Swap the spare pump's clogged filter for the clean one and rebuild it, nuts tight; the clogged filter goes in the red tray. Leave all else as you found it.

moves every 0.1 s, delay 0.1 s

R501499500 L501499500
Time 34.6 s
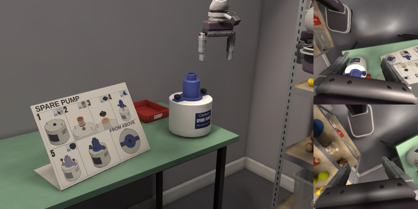C520 R659575601501600500404501471094e691458582 L546559539500600500404500472094e597455537

B501503501
B503510503
B506520506
B510530510
B513539513
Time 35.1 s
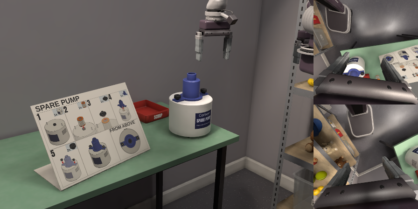C520 R653575600500600500405500470094e686458582 L541558537500600500404499471094e592455536

B515547515
B516553517
B517557519
R501500499 B518560520
B518561520
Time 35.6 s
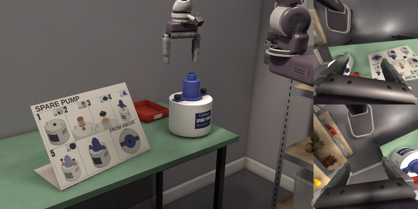C520 R619575598501600500407501464094e656459582 L511559528500600500406500465094e566455531

B518559519
B517556518
B516552517
B514547515
B512540513
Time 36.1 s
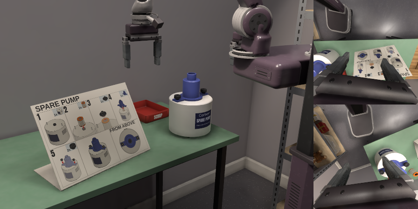C520 R582575593501600500409501458094e620459580 L480559516500600500409500459094e534454522

B510530510
B507520507
B503510503
hold
hold
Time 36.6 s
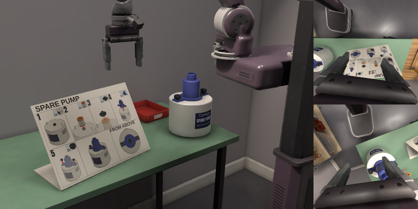C520 R568575591501600500411501455094e604458578 L468559510500600500410500456094e520454517

hold
hold
L498501499
hold
hold
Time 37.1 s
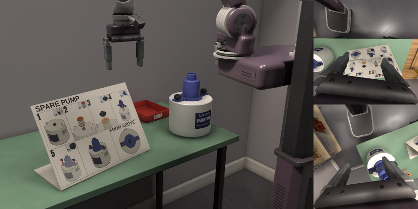C520 R569575590501600500411501455094e604459578 L468559510500600500410500456094e519455517

hold
R497502510500518500492 L510502515500513500496
R490505520500537500483 L518507531500526500489
R486507527500546500500 L522510542500535500500
R486508529500549501491 L525511547500540500494
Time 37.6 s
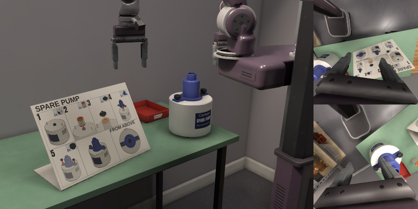C520 R566577596501600500401501489077e602460580 L473561518500600500402500480083e521454520

R486508529501551501500 L527511550501542500500
R487507527501550501491 L528511549501542500494
R487506525500550501500 L528511548501542500500
R487507524500550501491 L529512548501542500494
R488507523501550500500 L528512549501542500500
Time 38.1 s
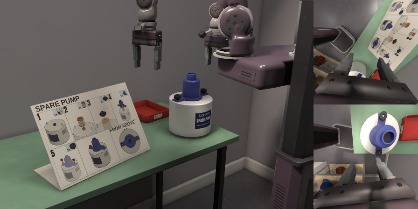C520 R559581609500600499426501568059e596467589 L486567542500600499412500548071e525453531

R490506521501549500492 L528511549501542499494
R491505519501547501500 L528511549501542499500
R491507518500544501495 L528511548501542500494
R492512516500538501500 L528511549502542500500
R494516514501530500500 L528512549501542499493
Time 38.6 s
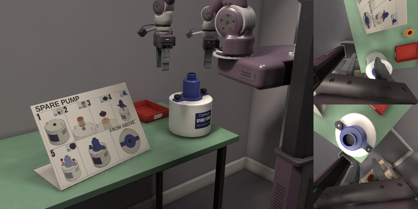C520 R552586622500600499514501599037e591475596 L501575570499600499479501598053e527456546

R497511508501518500500 L528512549501545499500
R499504502 L528513548501546499494
L526513544501544499500
L523515537501539499497
R502499499 L516521526502531499500
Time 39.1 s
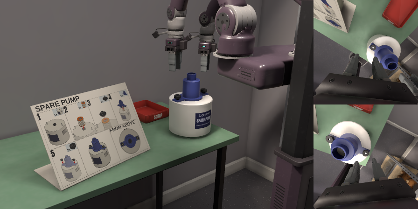C520 R550590625500600500535500594037e589479599 L515582595499600498556502583037e532463564

L509524515502523500500
L504516506501514500500
L502505501
hold
hold
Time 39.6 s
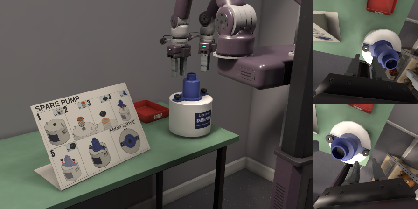C520 R550590625500600500535500594037e589479599 L518590601500600499578501563037e532470572

hold
hold
R502498499 L502499500
R502498499
hold
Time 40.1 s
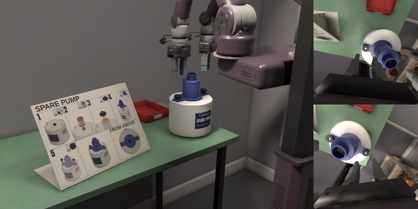C520 R551590625500600500535500594037e589479599 L518590601500600500578500563037e532470572

hold
R500510500 L500509500
R499523500500501500500 L499521501
R500532500 L499530501
R500534500 L499533500
R501535500 L500534499
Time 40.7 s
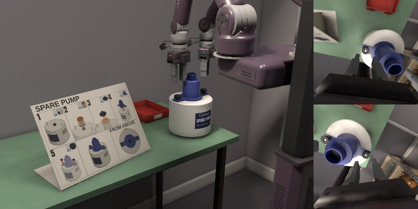C520 R550598625500600500536500593037e586485601 L518598601500600499578500563037e530476577

R501534499 L501532499
R501527499 L502525499
R501519499 L502518499
R501509499 L501509500
R501503499500500501482 L501502500501501500482
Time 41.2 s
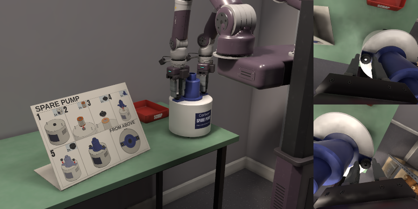C520 R550614625501600500536500593037e581498604 L518613601500600499578500563037e527489583

hold
L501499499500500500500
hold
R501499499500496500500 L502499499500496500500
R501499499500475500500 L502499499500475500500
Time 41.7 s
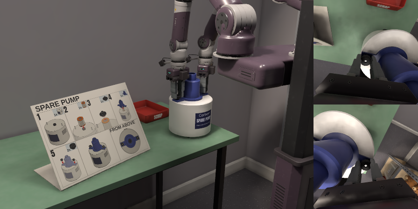C520 R550615625500600500536500593029e581498604 L518614601500600500578500563028e526490583

R501499499500452500500 L502499499500452500500
R501499499500442500500 L502499499500441500500
R501499499500440500500 L502499499500440500500
R501499500501440500500 L502499500500440500500
R501499500501439501500 L502499500500439500500
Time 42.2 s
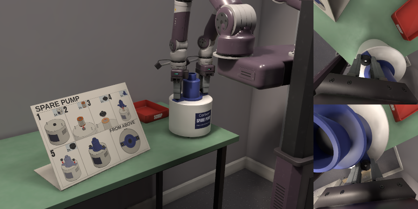C520 R550615625500600500457500590029e581498604 L518614601500600500509500600028e526490583

R501499500501440501500 L502499500500440500500
R501499500501440501500 L502499500500439500500
R501499500501439501500 L502499500500439500500
R501499500501439501500 L502499501500439500500
R501499500500440501500 L501499501500439500500
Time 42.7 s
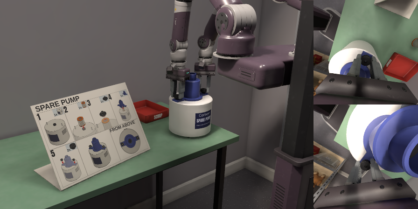C520 R550615625500600500400500500029e581498604 L518614601500600500414500551028e526490583

R501499500500440501500 L501499501500440500500
R501499500500439501500 L501499501500439500500
R501499500500440501500 L501499501500439500500
R501499500500439501500 L501499501500439500500
R501499500501440501500 L500499501500440500500
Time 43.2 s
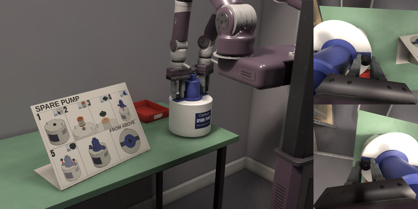C520 R550615625500600500457500410029e581498604 L518614601500600500417500444028e527490583

R500499499501439500500 L500499501500439501500
R501499499501439500500 L500499500500439501500
R501499499501439500500 L500499500501439501500
R501499499501439500500 L500499500500439501500
R501499499501440500500 L500499500500440500500
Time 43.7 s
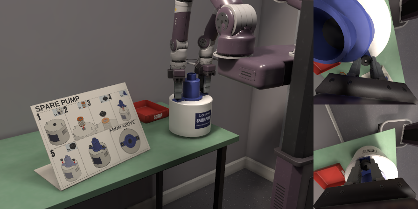C520 R550615625500600500563500422029e582498604 L518614601500600500515500401028e527490583

R501499499501439501500 L500499500500439501500
R501499499501439501500 L500499499500439501500
R501499499501440501500 L500499499501441500500
R501499499501440501500 L501499499501440501500
R501499499500444501500 L501499499500444501500
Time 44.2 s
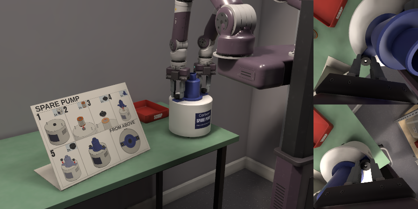C520 R550615625500600500597500523029e582498604 L518614601500600500596500470028e527490583

R501499499500465500500 L501499499500465501500
R501499499500487500500e497499502 L501499499500487500500e501501500
hold
hold
R501499499500500501510 L501499499500500500510
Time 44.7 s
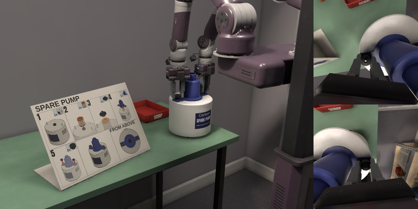C520 R550615625500600500572500570029e581498604 L518614601500600500597500524028e527490582

R501499499500500501508 L501499499500500500508
R501499499500505500500 L501498499500504501500
R501499500500525500500 L501499500500525501500
R501499500500547500500 L501499500500547500500
R501499500500558500500 L501499500500559500500
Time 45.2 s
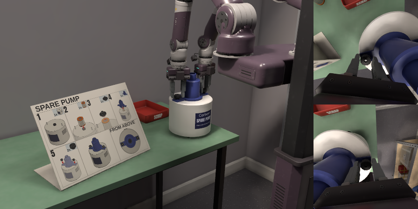C520 R550615625500600500581500558037e581498604 L518614601500600500600500509036e527490582

R501499499499561500500 L501499499500561500500
R502499499499561500500 L501499499500560500500
R502499499500560500500 L501499499500559500500
R501499499500560500500 L501499500500561500500
R501499499500560500500 L501499500500561500500
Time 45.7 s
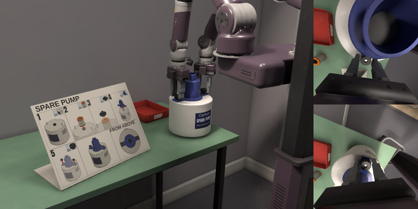C520 R550615625500600500588500453037e581498604 L518614601500600500553500415036e527490582

R501499500499561500500 L501499499500560500500
R501499500499560500500 L501499499500560500500
R501499500500560500500 L501499499500561500500
R501499499500560500500 L502499499500560500500
R501499499500560500500 L502499499500559501500
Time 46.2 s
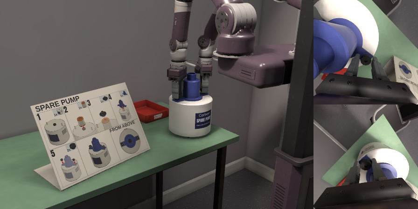C520 R550615625500600500496500400037e581498604 L518614601500600500446500416036e527490582

R501499499499560500500 L501499500500560501500
R501499499499560500500 L501499500499560500500
R501500500500561500500 L501499499499561500500
R501500500500561500500 L501499499500561500500
R501499499500560501500 L501499499500560500500
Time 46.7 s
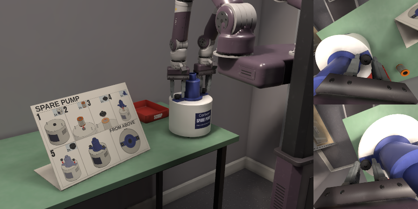C520 R550615625500600500408500460037e581498604 L518614601500600500401500512036e527490582

R501498499500560501500 L501499499500560500500
R501499499500560500500 L501499499500560500500
R501500500499560500500 L501499500500560500500
R501499500500556500482 L501499500500556500482
R501499500500535500500 L501499500500535500500
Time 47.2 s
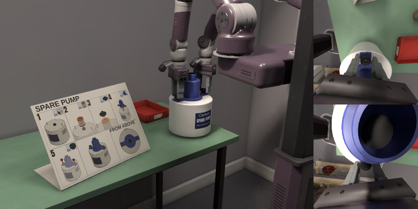C520 R550615625500600500424500565037e581498604 L518614601500600500467500595036e527490582

R501499499500513500500 L501499500501513500500
hold
R501499499500496500500 L501499500500496501500
R501499499500475500500 L501499500500475501500
R501499499500452500500 L501499500500452500500
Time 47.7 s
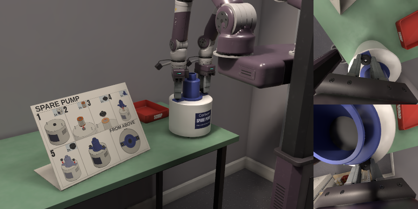C520 R550615625500600500447500585029e581498604 L518614601500600500497500600028e527490582

R501499499500441500500 L501499500501441500500
R501499499500440500500 L501499500501439500500
R501499500501440501500 L501499500500439500500
R501499500501439501500 L501499500500439500500
R501499500500439500500 L501499500500440501500
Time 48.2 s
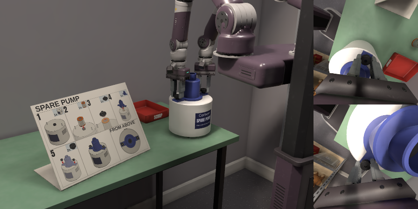C520 R550615625500600500400500500029e581498604 L518614601500600500414500550028e527490582

R501499499500440500500 L501499500500440501500
R501499499500440501500 L501499500500440501500
R501499499500440501500 L501499500500440501500
R501499499501440501500 L501499500500440501500
R501499499501440501500 L501499500500440501500
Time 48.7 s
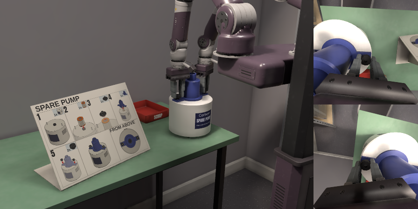C520 R550615625500600500457500410029e581498604 L518614601500600500418500443028e527490582

R501499499500439500500 L501499500500439501500
R501499499501440500500 L501499500500439501500
R501499499501441500500e501500499 L501499500500441501500e499499504
R501499499501439500500 L501499500500440500500
R501499499501440500500 L501499500500440500500
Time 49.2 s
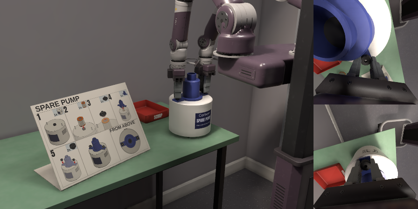C520 R550615625500600499563500422029e582498604 L518614601500600500515500401028e527490582

R501499499501439501500 L501499500500439500500
R501499499501440501500 L501499500500440500500
R501499499501439501500 L501499500500439500500
R501499499500440501500 L501499500500440500500
R501499499500445501500 L501499500500445500500
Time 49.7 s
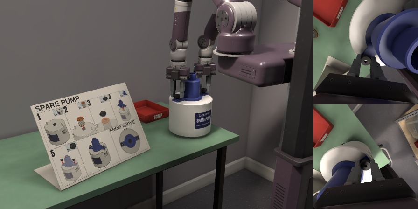C520 R550615625500600500597500523029e582498604 L518614601500600500596500471028e527489582

R501499499500465501500 L501499500500465500500
R501499499500487501500 L501499500500487500500
hold
hold
R501499499500500500510 L501499500500501500510
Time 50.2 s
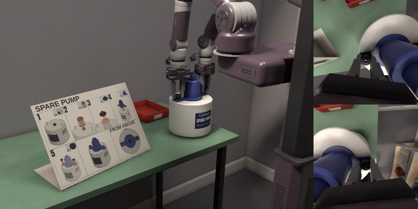C520 R550615625500600500572500570029e582498604 L518614601500600500597500525028e527489582

R501499499500500500508 L501499500500501500508
hold
L501499499500500500500
hold
hold
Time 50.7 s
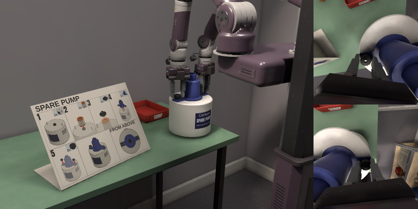C520 R550615625500600500571500570030e582498603 L518614602500600500597500524036e527489582

R501499500500505501500 L502499499500504500500
R501499500500525501500 L501499499500525500500
R501499500500547500500 L501499500500548500500
R501499499499558500500 L501499500500558500500
R501499499499560500500 L501500499500559500500
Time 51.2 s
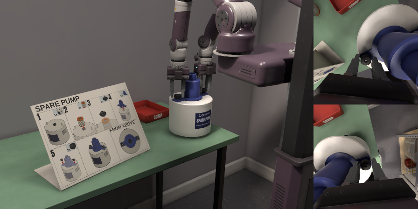C520 R550615625500600500592500540037e582498604 L518613601500600500599500488036e527489582

R501499500500560500500 L501499499500560500500
R501499500500560500500 L501499499500560500500
R501499499500560500500 L501499499500560500500
R501499499500561500500 L501499499500561500500
R501499499499561500500 L501499500500561500500
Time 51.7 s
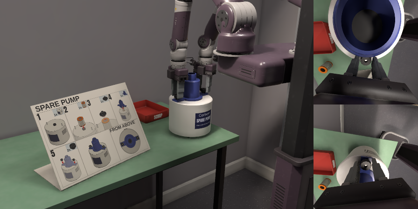C520 R550615625500600500583500444037e582498604 L518614601500600500544500410036e527489582

R501499499499560500500 L502499500500560500500
R501499500500560500500 L502499499500561500500
R501499500500561500500 L501499499500561500500
R502499499499561500500 L501499499500561500500
R502500499499561500500 L501499499500561500500
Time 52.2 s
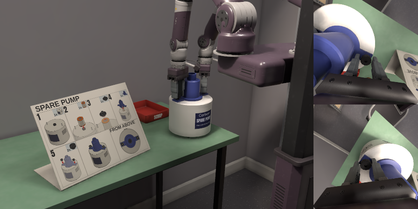C520 R550615625500600500486500401037e582498603 L518614601500600500438500422036e527489582

R501500500500559500500 L501499500500559500500
R501499500500560500500 L501499500500560500500
R501499499500560500500 L501499499500560500500
R501499499500561500500 L501499499500561501500
R501499499500561501500 L501499499500561501500
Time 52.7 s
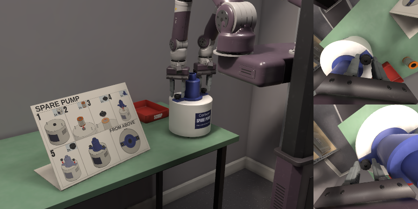C520 R550615625500600500402500481037e582498604 L518614601500600500406500533036e527489582

R501499499500560501500 L501499500500560500500
R502499499499560500500 L501499500500559500500
R501499500499556500482 L501500499500556500482
R501499500500535500500 L501499499500535500500
L501499500500513500500
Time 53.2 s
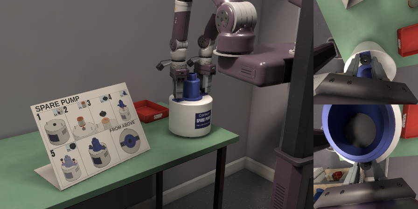C520 R550615625500600499439501580029e582498604 L518614601500600500487500599029e527489582

hold
R501499499501496500500 L501499500500495500500
R501499499501475500500 L501499500500474500500
R501499499500452500500 L501499500500453500500
R501499499500442501500 L501499500500442500500
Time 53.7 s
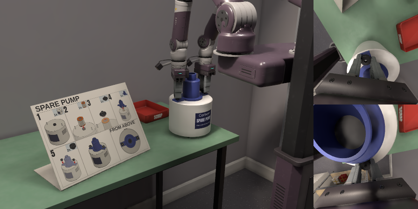C520 R550615625500600500436500577029e582498603 L518614601500600500484500599028e527489582

R501499499500441501500 L501499500500440500500
R501499499501439501500 L501499500500439500500
R501499499501440501500 L501499500500439500500
R501499499500440500500 L501499500500439500500
R501499499500440500500 L501499500500440500500
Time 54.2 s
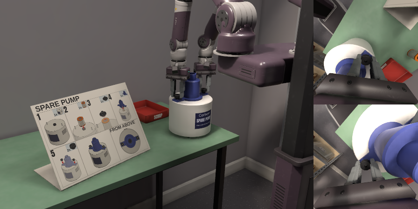C520 R550615625500600500401500488029e582498603 L518614601500600500408500540028e527489582

R501499499500440500500 L501499500500440500500
R501499499500440500500 L501499500500440500500
R501499499500440500500 L501499500500440500500
R501499499500440500500 L501499500500440500500
R501499499501439500500 L501499500500440500500
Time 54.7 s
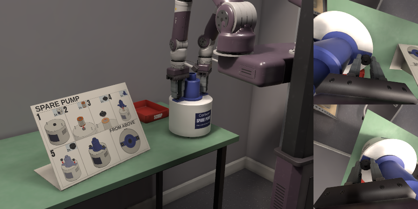C520 R550615625500600500478500403029e582498603 L518614601500600500432500427028e527489582

R501499499501440500500 L501499500500440500500
R501499499500440500500 L501499500500440500500
R501499499500440501500 L501499500500440500500
R501499499501439501500 L501499500500439500500
R501499499501439500500 L501499500500439500500
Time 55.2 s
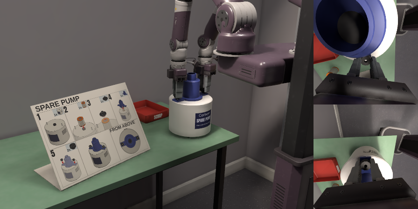C520 R550615625500600499578500437029e582498603 L518613601500600500536500407028e527489582

R501499499501440501500 L501499500500440500500
R501499499500440501500 L501499500500440500500
R501499499500439500500 L501499500500440500500
R501499499500444500500 L501499500500444500500
R501499499500465501500 L501499500500465500500
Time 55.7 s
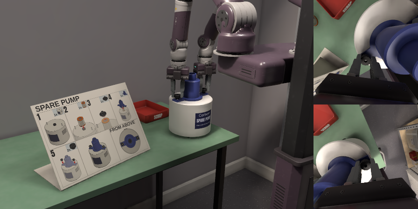C520 R550615625500600500594500534029e582498603 L518613601500600500598500482028e527489582

R501499499500487501500 L501499500500487500500
hold
hold
R501499499500501500510 L501499500500500500510
R501499499500501500508 L501499500500500500509
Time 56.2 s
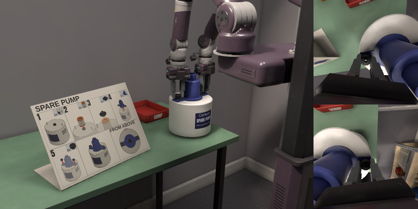C520 R550614625500600500571500570029e582498603 L518613601500600500597500524028e527489582

hold
hold
R501499500500504501500 L501499499500505500500
R501499500500525501500 L501499499500525500500
R501499500500547500500 L501499499500547500500
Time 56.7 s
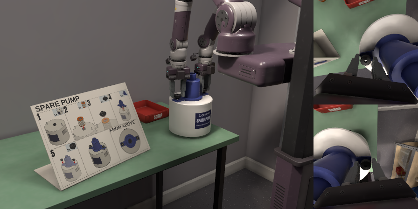C520 R550614625500600500573500568037e582498603 L518613601500600500598500522037e527489582

R501499499500557500500 L502499499500558500500
R501499499499560500500 L502499500500560500500
R501499499499560500500 L501499500500560500500
R501499500500560500500 L501499499500560500500
R501499500500560500500 L501499499500560500500
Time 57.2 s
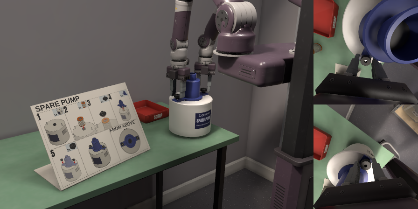C520 R550614625500600500597500474037e582498603 L518613602500600500570500429037e527489582

R501499499500560500500 L501499499500560500500
R501499499500560500500 L501499499500560500500
R501499499499559500500 L501499499500559500500
R501500500499560500500 L501499500499560500500
R501500500500561500500 L501499500499561500500
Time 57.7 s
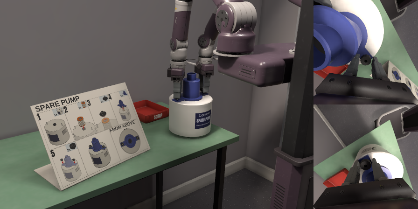C520 R550614625500600500519500402037e582498603 L518613601500600500467500406037e527489582

R501499500500560500500 L501499499500560500500
R501499499500561500500 L501499499500561500500
R501499499500560501500 L501499499500560500500
R501499499500560501500 L501499500500560500500
R502499499499560500500 L501499500500560500500
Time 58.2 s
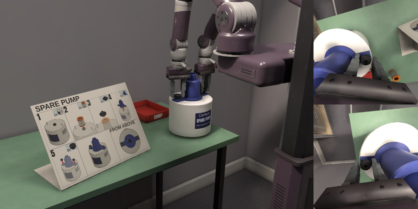C520 R550615625500600500419500441037e582498603 L518613601500600500401500489037e527489582

R502499499499560500500 L501499500500560500500
R501499500500560500500 L501499499500560500500
R501499500500561500500 L501499499500561500500
R501499499500560501500 L501499499500560500500
R501499499500555501482 L501499499500555500481
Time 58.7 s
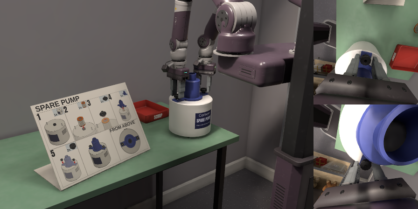C520 R550615625500600500412500547037e582498603 L518613601500600500448500585037e527489582

R501499499500535500500 L501499499500535501500
R501499500500513500500 L501499500501513501500
hold
R501499500500496500500 L501499500500496500500
R501499499500475500500 L501499500500475500500
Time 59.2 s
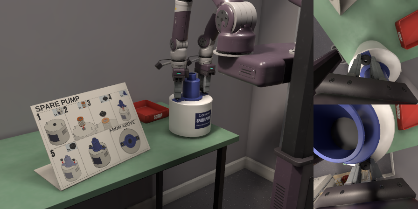C520 R550614625500600500449500586028e582498603 L518613601500600500499500600028e527489582

R501499499500452500500 L501499500501452500500
R501499500500442500500 L501499500500442500500
R501499500500441500500 L501499500500441500500
R501499500501439500500 L501499500501439500500
R501499500501440500500 L501499500500440500500
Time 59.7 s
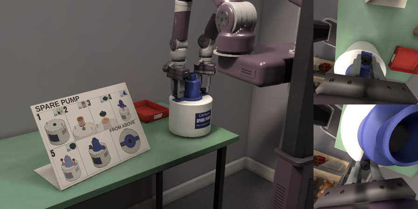C520 R550614625500600500402500522028e582498603 L518613601500600500427500568028e527489582

R501499500501440500500 L501499500500440500500
R501499500501440500500 L501499500500440501500
R501499500501439500500 L501499500500439501500
R501499500501439500500 L501499500500439500500
R501499500501439500500 L501499500500439501500
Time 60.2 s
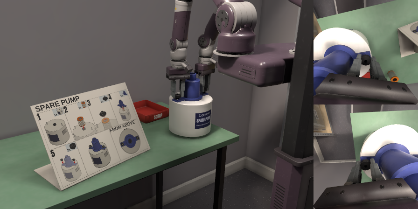C520 R550614625500600500438500422028e583498603 L518613601500600500407500464028e527489582

R501499500501440500500 L501499500500440501500
R501499499501440500500 L501499500500440500500
R501499499501440500500 L501499500500440500500
R501499499501440501500 L501499500500440501500
R501499499501440501500 L501499500500440501500
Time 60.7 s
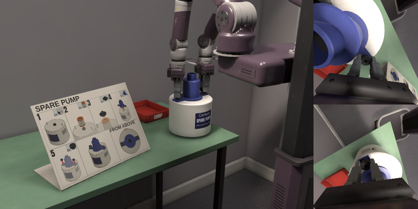C520 R550614625500600499544499410028e582498603 L518613601500600500492500400028e527489582

R501499499501440501500 L501499500500440500500
R501499499501439501500 L501499500500439500500
R501499499501439501500 L501499500500439501500
R501499499500440501500 L501499500500440501500
R501499499500440501500 L501499500500440500500
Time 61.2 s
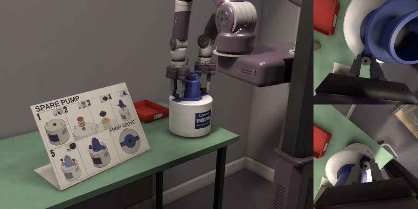C520 R550614625500600500600500501028e582498603 L518613601500600500587500450028e527489582

R501499499500444501500 L501499500501444500500
R501499499500465501500 L501499500500465501500
R501499499500487501500 L501499500500486501500
hold
hold
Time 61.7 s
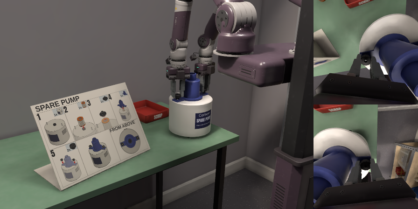C520 R550614625500600500572500569028e583498603 L518613601500600500597500524028e527489582

R501499499500500500510 L501499500500500500510
R501499499500500500509 L501499500500500500509
hold
hold
R501499500500504501500 L501499499501505501500
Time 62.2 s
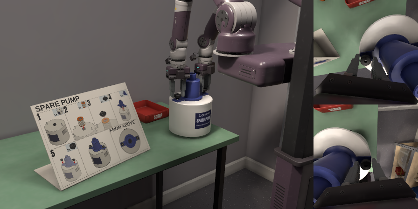C520 R550614625500600500572500570037e582498603 L518613602500600500597500524037e527489582

R501499500500525501500 L501499499501525500500
R501499499499547500500 L502499499500547500500
R501499499499558500500 L501499499500558500500
R501499500500560500500 L501499499500560500500
R502499500500561500500 L501499499500561500500
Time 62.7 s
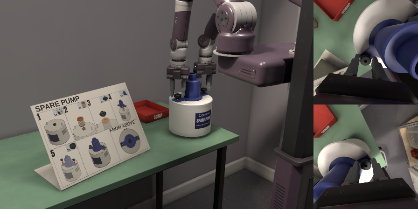C520 R550614625500600500598500519037e583498603 L518613601500600500594500467037e527489582

R501499499500561500500 L501499499500561500500
R501499499500560500500 L501499500500560500500
R501500499499560500500 L501499500500560500500
R501500499499560500500 L501499499500561500500
R501499500500561500500 L501499499500561500500
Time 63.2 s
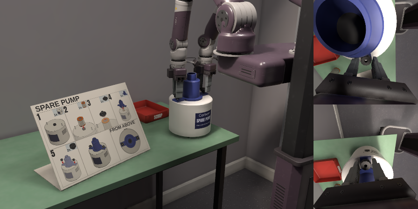C520 R550614625500600500559500420037e583498603 L518613601500600500511500401037e527489582

R501499500500561500500 L501499499500560500500
R501499499499561500500 L501499500500560501500
R501499499499559500500 L501499500500560501500
R501499500500560500500 L502499499500561500500
R501499500500561500500 L502499499500560500500
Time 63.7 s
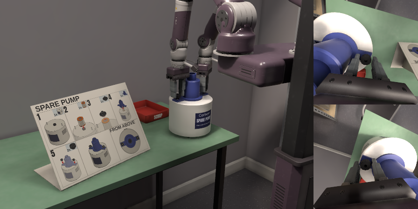C520 R550614625500600500453500412037e583498603 L518613601499600500415500448037e528489581

R501499499500561500500 L501499499500560500500
R501499499500560501500 L501499499499561500500
R501499499500560501500 L501499499499560500500
R502499499499560500500 L501499500500560500500
R502499499499561500500 L501499500501561500500
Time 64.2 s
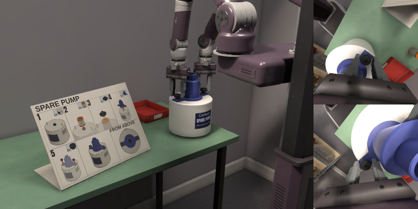C520 R550614625500600500400500504037e583498603 L518613601500600499416500554037e527489582

R501499500500561500500 L501499500500561500500
R501499500500560500500 L501499499500560501500
R501499499500559500500 L501499499500559500500
R501499499500560500500 L501499499500560500500
R501499499500560500500 L501499500500560500500
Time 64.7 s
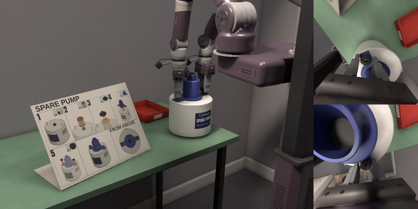C520 R550614625500600500461500592037e583498603 L518613601500600500513500599037e528489582

R501499500500556501482 L501499500500556500482
R501499500500536501500 L501499499500536500500
hold
R501499499500502500500
hold
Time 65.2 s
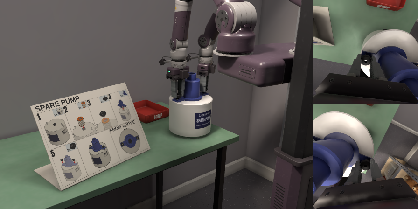C520 R550614625500600500536500593028e583498603 L518613601500600500578500563028e527489582

hold
R501499499500475500500 L501499499501475500500
R501499499500450500500 L501499499501450500500
R501499499500440500500 L501499500500441500500
R501499499501440500500 L502499500500441500500
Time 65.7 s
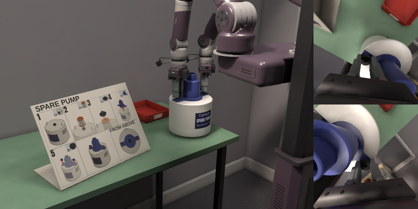C520 R550614625500600500490500599028e583498603 L518613601500600500541500591028e527489582

R501499500501440500500 L502499500500440500500
R501499500501440500500 L502499500500440500500
R501499500500440500500 L502499500500440500500
R501499500501439500500 L501499500500439500500
R501499500501440501500 L501499500500439500500
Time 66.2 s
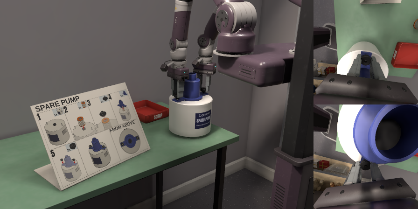C520 R550614625500600500406500533028e583498603 L518613601500600500436500576028e527489582

R501499500500440500500 L501499500500440500500
R501499500500439500500 L501499500500440501500
R501499500500439501500 L501499500500439501500
R501499500501440500500 L501499500500440500500
R501499500501440500500 L501499500500440500500
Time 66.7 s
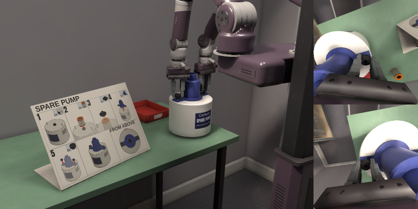C520 R550614625500600500422500438028e583498603 L518613601500600500401500485028e527489582

R501499500500440501500 L501499500500440501500
R501499500500439500500 L501499500500439501500
R501499499501440500500 L501499500500439501500
R501499499501440501500 L501499500500439501500
R501499499501440501500 L501499500500440500500
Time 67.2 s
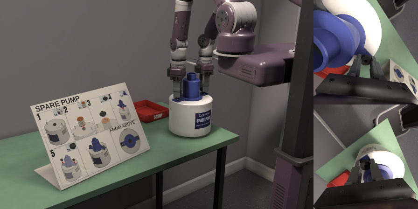C520 R550614625500600500522500403028e583498603 L518613601500600500471500404028e528489581

R501499499501439500500 L501499500500440500500
R501499499501439500500 L501498500500439500500
R501498499501439501500 L501498500500439500500
R501498499500439501500 L501497500500440500500
R501497499500439501500 L501497500500439500500
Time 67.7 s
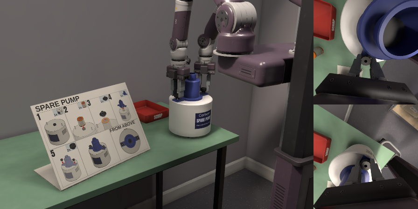C520 R550614625500600500599500490028e583498603 L518613601500600500581500441028e528489581

R501497499501441501500 L501497499500440501500
R501498499501444500500 L501498499500444501500
R501499500500464500500 L501499499500465500500
R501499500 L501499499500487500500
hold
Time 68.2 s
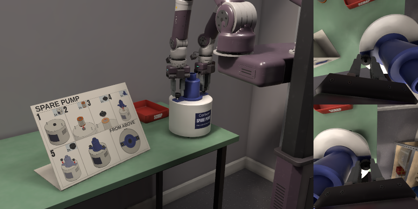C520 R550613625500600500572500570028e583498603 L518612601500600500597500524028e528488581

hold
R502491499 L501491500
R503484497500502500500 L499484502500501500500
R511486488500514500500 L492486510500505500500
R518494479500527500500 L485493519500509500500
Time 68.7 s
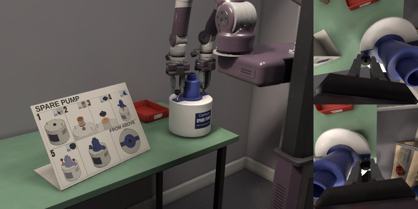C520 R551609624500600500574500567028e584495602 L517608602500600500597500523028e528486580

R516499472500534500500 L487499526500511500500
R509503470499534499500 L494503530500511500500
R503509473499528499500 L500509526501509501500
R499515480500520500500 L503515519501506501500
R500518488500511500500 L503517509
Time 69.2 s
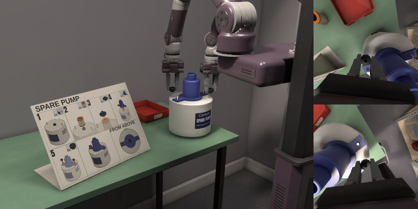C520 R556611610500600500598500517028e584490596 L513610616500600500600500505028e527491584

R501517495 L502516502
R500509500 L501509500
R501503500500500501510 L501503500500500500510
R501500500500500501509 L501499499500500500509
hold
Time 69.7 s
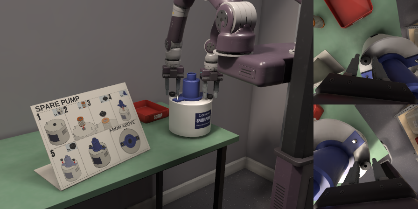C520 R556617608500600500599500511038e581496595 L513616618500600500600500504038e527498587

hold
R501499499
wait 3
R501485500 L501487500
R501470500 L501474500
R502459499 L502464499
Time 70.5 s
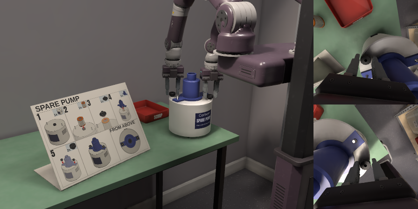C520 R555615608500600500599500511037e582494595 L513614618500600500600500504037e527496586

R502455498500503500514 L501461495
R500451499500515499500 L496466481
R496452501499529499530 L490475465
R483465503499541500500e509485497 L486479455e488472476
R468480506500548500521 L485480453
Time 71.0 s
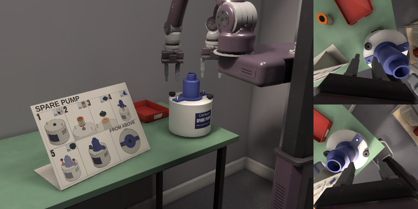C520 R555591609500600500599500490072e590476590 L511597610499600500600501504037e528480577

R457493508500551499500 L484481453
R456502508499548500500 L486485455
R470512506499531501500 L490494466
R487520502500512501500 L495504477
R497515501 L499505489
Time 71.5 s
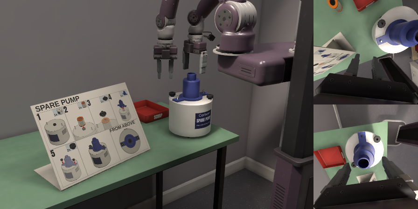C520 R535589612500600500561499421093e582484591 L503589588500600501600500504037e523469564

R501505500500500501500
hold
hold
hold
hold
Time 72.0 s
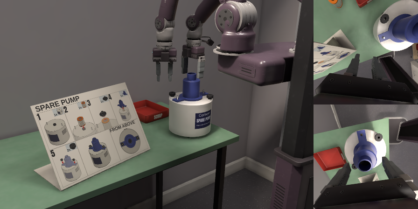C520 R535593613500600500559500419093e581487592 L502591585500600500600500504037e521470563

R500509500 Le502503496
R499518501
R500524501
R500524501
R502522499
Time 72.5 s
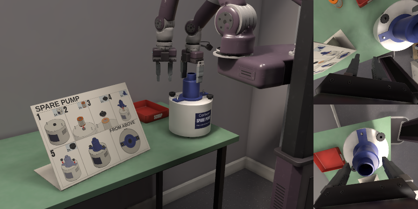C520 R534598613500600500559500420093e579493592 L502591585500600500600500504037e522470562

R501515499501500500500
R502507499
hold
hold
R501500500
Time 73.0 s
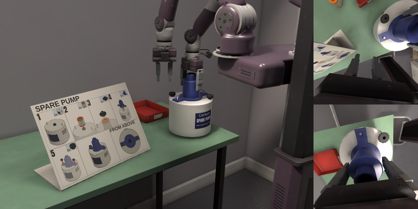C520 R534607613500600500560500420093e577498593 L502591585500600500600500504037e522470562

R501500500500500500479
hold
hold
hold
R502495499
R502488499
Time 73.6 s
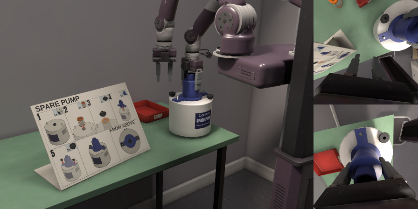C520 R534607613500600500560500420078e577498593 L502591585500600500600500504037e522470562

R501480499
R501474499
R502467500
R502460500
R506457500
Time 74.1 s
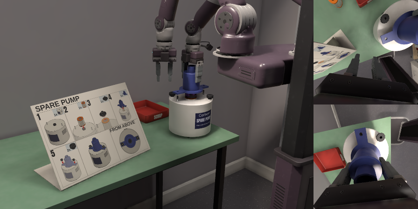C520 R534596613500600500560500420078e580490592 L502591585500600500600500504037e522470562

R516461499
R530470500 L507499504
R546484501 L516499512
R555493501 L526498521
R558496501 L534497528
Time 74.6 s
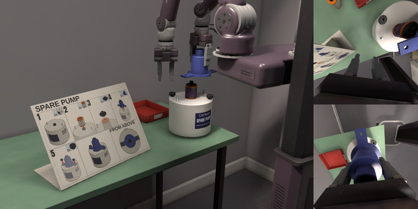C520 R545579613500600501560501420078e592474590 L505591587500600500600500504037e524470564

R559497501 L538498532
R559498501 L539498533
R558498501 L538499532
R559498500 L538500533501500499500
R558498500 L533504527
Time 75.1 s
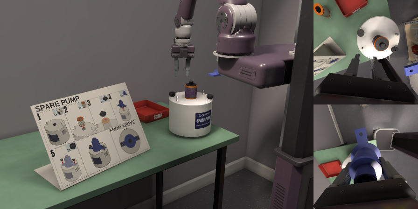C520 R576578614499600500560501420078e609464589 L524590604499600499600501504037e537472573

R558498501 L523510519
R557497501 L512511510
R558498500
R558498500e525490501 Le500501499
R558500499
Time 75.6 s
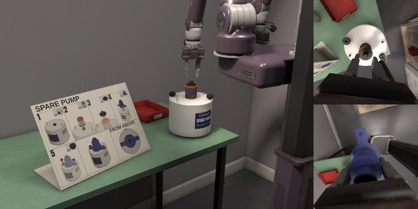C520 R606577615499600500560501420078e626458587 L534594613500600500600500504037e543476579

R550504500
R536511500 L501500499
R520511500
hold
hold
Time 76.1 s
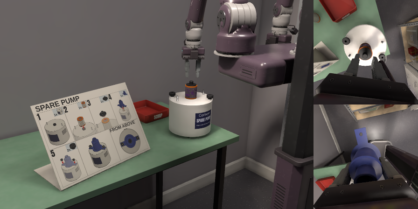C520 R628580615499600500560500420078e634458590 L535594613500600500600500504037e543476579

R500499498
hold
L500499499
hold
L499499499
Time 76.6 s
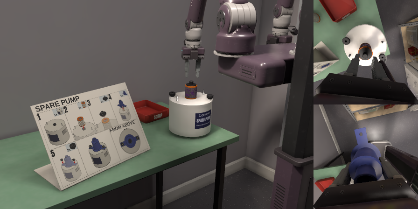C520 R628581614500600500560500420078e634458591 L534594613500600500600500504037e543476579

R499499499
hold
hold
hold
L500509499
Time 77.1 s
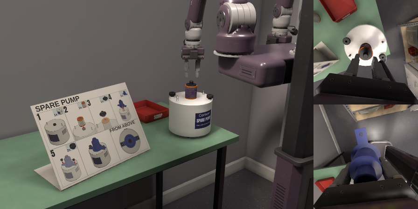C520 R628581614500600500560500420078e634458591 L534594613500600500600500504037e542476579

L500517499
L500518499
L500514500
L500508499
hold
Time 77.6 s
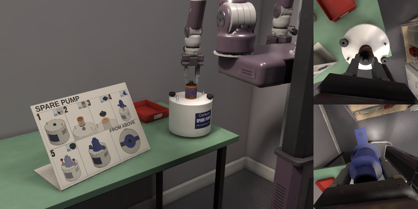C520 R628581615500600500560500420078e634458591 L534602613500600500600500504037e541482582

hold
L501499499500500500476
hold
L500500499
hold
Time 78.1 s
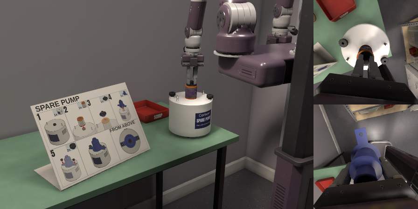C520 R628581615500600500560500420078e634458591 L534602613500600500600500504017e541482583

L500498499
L500493499
L500486500
L498484508
Re498498506 L496486519e500498499
L494492530
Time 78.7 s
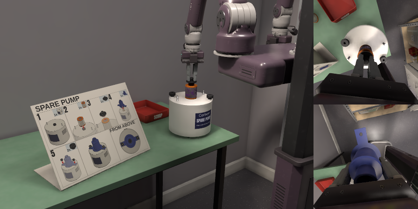C520 R628581614500600500560500420078e634458591 L534597615500600500600500504017e542479581

L492499536
L494513529
L496526517
L498533507
L500534501
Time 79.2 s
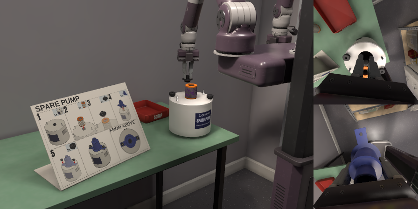C520 R628581615500600500560500420078e634457592 L531601630500600499600500504017e541489588

L500527499
L500518498
L500509499
L501503498501500500521
hold
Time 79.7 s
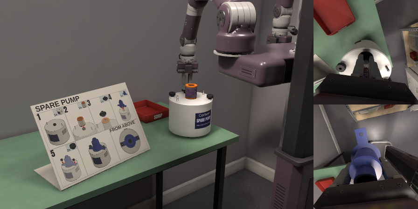C520 R628581615500600500560500420078e634457592 L531614630500600500600500504017e540499592

hold
hold
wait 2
Re502504493 L500489499
L500477499
L500467499
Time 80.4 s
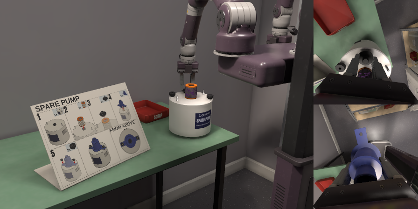C520 R628581615500600500560500420078e634458591 L531613630500600500600500504038e540498591

L500464497499500500519
L503472487
L505481476500500500528
L506491468
L507498465500500500505
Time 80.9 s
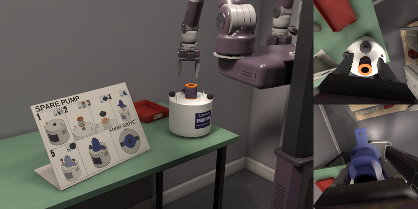C520 R628581615500600500560500420078e634458590 L532598625500600500600500504070e542485584

L506504472
L504507481
L501505491
L500501497
hold
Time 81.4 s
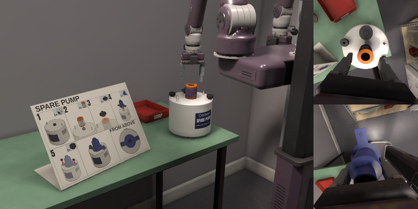C520 R628581615500600500560500420078e634458590 L534599613500600501600500504075e542481580

hold
hold
L500510498
L500520498
L500521498
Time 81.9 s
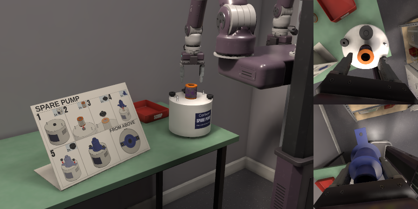C520 R628581614500600500560500420078e634458590 L534601613500600500600500504075e542482581

L500517499500500500500
L501509499
L501502499500500500474
L500499499
hold
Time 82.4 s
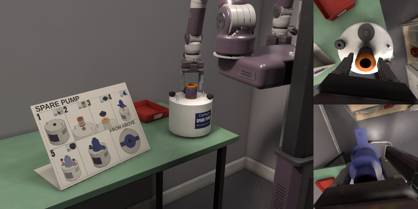C520 R628581615500600500560500420078e634458590 L534609613500600500600500504055e541488584

hold
L500498499
L500490499
L500480499
L501474499
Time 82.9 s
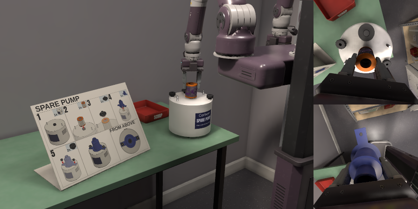C520 R628581615500600500560500420078e634458590 L534606613500600500600500504052e541487583

L502472500500502500500
L506475509500512500500
L511480518500521500500
L512490519500523500500
L510497516500519500500
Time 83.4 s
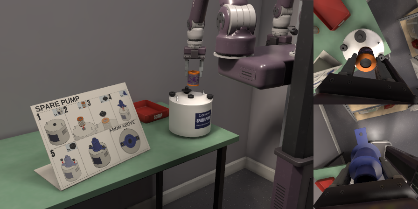C520 R628581614500600500560500420078e634458590 L537594618500600500598500483052e544479580

L506500508500511500500
hold
L500499499
hold
B500501500
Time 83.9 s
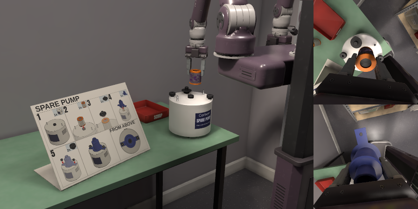C520 R628581614500600500560500420078e634458590 L540594622500600500595500469052e546480581

B499507500
B497519500
B495533500
B493545500
B491554500
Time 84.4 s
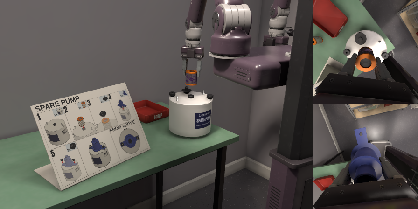C520 R621581609499600499560500420078e628458586 L532594617499600500595501469052e540480577

B490559500
B490561500
R503500501 B490560500
B491555500
B493546500
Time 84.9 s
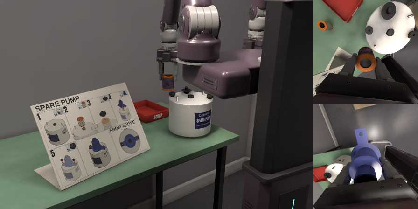C520 R596581592500600500559500420078e602458567 L507594599500600500595500469052e514480559

B494535500
B496523500
B499510500
B507502500
B518502500
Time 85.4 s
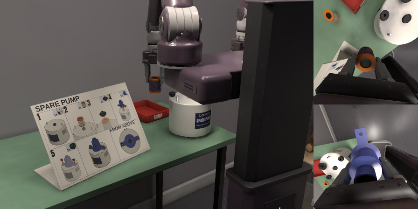C520 R581581581500600500560500420078e589458558 L493594589500600500595500469052e501480549

B531505499
B542507499
B550509500
L496501501 B556511500
B557510499
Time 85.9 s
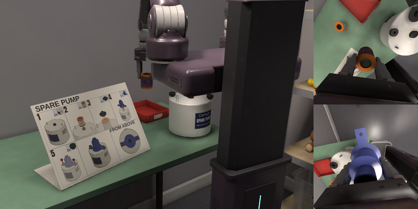C520 R570581599500600500560500420078e578458572 L481594606500600500595500469052e490480564

B556509499
B552509499
B544508499
B533506500
B521504500
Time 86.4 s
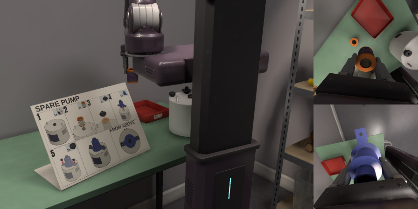C520 R554581622500600499559499419078e562458595 L465594630500600500595500469052e473480587

hold
hold
hold
hold
hold
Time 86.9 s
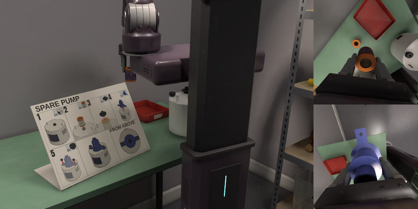C520 R552581623500600500559500419078e559458599 L464593631499600500595501469052e470479591

hold
hold
hold
hold
hold
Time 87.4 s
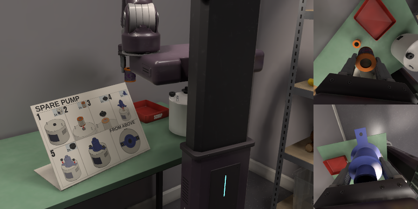C520 R552581624500600500559500419078e558458600 L463594632500600500595500469052e470480591

L508509508500501500500
L516521517500503500500
L523530525500505500500
L529535529500505500500
L531536529501505500500
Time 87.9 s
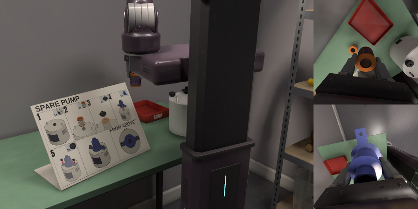C520 R552581624500600500559500419078e558458600 L471604640500600499593500464052e474488598

L530537528501506499500
L529539528501506499500
L526540526501506500500
L518537518502505500500
L509531509502503499500
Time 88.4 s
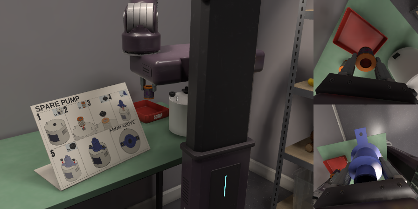C520 R552581624500600500559500419078e558458600 L486625655499600499589500455052e483513608

L503518502
hold
hold
L500499499
L500500500
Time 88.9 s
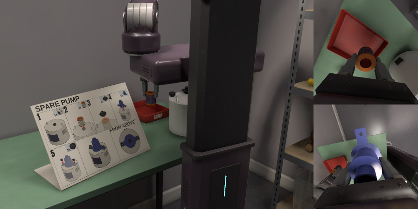C520 R552581624500600500559500419078e558458600 L487631656500600500588500453052e484522609

L497508504
L495517508
L496528505
L498534501
L499531499
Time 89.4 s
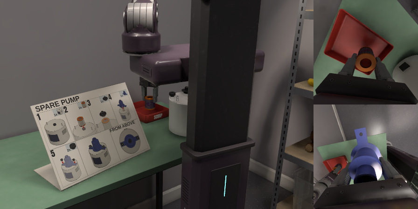C520 R552581624500600500559500419078e558458600 L486641659500600500588499453052e483532610

L500522499
L500512499
L500504499501501500515
hold
L500500499500500500500
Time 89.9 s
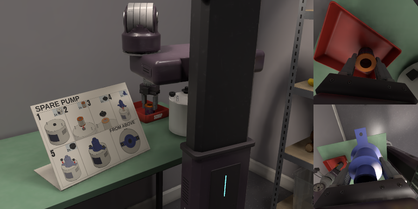C520 R552581624500600500559500419078e558458600 L486649659500600500588500453066e483544608

hold
hold
hold
L499487499
L498475498
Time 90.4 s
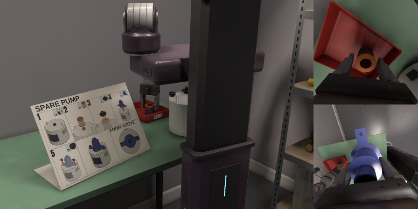C520 R552581624500600500559500419078e558458600 L486649658500600500588500453067e483544608

L494469494
L486471488500500500503
L472480479
L459490470499500500504
L453496465
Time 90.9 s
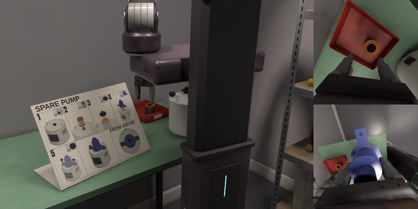C520 R552581624500600500559500419078e558458600 L478636653500600501588500453073e480526609

L453498465
L453500465
L455503467500500501503
L466508474
L479512483
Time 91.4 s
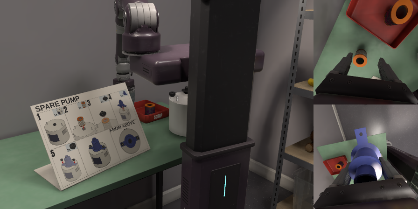C520 R552581624500600500559500419078e558458600 L453637635500600501588500453076e462517604

L489509491
hold
L500500499
hold
L500500499
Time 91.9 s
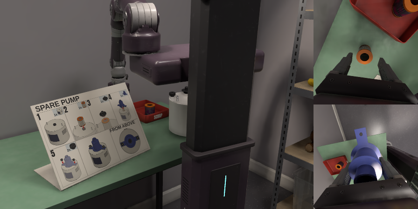C520 R552581624500600500559500419078e558458600 L449640632500600500588500453076e458520603

L498504498
L496511497
L497517497
L499520498
L500518499
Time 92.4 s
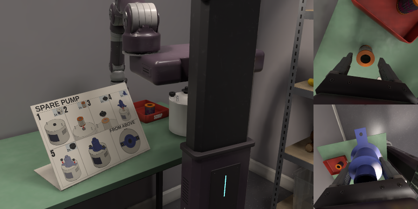C520 R552581624500600500559500419078e558458600 L448646632500600500588500453076e457524603

L500512499
L500506499
hold
hold
L500499499500500500473
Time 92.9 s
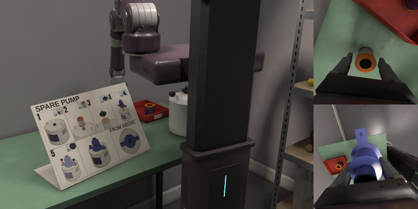C520 R552581624500600500559500419078e558458600 L448651632500600500588500453076e457531603

hold
hold
hold
L500497499
L500487499
L501474499500499500500
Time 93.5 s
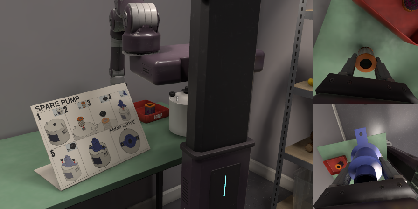C520 R552581624500600500559500419078e558458600 L448651632500600500588500453052e457530603

L504460497500496500500
L508451493500492500500
L511446491499490500500
L512445490499489499500
L511443490499488499500
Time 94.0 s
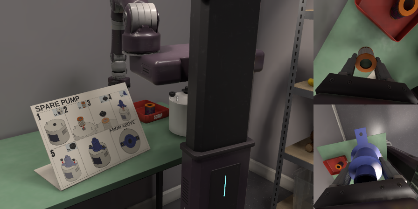C520 R552581624500600500559500419078e558458600 L451629630499600501592501462052e459509601

L511444490499488499500
L511444490499487500500
L512446490499487500500
L510459492499490499500
L507473494499494499500
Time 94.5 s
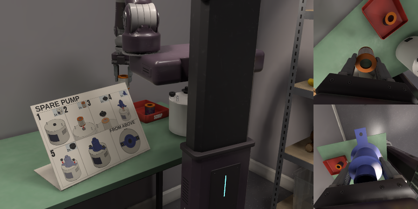C520 R552581624500600500559500419078e558458600 L457600625499600501599501484052e465482590

L503487497499497500500
L501496498
hold
hold
hold
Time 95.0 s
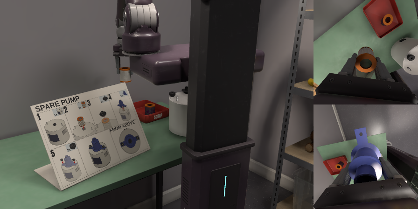C520 R552581624500600500559500419078e558458600 L458593624500600500599500489052e467477587

B493499500
B480497500
B466494501
B455492501
L504496495 B446491501
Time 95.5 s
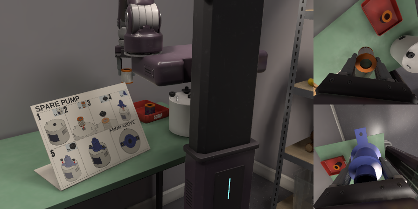C520 R555581619500600499559499419078e563458593 L462594618500600500599500490052e472476580

B441490501
B440490502
B443491502
B449492501
B458493500
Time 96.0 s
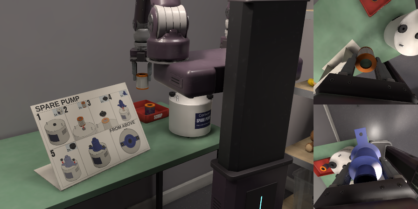C520 R574581592500600500560500420078e580458569 L481593591500600500599500490052e489477555

B470495500
B483497501
B496496501
B502488500
B505475500
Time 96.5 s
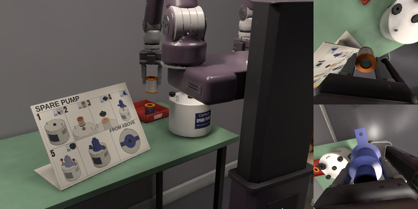C520 R583581580500600500560501420078e589458558 L490592579499600501600501490052e498477544

B507462500
B508452500
B508444500
B509440500
B509439500
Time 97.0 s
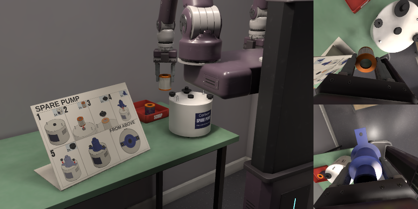C520 R600581594500600500560500420078e607458570 L507593593500600500600500490052e516477557

B509441500
B508447500
B507456499
B506466500
B504479500
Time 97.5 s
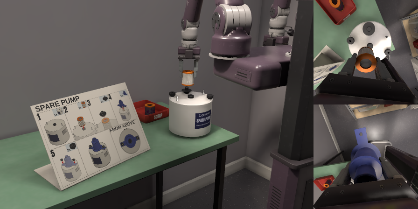C520 R623581611500600500560500420078e631458587 L530593610499600500600501490052e540477574

hold
hold
hold
hold
hold
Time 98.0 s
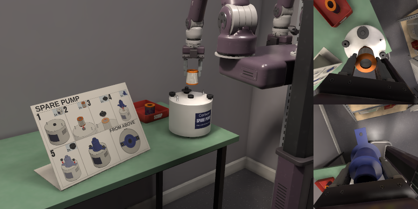C520 R628581614500600500560500420078e635458590 L535593613500600500600500490052e544477577

hold
hold
hold
hold
L497509497500499500500
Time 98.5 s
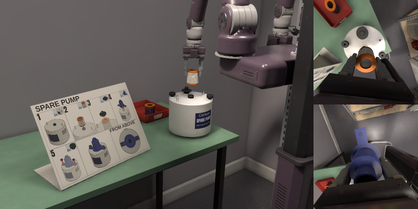C520 R629581615500600500560500420078e635458591 L535593614500600500600500490052e544477577

L495520496
L496526497501499500500
L499524499
L500514499
L501504498500500500500
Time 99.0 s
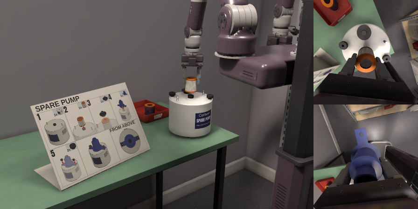C520 R628581615500600500560500420078e635458591 L534603613500600500600500491052e542484581

hold
hold
hold
hold
hold
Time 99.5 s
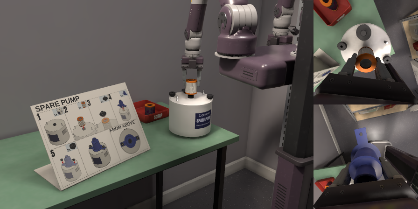C520 R629581615500600500560500420078e635458591 L534604613500600500600500491052e542485582

L500500498
L500501498
L500503498
L500504499
L500505499
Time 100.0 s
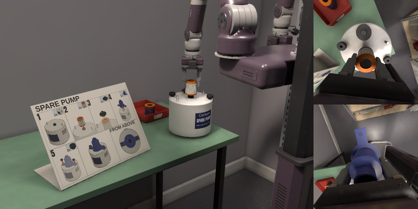C520 R629581615500600500560500420078e635458591 L534605613500600500600500491052e542485582

L500504499
L500504499
L500504499
L500504499
L500504499
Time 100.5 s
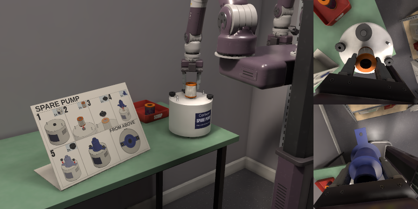C520 R629581615500600500560500420078e635458591 L534608613500600500600500491052e541488583

L500503499
L500502499
L500501499
hold
hold
L500500499500500500518
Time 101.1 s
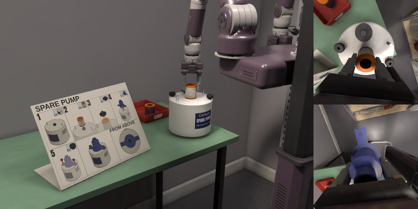C520 R629581615500600500560500420078e635458591 L534610613500600500600500491052e541489584

hold
hold
hold
L501492499
L501480499
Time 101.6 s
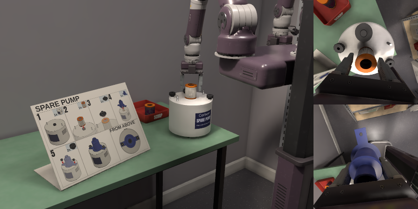C520 R628581615500600500560500420078e635458591 L534610613500600500600500491070e541489584

L499473505500500500485
L497472514
L494479526500500500486
L492491535
L493502533500500500496
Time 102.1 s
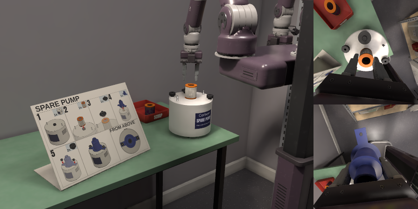C520 R629581615500600500560500420078e635458591 L533598619500600500600500492042e542483582

L495509523
L498509512
L500504503
L500500499
hold
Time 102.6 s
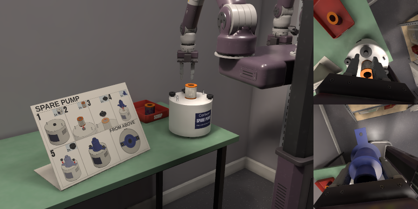C520 R628581615500600500560500420078e635458591 L530601630500600500600500492038e541490587

hold
hold
L501508500
L501516500
L501522499
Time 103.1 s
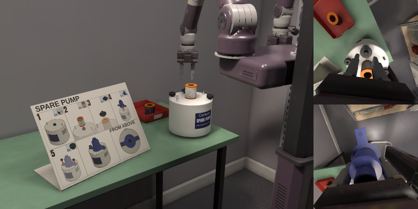C520 R628581615500600500560500420078e635458591 L530602630500600500600500492038e541491588

L500524499
L500520499
L500514499
L500506499
hold
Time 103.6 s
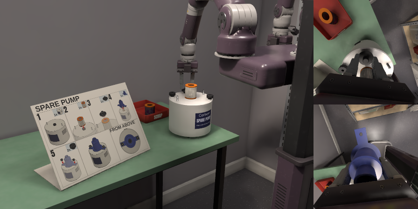C520 R628581615500600500560500420078e635458591 L531614631500600500600500492038e540499591

L500499499
L500500499500500500475
hold
L500499499
hold
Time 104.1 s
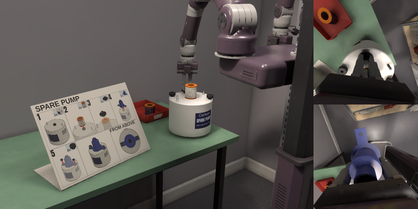C520 R629581615500600500560500420078e635458591 L531614631500600500600500492016e540500591

L501492499
L501480499
L500468499
L500460498
L502463490
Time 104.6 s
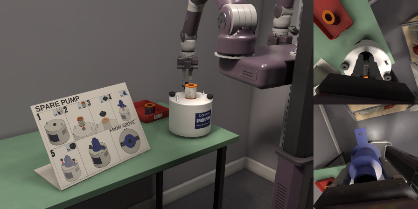C520 R628581615500600500560500420078e635458591 L531609631500600500600500492016e541494589

L504473477
L506485466
L507494462
L506502468
L504508480
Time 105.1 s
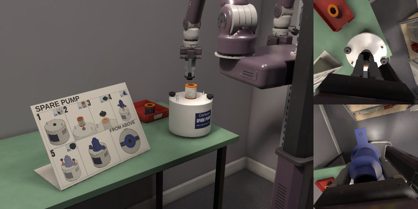C520 R629581615500600500560500420078e635458591 L533595618500600501600500492016e543480580

L501509491
L500505496
hold
hold
hold
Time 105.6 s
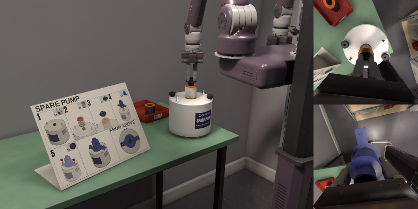C520 R628581615500600500560500420078e635458591 L534598613500600500600500492016e543480579

hold
hold
L500500501
L501500501
L501502500
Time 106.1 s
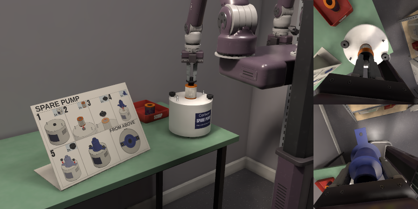C520 R628581615500600500560500420078e635458591 L534598613500600500600500492016e543480579

L500504499
L500504499
L500504499
L500504499
L500499499
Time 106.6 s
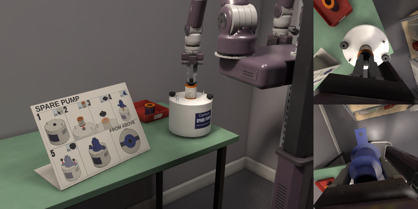C520 R629581615500600500560500420078e635458591 L534600614500600500600500492016e542482580

hold
hold
hold
hold
hold
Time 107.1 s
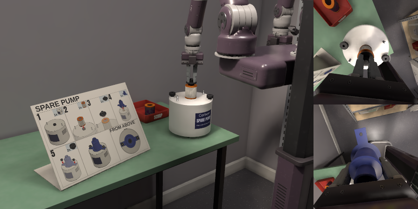C520 R628581615500600500560500420078e635458591 L534600614500600500600500492016e543482580

hold
L500500498
L501500497
L501500498
L501500500
hold
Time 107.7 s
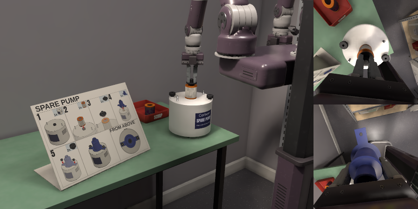C520 R628581615500600500560500420078e635458591 L534600613500600500600500492016e543482580

L501500501
L500501501
L499501500
L498500499
L498500498
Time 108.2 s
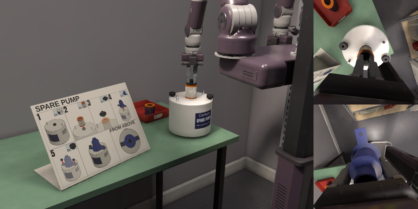C520 R628581615500600500560500420078e635458591 L534601614500600500600500492016e543483581

L499501498
L500501497
L501500498
L502500499
hold
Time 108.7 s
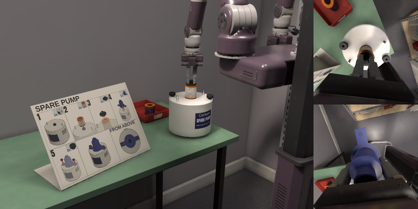C520 R628581615500600500560500420078e635458591 L534601614500600500600500492016e542483581

hold
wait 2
L500500499
hold
L500500499
L500501499
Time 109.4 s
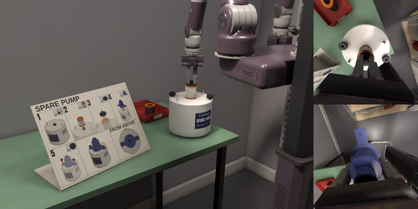C520 R628581615500600500560500420078e635458591 L534602614500600500600500492016e542483581

hold
L500500499
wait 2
R484498498 L500500499500500500521
R466498498 L500498499
R453498497 L500489499
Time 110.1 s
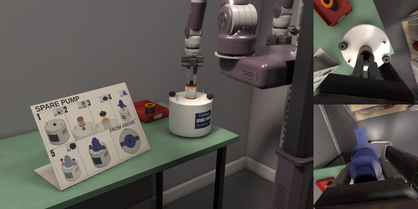C520 R626581615500600500560500420078e634458590 L534602614500600500600500492018e542484581

R446498497 L498479498
R444497496 L492475491
R444497496 L484475483500498499500
R443497496 L474481474500497499500
R443497497 L465488467500496500500
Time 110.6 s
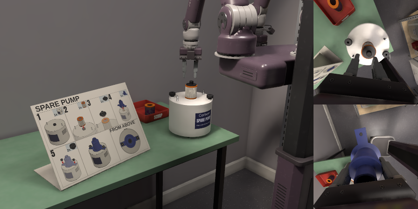C520 R599580614501600500560499420078e619460590 L530593610500600500600500493037e541476575

R443497497 L462492464500496500500
R443498497 L461494463499496500500
R444498497 L462496463499496501500
R444497498 L464498465499496501500
R445497498 L474504474499497501500
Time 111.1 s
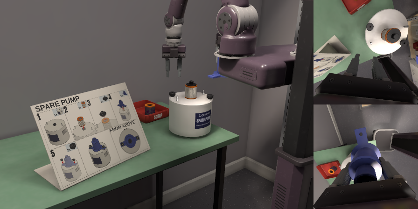C520 R569580613501600500560499420078e603466590 L510588593501600501600499500037e530471563

R445498498 L485510484499498501500
R446499498 L494508493
R448502498
R462513498
R479523499
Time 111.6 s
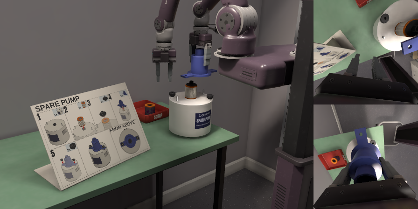C520 R539580612502600500560499420078e588477590 L502591585500600500600500503037e524472560

R492529500 L502499499
R498531500
R500530500
R501527500
R502516500
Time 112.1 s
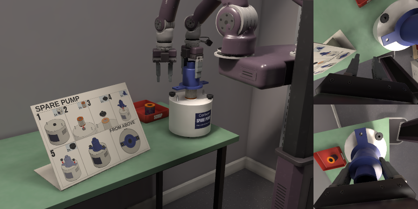C520 R533595612501600500560500420078e580490592 L502591585500600500600500503037e524472560

R502505499 L501499499
R502499499
hold
hold
hold
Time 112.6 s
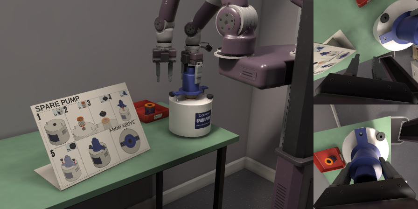C520 R533599612500600500560500420078e579493592 L502591585500600500600500503037e524472560

hold
hold
L502499500
R503498500
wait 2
R501499499 L502499499
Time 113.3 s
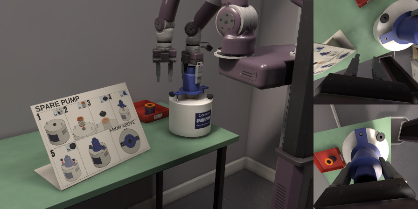C520 R534599612500600500560500420078e579493592 L502591585500600500600500503037e524472560

hold
R501499500
R501500501
R501501500
R502503499
R502504499
R501504500
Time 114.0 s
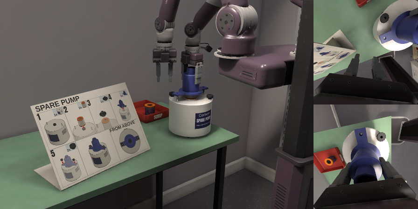C520 R534600613500600500560500420078e579493592 L502591585500600500600500503037e524472560

R501504500
R501504499
R501503499
R501503500
R501504500
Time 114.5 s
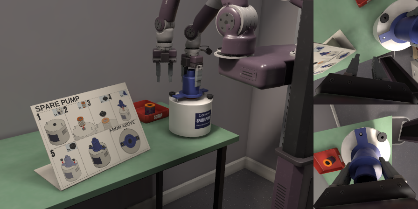C520 R534603613501600500560500420078e578495593 L502591585500600500600500503037e524472560

R501504499
R501504499
R501503499
R501502500
R501502500
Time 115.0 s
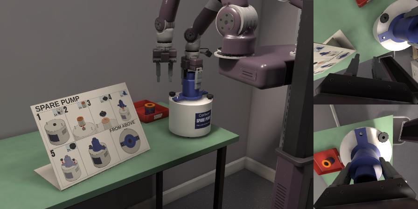C520 R534606613501600500560500420078e577497593 L502591585500600500600500503037e524472560

R501501499
R502501499
hold
hold
hold
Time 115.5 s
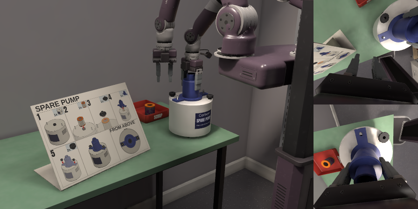C520 R534607613500600500560500420078e577498593 L502591585500600500600500503037e524472560

R501499500500500500516
hold
hold
hold
R501493499
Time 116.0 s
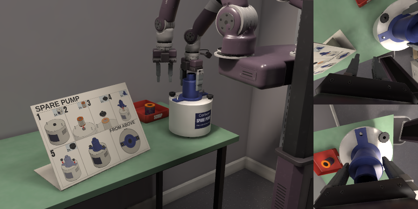C520 R534607613501600500560500420094e577498593 L502591585500600500600500503037e524472560

R502481499
R502469499
R502461499
R506462498500495500492 L504498507
R513467497500488500500 L508498520
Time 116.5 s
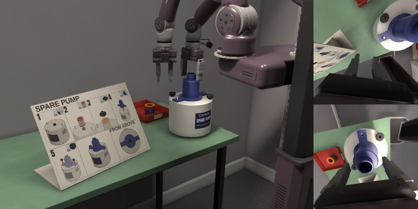C520 R534594613500600501560500420094e580490592 L502591585500600500600500503037e524472560

R525478496500476500473 L512497533
R539490493500463500500 L515496544
R543501492500456499481 L518497549
R539508493500454499500 L519498552
R527515495500458499489 L516502545
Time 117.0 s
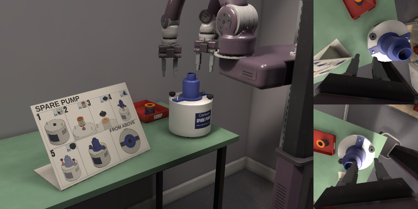C520 R550587610500600500595501468048e590477589 L509590606500600499600500503037e529475570

R513521497500466500500 L511509531
R504519498500478500500 L506511516
R501510499500490499500 L502506506
R501502499501497500500
hold
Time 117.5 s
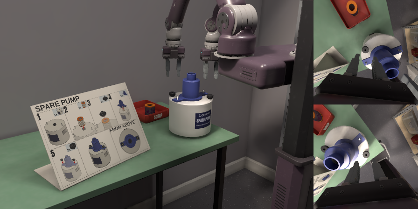C520 R555595609500600500599500512037e590479591 L513594618500600500600500503037e532482578

hold
hold
R500499500
hold
hold
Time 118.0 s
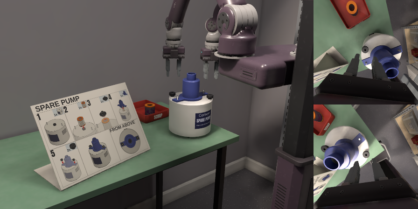C520 R555595609500600500599500511037e590479591 L513594618500600500600500503037e532482578

R501499499
R500499499 L501499499
hold
hold
hold
R503509499 L501509500
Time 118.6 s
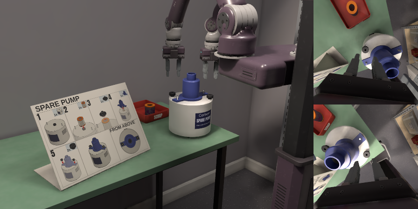C520 R554595609500600500599500511037e590479591 L513594618500600500600500503037e532482578

R504519498 L500519500
R502527499 L500527500
R501531500 L500531500
R501532500 L501532500
R501530499 L501530499
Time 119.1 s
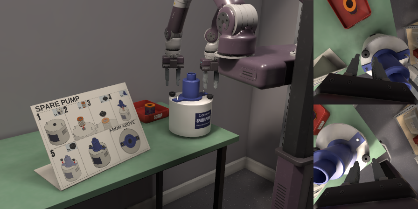C520 R555608608500600500599500511037e586487593 L513607618500600500600500503037e530490582

R501524499 L501524499
R501516499 L501516499
R502507499 L502508499
R502502499500500500482 L502501499501499500481
L501499499
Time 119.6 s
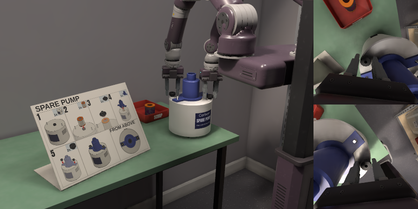C520 R555617608500600500599500511037e582496594 L513617618500600500600500503037e528499585

L501499500500500500500
L501499500
R501497500 L501497500
R501489500 L501489499
R501481501500498500500 L501481497
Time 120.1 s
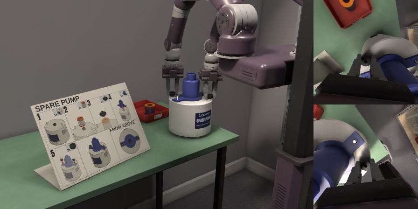C520 R555617608500600500599500511028e582496594 L513616618500600500600500504028e528499585

R503479508500491500500 L500479490500497500500
R504482516500483500500 L499482483500494500500
R501489523500476500500 L500489477499492500500
R497495527500471500500 L504495475499490500500
R491498525500469500500 L510498475500489500500
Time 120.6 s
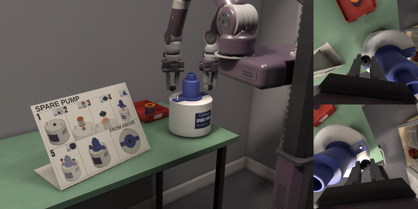C520 R555609616500600500592500539028e586490597 L513608610500600500599500513028e528490580

R486499521501471500500 L514499478500490500500
R489502514501480500500 L513502484499494500500
R494505508501489501500 L509504491499497500500
L505504496
R500501500500499500500
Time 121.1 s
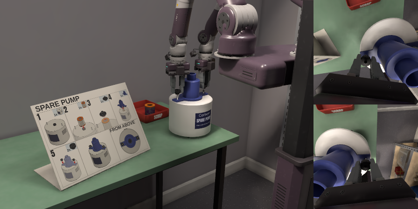C520 R550610625500600500571500571028e585495602 L518609602500600500597500526028e530487577

hold
hold
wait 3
R502499500
hold
hold
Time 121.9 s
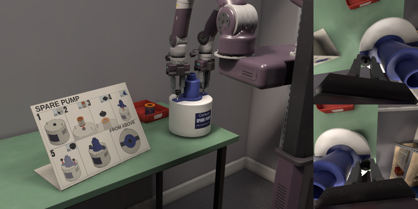C520 R550610625500600500571500571028e584496602 L518609602500600500597500525028e530488578

hold
L501499499
R502500499 L501500498
R502501499 L501501498
R502503499 L501502498
R501504499 L501503499
R501504499 L501504500
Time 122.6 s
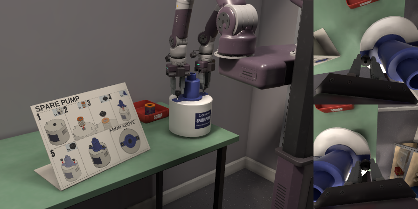C520 R550611625500600500571500571028e584496602 L518610601500600500597500525028e529488578

R501504499 L501504500
R501504500 L502504499
R501503500 L502503499
R501502499 L501502499
R502501499 L501502499
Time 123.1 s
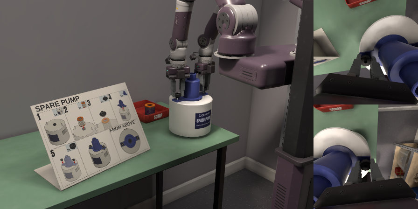C520 R550614625500600500571500571028e584499603 L518613602500600500597500525028e529490579

R502501499 L501502499
R501501499
hold
hold
R501500500500525500500 L501501499501525500500
R501501500500550500500 L501501499501550500500
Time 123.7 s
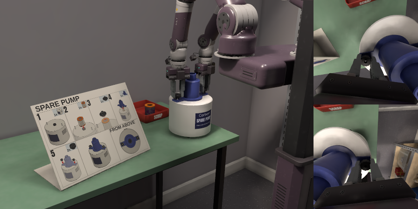C520 R550614625500600500571500571028e583499603 L518613602500600500597500525028e529491579

R501501500500560500500 L501501499500560500500
R501501500500561500500 L501501499500561500500
R501501500500561500500 L500501499500561500500
R501501500500560500500 L500501499500561500500
R502501500500560501500 L500501500501560500500
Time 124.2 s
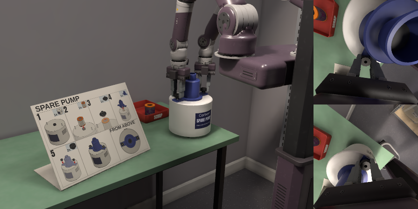C520 R550614625500600500597500475028e583499603 L518613601500600500572500430028e529491579

R502501500500561501500 L500501500501561500500
R502501500499560501500 L500501500500561500500
R502501500499560501500 L499501500500561501500
R502501499500560500500 L499501501501561501500
R502501499500560500500 L500501501501561500500
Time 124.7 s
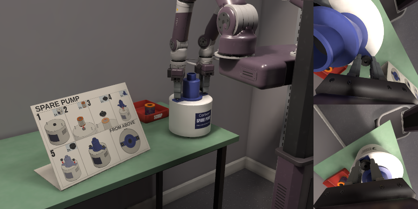C520 R550615625500600500519500402028e584499603 L518614601500600500468500405028e529491579

R502501499499560500500 L500501501501560500500
R502501499499561500500 L500501501501561500500
R502501499499561500500 L500501502501561500500
R502501499499561500500 L500501502501562500500
R502501499499560501500 L501501502501561500500
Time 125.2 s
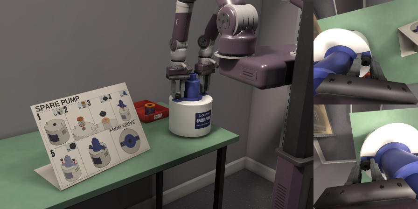C520 R550615625500600501420501440028e583499603 L518614601500600499401500487028e529491579

R501501499499561501500 L501501502501561500500
R501501499499561501500 L501501502501562500500
R501501499499560501500 L501501502501561500500
R501501499499560501500 L502501502501560500500
R501501499500561501500 L502501501501561499500
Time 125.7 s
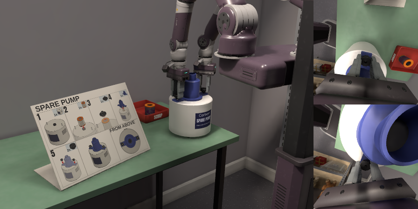C520 R550615625501600500411500546028e583500603 L518614601500600500446500584028e529491579

R501501499500561501500 L502501501500562499500
R501501499500560501500 L502501501500562500500
R501501499500560501500 L502501501501561500500
R501501500500556501500 L502501500501557500500
R501501500500535501500 L502501500500535500500
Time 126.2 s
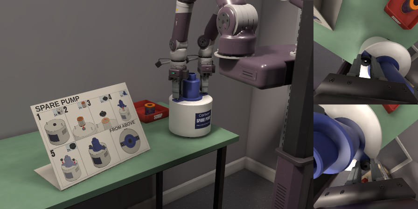C520 R550615625501600500504500600028e583500603 L518614601500600500553500585028e529491579

R501501500500514501500 L502501500500514500500
hold
hold
R501499500500500500500 L501499500
hold
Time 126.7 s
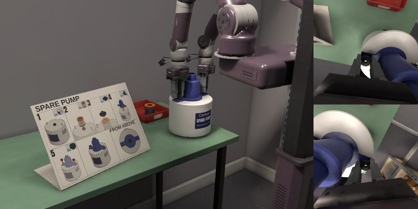C520 R550615625500600500535500594028e583500603 L518614601500600500577500564028e529491579

hold
hold
R501499500500500500510 L501499500500500500510
R501499500500500500509 L501499500500500500509
hold
hold
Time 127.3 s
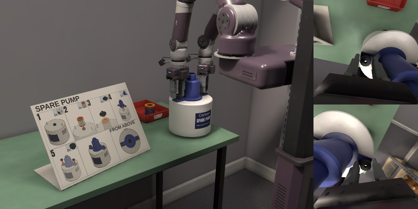C520 R550615625500600500535500594037e583500603 L518614602500600500577500564037e529491579

R501500499500498500500 L501499499500498500500
R501500499500479501500 L502500499500480500500
R501500499501456501500 L502501499500456500500
R502500499501443500500 L502501499500443500500
R502500499500440500500 L501500499500440500500
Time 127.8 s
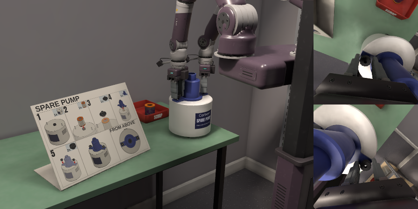C520 R550615625500600500504500600037e583500603 L518614602500600500553500585037e529491579

R501500499500439500500 L501499499500439500500
R501499500500440500500 L501499500500440500500
R501499500500440500500 L501499500500440500500
R501499500500439500500 L501499499500440500500
R501499499501440500500 L501499499500440500500
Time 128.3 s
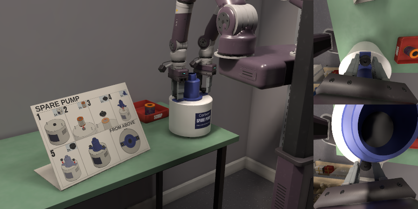C520 R550615625500600500412500547037e583500603 L518614602500600500446500584037e529492579

R501499499501440500500 L501499500500440500500
R501499499500440500500 L501499500499440500500
R501500499500440500500 L501499500499440500500
R501500500500439500500 L501499500500439500500
R502499500500440500500 L501499499500440500500
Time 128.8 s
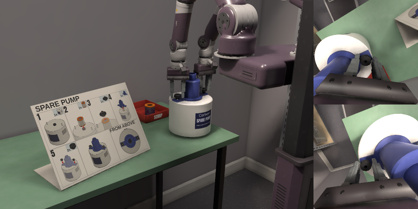C520 R550615625500600500419500441037e583500603 L518614602500600500401500489037e529491579

R502499499501439500500 L501499499500439500500
R501499499501440500500 L501499499500440500500
R501499499501440500500 L502499499500439500500
R501499500500440500500 L501499499500440500500
R501499500500439500500 L501499500500440500500
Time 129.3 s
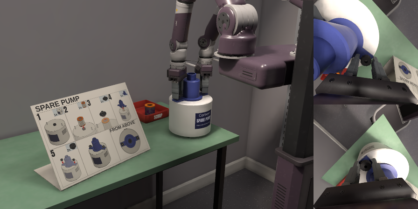C520 R550615625500600500507500400037e584500603 L518614601500600500457500410037e529491579

R501499500501440500500 L501499500500440500500
R501499499501440500500 L501499499500440500500
R501499499500442500482 L501499499500441500482
R501499499500461500500 L501499500500460500500
R502499499500484500500 L501500500500484501500
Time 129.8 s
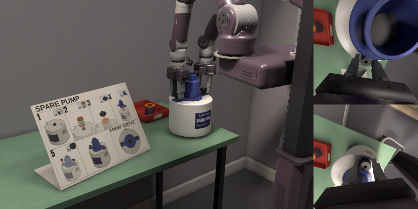C520 R550615625500600500596500473029e584500603 L518614601501600500571499429029e529491579

hold
R501499500500501500500 L501499501501502500500
R501500500500520500500 L501500501501521500500
R501500499500544500500 L501500500501545501500
R501500499500557500500 L501500500500557500500
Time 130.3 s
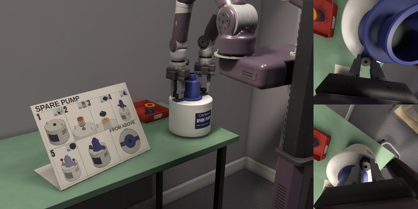C520 R550615625500600500597500476028e583500603 L518614601500600500572500431028e529491579

R501500499500560500500 L501500500500560500500
R501500499500560500500 L501500500501561500500
R501500500500560500500 L501500501501561500500
R501500500500560501500 L501500501500561500500
R501500499500561501500 L501500501501561500500
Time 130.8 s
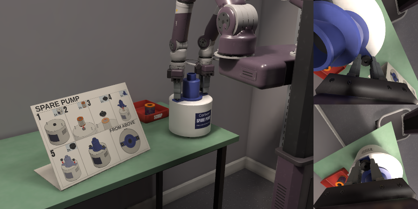C520 R550615625500600500524500403028e583500603 L518614601500600500473500404028e529491579

R501500499499561500500 L501500500501561500500
R501500499499560500500 L501500500501560500500
R501500499500560501500 L501500500501561500500
R501500499500560501500 L501500500501561500500
R501500499499560501500 L501500500501560500500
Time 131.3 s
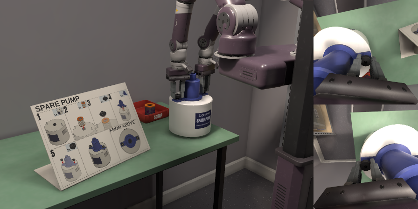C520 R550615625500600501422500437028e583500603 L518614601500600500401500484028e529492579

R501500499499561501500 L501500500500561500500
R501500499499560501500 L501500500500560500500
R501500500499561501500 L501500500501561500500
R501500500499560501500 L501500500501560500500
R501500500500559500500 L501500500500560500500
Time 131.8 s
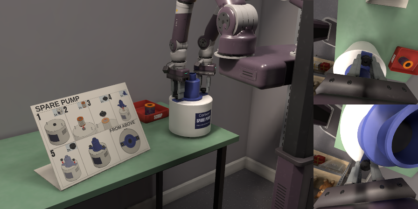C520 R550615625500600500410500543028e583500603 L518614601500600500443500582028e529492579

R501500500500560500500 L501500500500561501500
R501500500500560501500 L501500500501560500500
R501500499500561500500 L501500500501560500500
R501500499500559500500 L501500501501559500500
R501500499500540500500 L501500501501541500500
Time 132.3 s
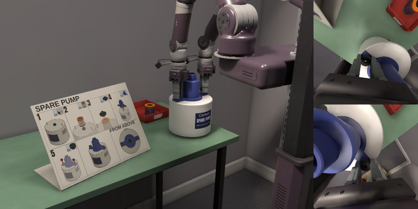C520 R550615625500600500499500600028e583500603 L518614601500600500549500587028e529492579

R501500499500516500500 L501500501501516500500
hold
L501499501501500500500
hold
R501500499500500500510 L501499501501500500510
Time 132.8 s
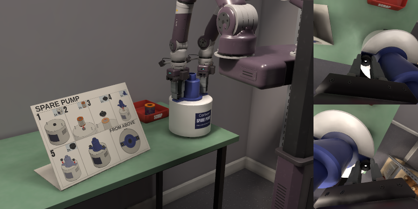C520 R550615625500600500535500594028e583500603 L518614601500600499577500564028e529492579

R501500499500500500509 L501499501501500500509
R501499500500498501500 L501500500501498500500
R501498500500479501500 L501499499500479500500
R501499500500456500500 L501499498500456500500
R501499499500443500500 L501499499500443500500
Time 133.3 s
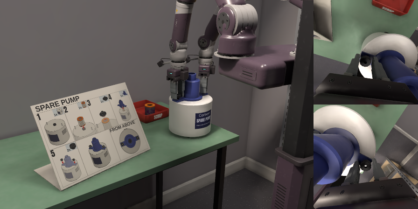C520 R550615625500600500515500599037e584500603 L518614602500600500562500578037e529492579

R501499499501440500500 L501499499500439500500
R501499500501439500500 L501499499500439500500
R501499500500440500500 L501499499500441500500
R501499499500440500500 L501499500499440500500
R502499499500440500500 L502499500499439500500
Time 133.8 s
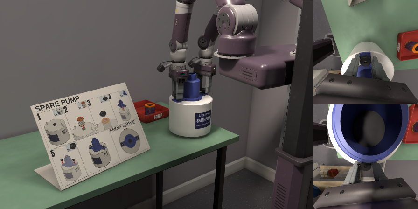C520 R550615625500600500418500557037e583500603 L518614601500600500457500590037e529492579

R502499500500439500500 L502499500500439500500
R501499500500440500500 L501499499500441500500
R501500499501440500500 L501499499500440500500
R501500499501441500500 L501499499500440500500
R501499499500440500500 L501499499500440500500
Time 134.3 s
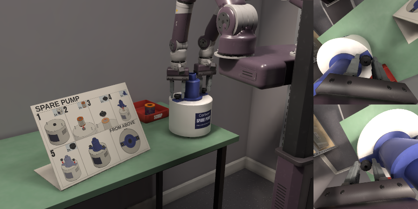C520 R550616625500600500413500450037e583500603 L518614601500600500400500500037e529492579

R501499500500440500500 L501499500500440500500
R501499500501440500500 L501499500500440500500
R501499500501439500500 L501499499500440500500
R501499499500440500500 L501500499500440500500
R501499499500440500500 L501500499500440500500
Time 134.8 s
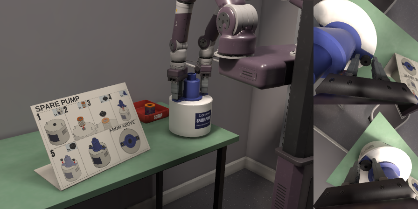C520 R550615625500600500508500400037e584500603 L518614601500600500456500410037e529491579

R501499499501439500500 L501499499500439500500
R501499500501440500500 L501499499500440500500
R501499500501440500500 L501499500500440500500
R501499499500442500482 L501499500500441500482
R502499499500460500500 L501499499500460500500
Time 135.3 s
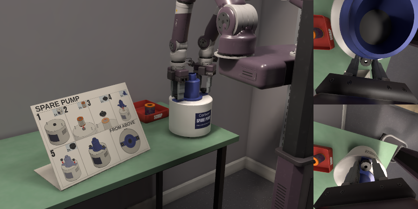C520 R550615625500600500593500463032e584500603 L518615601500600500562500422036e529492579

R501499499500483500500 L501499500500484500500
hold
R501499499500502500500 L501499500500502500500
R501499499500521500500 L501499500501520500500
R501500499500544500500 L501499500501544500500
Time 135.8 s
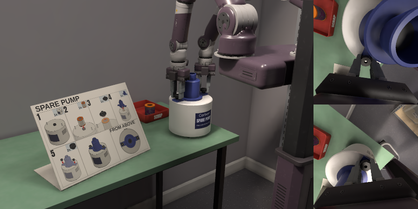C520 R550615625500600500599500484028e583500603 L518615601500600500577500437028e528492579

R501500499500557500500 L501499500500558500500
R501500499500561500500 L501499500500560501500
R501500499500560500500 L501499499501559500500
R501500499500560500500 L501499499501560500500
R501500499499560500500 L501499499500560500500
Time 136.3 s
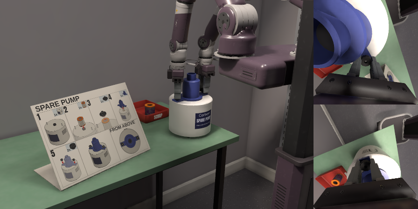C520 R550615625500600500534500406028e583500603 L518615601501600500483500401028e528492579

R501500499499560501500 L501499499500560500500
R501500500500560501500 L501499499501560500500
R501500500499560500500 L501499499501560500500
R501500500499561500500 L501499499500561500500
R501500500500560501500 L501499499500560500500
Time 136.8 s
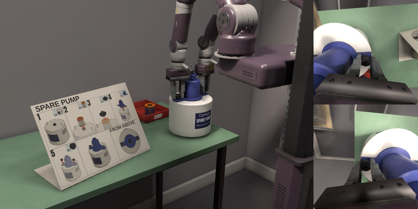C520 R550615625500600500430500429028e583500603 L518615601500600500404500473028e529492579

R501500500500560501500 L501499499500560500500
R501500500500560501500 L501499499500560500500
R501500500500560501500 L501499499500560500500
R501500500499560501500 L501499499500561500500
R501500500500561501500 L501499499501561500500
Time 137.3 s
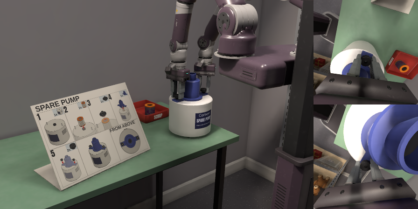C520 R550615625501600500405501532028e583500603 L518615601500600500434500575028e529492579

R501500500500560501500 L501499499501560500500
R501500500500560501500 L500499499500561500500
R502500500500560501500 L500499499500560501500
R502500500500561500500 L500499499501561501500
R502500500500559500500 L500499499501559500500
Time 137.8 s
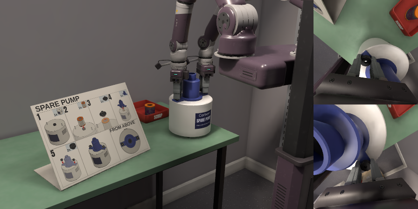C520 R550616625500600500488500599028e583500603 L518615601500600500539500592028e529492579

R502500500500540500500 L501499500500540500500
R502500499500516500500 L501499500500516500500
hold
hold
R502500499500500500510 L501499500501500500510
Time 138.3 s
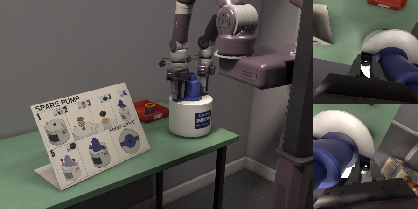C520 R550616625500600500535500594028e583500603 L518615601500600500577500564028e529492579

R502500499500500500509 L501499500501500500509
R501499500
L501499499
R500499500500498500500 L501499499500498500500
R501499499501480500500 L501499499500480500500
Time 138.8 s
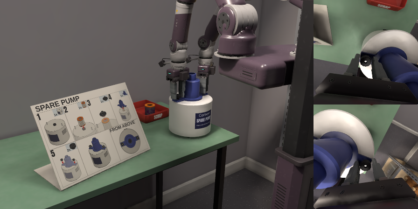C520 R550616625500600500534500594037e583500603 L518615601500600501577499564037e529492579

R501499499501456500500 L501499499500456500500
R501499499500443500500 L501499499499443500500
R501499500500440500500 L501499499499440500500
R501499500500440500500 L501499500500440500500
R501499500500440500500 L501499500500440500500
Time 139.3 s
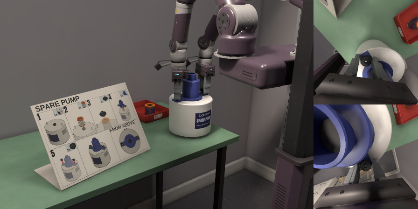C520 R550616625500600500450500587037e583500603 L518615601500600500500500600037e529492579

R501499499500440500500 L501499500500440500500
R501499499500440500500 L501499499500440500500
R501499499500440500500 L501499499499440500500
R501499500500440500500 L501499499499440500500
R502499500500440500500 L501500500500440500500
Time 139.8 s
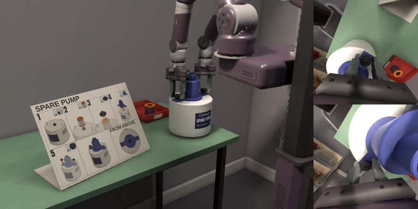C520 R550616625500600500400500492037e583500603 L518615601500600500410500543037e528492579

R502499499501441500500 L502500500500441500500
R501500499501440500500 L502499499500440500500
R501499499500440500500 L501499499500440500500
R501499500500440500500 L501499500500440500500
R501499500500440500500 L501499499500440500500
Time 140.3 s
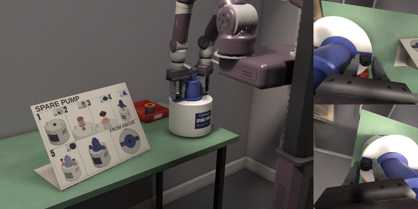C520 R550616625500600500453500411037e583500603 L518615601500600500415500447037e528492580

R501499500501440500500 L501499499500440500500
R501499499501439500500 L501499500500439500500
R501499499500439500500 L501499499500439500500
R501499499500440500500 L501499499500440500500
R501499500501441500500 L501499500500440500500
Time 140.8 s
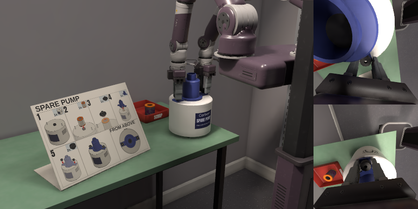C520 R550616625500600500568500427037e583500603 L518615601500600500523500403037e528492580

R501499499501442500482 L501499500500442500482
R501499499500460500500 L501499499500461500500
R501500499500484500500 L501499500500484500500
hold
R501500500500502500500 L501499500501502500500
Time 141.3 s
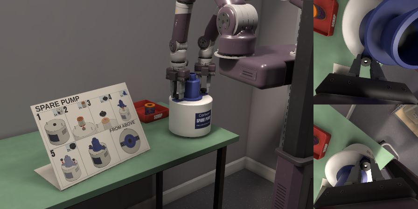C520 R550616625500600500599500488029e583500603 L518615601500600500580500440028e528492580

R501500500500521500500 L501499500501521500500
R501500500500544500500 L501499500500544500500
R501500500500557500500 L501499500500557501500
R501500500500560500500 L501499499500560501500
R501500500500561501500 L501499499501561500500
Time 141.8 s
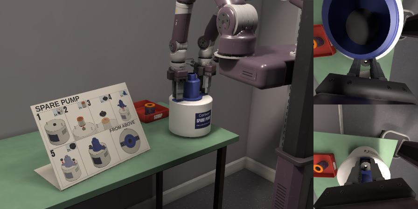C520 R550616625500600500580500439029e583500603 L518615601500600500538500408028e528492580

R501500500500561501500 L501499499501561500500
R501500500500561501500 L501499499500560500500
R501500500500561501500 L501499499500560501500
R501500500500561501500 L501499499501560500500
R501500500500560501500 L501499499500561500500
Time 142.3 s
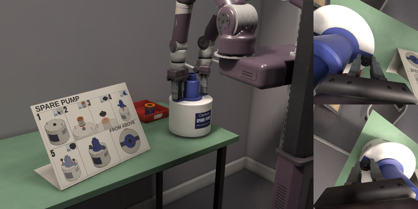C520 R550616625500600500468500405029e583500603 L518615601500600500425500434028e528492580

R501500499499560501500 L501499499500561500500
R501500499499560501500 L501499499500560500500
R501500499499560501500 L501499499500560500500
R501500499500561501500 L501499499500561500500
R501500499500560501500 L501499499500560500500
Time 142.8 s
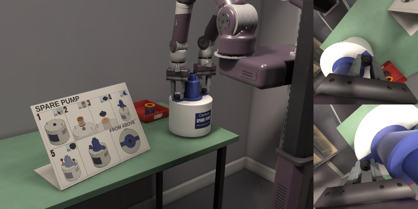C520 R550616625501600500401501488029e583500603 L518615601500600500408500539028e528492580

R501500499500560501500 L501499499501560500500
R501500499500560501500 L501499499501560500500
R501500499500560501500 L501499499500560500500
R501500499500561501500 L501499499500561501500
R501500500500560501500 L501499499500560501500
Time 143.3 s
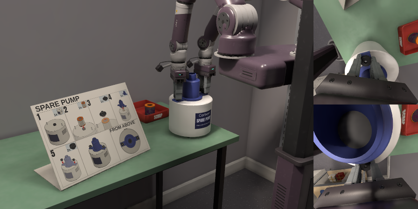C520 R550616625501600500446500584029e583500603 L518615601500600500495500600028e528492580

R501500500500560501500 L501499499501560500500
R501500500500558501500 L501499499501558500500
R501500500500541501500 L501499499500541500500
R501500500500517500500 L501499500500517500500
hold
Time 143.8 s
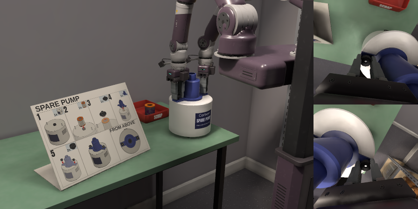C520 R550616625500600500534500594029e583500603 L518615601500600500576500565028e529492580

hold
R501500500500500500510 L501499500500500500510
R501500500500500500508 L501499500500500500509
hold
R501499499 L501499499
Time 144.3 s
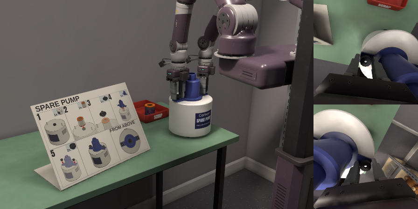C520 R550616625500600500535500594037e583501603 L518615601500600500577500564037e529492580

R501498499500498500500 L501499499500498500500
R501498499501480500500 L501499499500480500500
R501499499501456501500 L501499499500456500500
R502500499500443500500 L501499499500443500500
R501499500500440500500 L501499499500440500500
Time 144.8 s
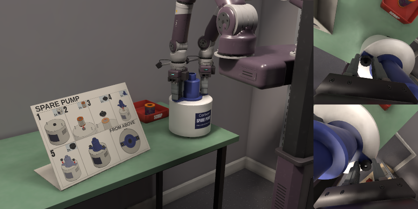C520 R550616624500600500493500600037e583500603 L518615601501600500543500590037e528492580

R501499500500439500500 L501499500500440500500
R501499499500439500500 L501499500500440500500
R501499499500440500500 L501499499500440500500
R501499500500440500500 L501499499499439500500
R501499500500440500500 L501499499499440500500
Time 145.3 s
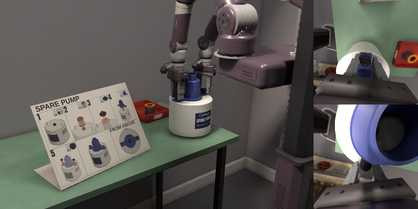C520 R550616625500600500407500537037e583500603 L518615601500600501438500578037e528492580

R501499499500439500500 L501499500500439500500
R501499499500439500500 L501499500500439500500
R502499499501440500500 L501499499500440500500
R502500500501440500500 L502499499500440500500
R501499500500440500500 L502499499500440500500
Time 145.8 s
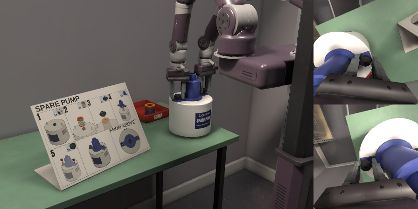C520 R550616625500600500427500432037e583500603 L518615601500600500403500477037e528492580

R500499500500440500500 L501499500500440500500
R501499499500440500500 L501499500500440500500
R501499499500439500500 L501499500500440500500
R501499499501439500500 L501499499500439500500
R501499499501440500500 L501499499500440500500
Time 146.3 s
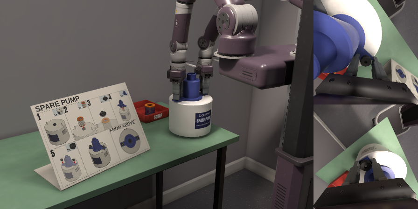C520 R550616625500600500531500405037e583500603 L518615601500600500479500402037e528492580

R502499499500441500500 L501499499500440500500
R501499500500440500500 L501499500500439500500
R501500500501440500500 L501499500500440500500
R501500500501439500500 L501499500500440500500
R501499499500440500500 L501499499500440500500
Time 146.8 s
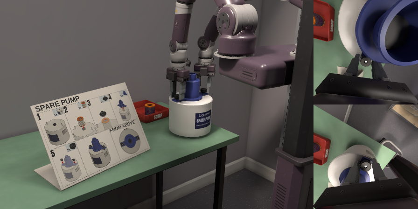C520 R550616625500600500599500486037e583501603 L518615601500600500579500439037e528492580

R501499499500440500500 L501499499500440500500
R502499499500441500482 L501499499500441500481
R502499499500459500500 L501499499500460500500
L501499500500484501500
R501499500500497501500 L501499500
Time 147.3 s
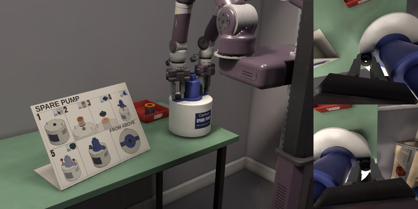C520 R550616625500600500573500569028e583501603 L518615601501600500597499523028e528492580

R501499500500502501500 L501499500500502500500
R501499500500520500500 L501499500500520500500
R501499500500544500500 L501499500501544501500
R501499500500557500500 L501499500501556500500
R501499500500559500500 L501499500500559500500
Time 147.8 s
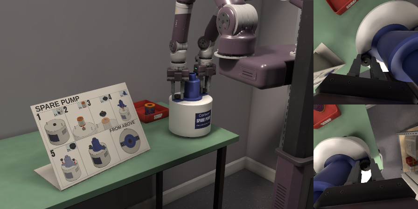C520 R550616624500600500589500545028e583501603 L518615601500600500600500494028e528492580

R501499500500559501500 L501499500500560500500
R501499500500559501500 L501499500500559500500
R501499500500560501500 L501499500500559500500
R501499500500559501500 L501499500501559500500
R501499500500559501500 L501499499501560500500
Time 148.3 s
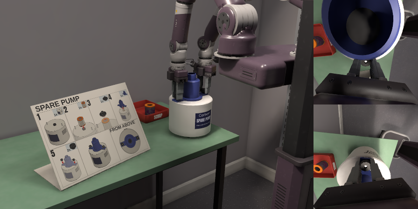C520 R550616625501600500573500431028e583501603 L518615601500600500529500404028e528492580

R501499500500560501500 L501499499501561500500
R502499500500560501500 L501499499501559501500
R502499500500560501500 L501499499501559500500
R502499500500560501500 L501499499500560500500
R502499500500559500500 L501499499500559500500
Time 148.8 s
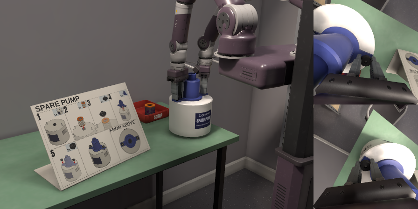C520 R550616625500600500470500405028e583501603 L518615601500600500427500432028e528492580

R502499500500559500500 L501499499500560500500
R502499500500560500500 L501499499501560500500
R501499500500560501500 L501499499501560500500
R501499500500558501500 L501499499500558500500
R501499499500540501500 L501499499500540500500
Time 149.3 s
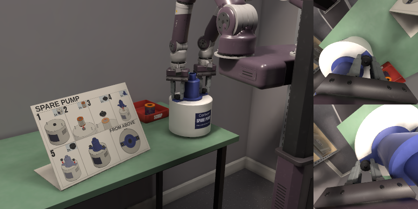C520 R550616625500600500401500484028e583501603 L518615601500600500407500535028e528492580

R501499499500517501500 L501499499500516500500
hold
hold
R501499499500507501500 L501499499500507500500
R501499499500514501500 L501499499500515500500
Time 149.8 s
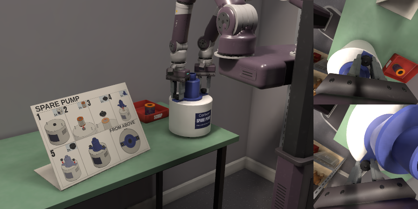C520 R550616625501600500401500511028e583501603 L518615601500600500419500558028e528492580

R501499499500517501500 L501499499500518500500
R501499499500517501500 L501499499500517500500
R501499499500517501500 L501499499500517500500
R501499499500517501500 L501499499500517500500
R501499499500517501500 L501499499500517500500
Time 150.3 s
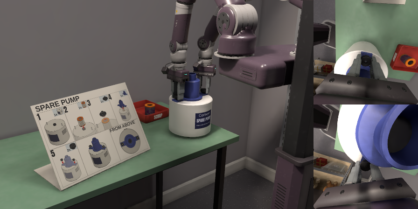C520 R550616625501600500409501541028e583501603 L518615601500600500442500581028e528492580

R501499499500517501500 L501499499500517500500
R501499500500517501500 L501499499500517500500
R501499500500517501500 L501499499500517500500
R501499500500517501500 L501499499500517500500
R501499500500518501500 L500499499500517500500
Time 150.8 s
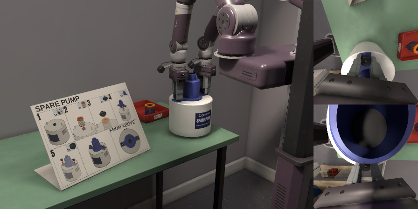C520 R550616625501600500427501568028e583501603 L518615601500600500470500595028e528492580

R501499500500518501500 L500499499500518500500
R501499500500517501500 L500499499501518500500
R501499500500517501500 L500499499501517500500
R501499500500517501500 L500499499500516501500
R501499500500517500500 L500499499500517501500
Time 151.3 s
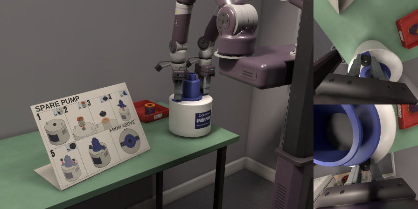C520 R550616625500600500453500588028e583501603 L518615601501600500503500600028e528492580

R501499500501517500500 L501499499500517500500
R501499500501517500500 L501499499500517500500
R501499500500517500500 L501499499500517500500
R501499500500513500500 L501499499501513500500
R501499500500509500500 L501499499500509500500
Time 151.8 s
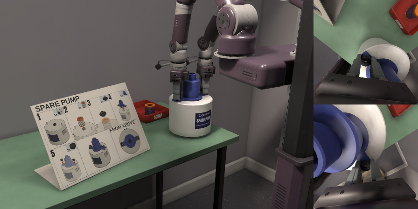C520 R550616625500600500481500598028e583501603 L518615601501600500533500594028e528492580

R501499500500500500500 L501499500500500500500
hold
hold
hold
hold
R501499500500505500500 L501499499500508501500
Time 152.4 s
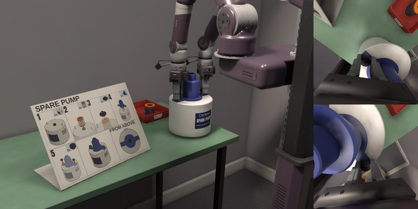C520 R550616625500600500483500599028e583501603 L518615601501600500535500594028e528492580

R501499500500511501500 L501499499500516501500
R501499500500515501500 L501499499500521500500
R501499500500516500500 L501499499500522500500
R501499500500516500500 L501499499500522500500
R501499500500515500500 L501499499500521500500
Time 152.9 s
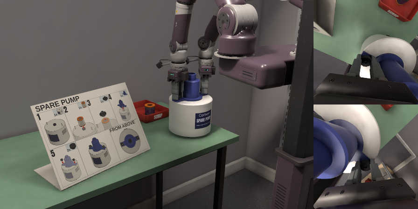C520 R550616625500600500504500600028e583501603 L518615601500600500561500579028e528492580

R501499500501510500500 L501499499500514500500
hold
R501499500500503500500
hold
hold
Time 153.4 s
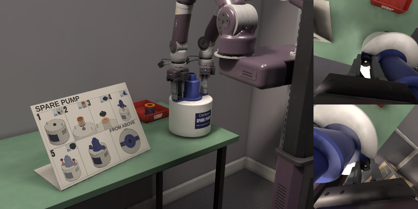C520 R550616625500600500514500599028e583501603 L518615601500600500572500570028e528492580

R501499500500502500510 L501499499500502500510
R501499500500501500509 L501499499500502500509
L501499500
hold
R501497499 L501497500
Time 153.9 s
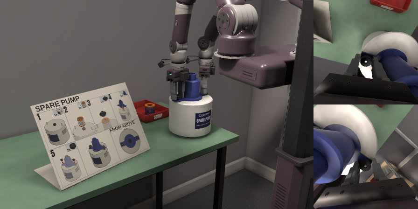C520 R550616625500600500515500599037e583501603 L518615601500600500573500568037e528492580

R501487499 L501485499
R501476499 L502471499
R502466499 L502461499
R502461498500500500503 L501457499500499500506
R502458499 L498454496500497500500
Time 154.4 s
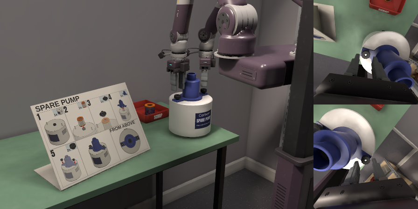C520 R550605625500600500515500599040e586494602 L518603601500600500573500568038e531484576

R504458499500500500514 L495454489499493500520
R517462495 L488458477499484500500
R532467491500500500516 L482463466500477500522
R540471489 L479466460500473500500
R544472488500500499518 L479470460499473500508
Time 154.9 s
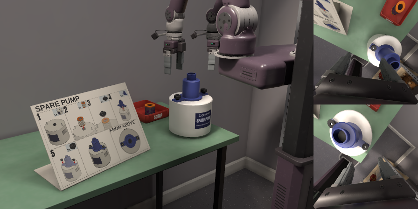C520 R559585622499600500515500599070e595476596 L511581590500600501552499585085e533466560

R544475488 L483484468499479500500
R543479489499500499506 L488497479499486500500
R533490492 L494502490499492500500
R521502495
R510505497
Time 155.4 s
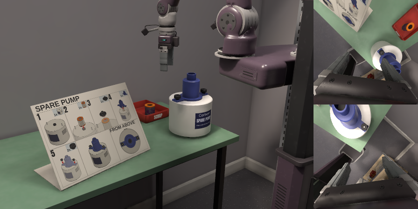C520 R579576617499600500515500599094e611463590 L505576578500600501526499597093e532461549

L500499499
hold
hold
hold
hold
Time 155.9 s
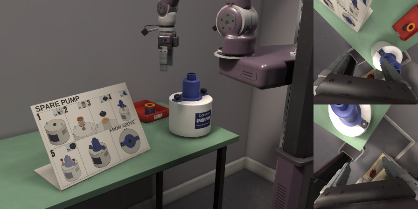C520 R580577616500600500515500599094e612463590 L504576578500600500526500597093e532461549

hold
hold
hold
hold
hold
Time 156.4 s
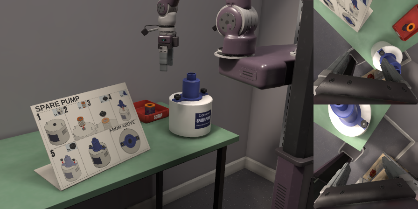C520 R580577616500600500515500599094e612463590 L504576578500600500526500597093e532461549

hold
hold
hold
hold
hold
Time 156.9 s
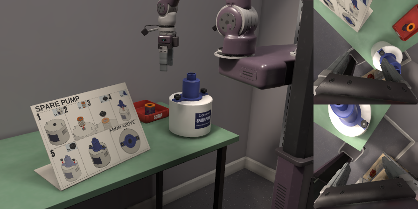C520 R580577616500600500515500599094e612463590 L504576578500600500526500597093e532461549

done
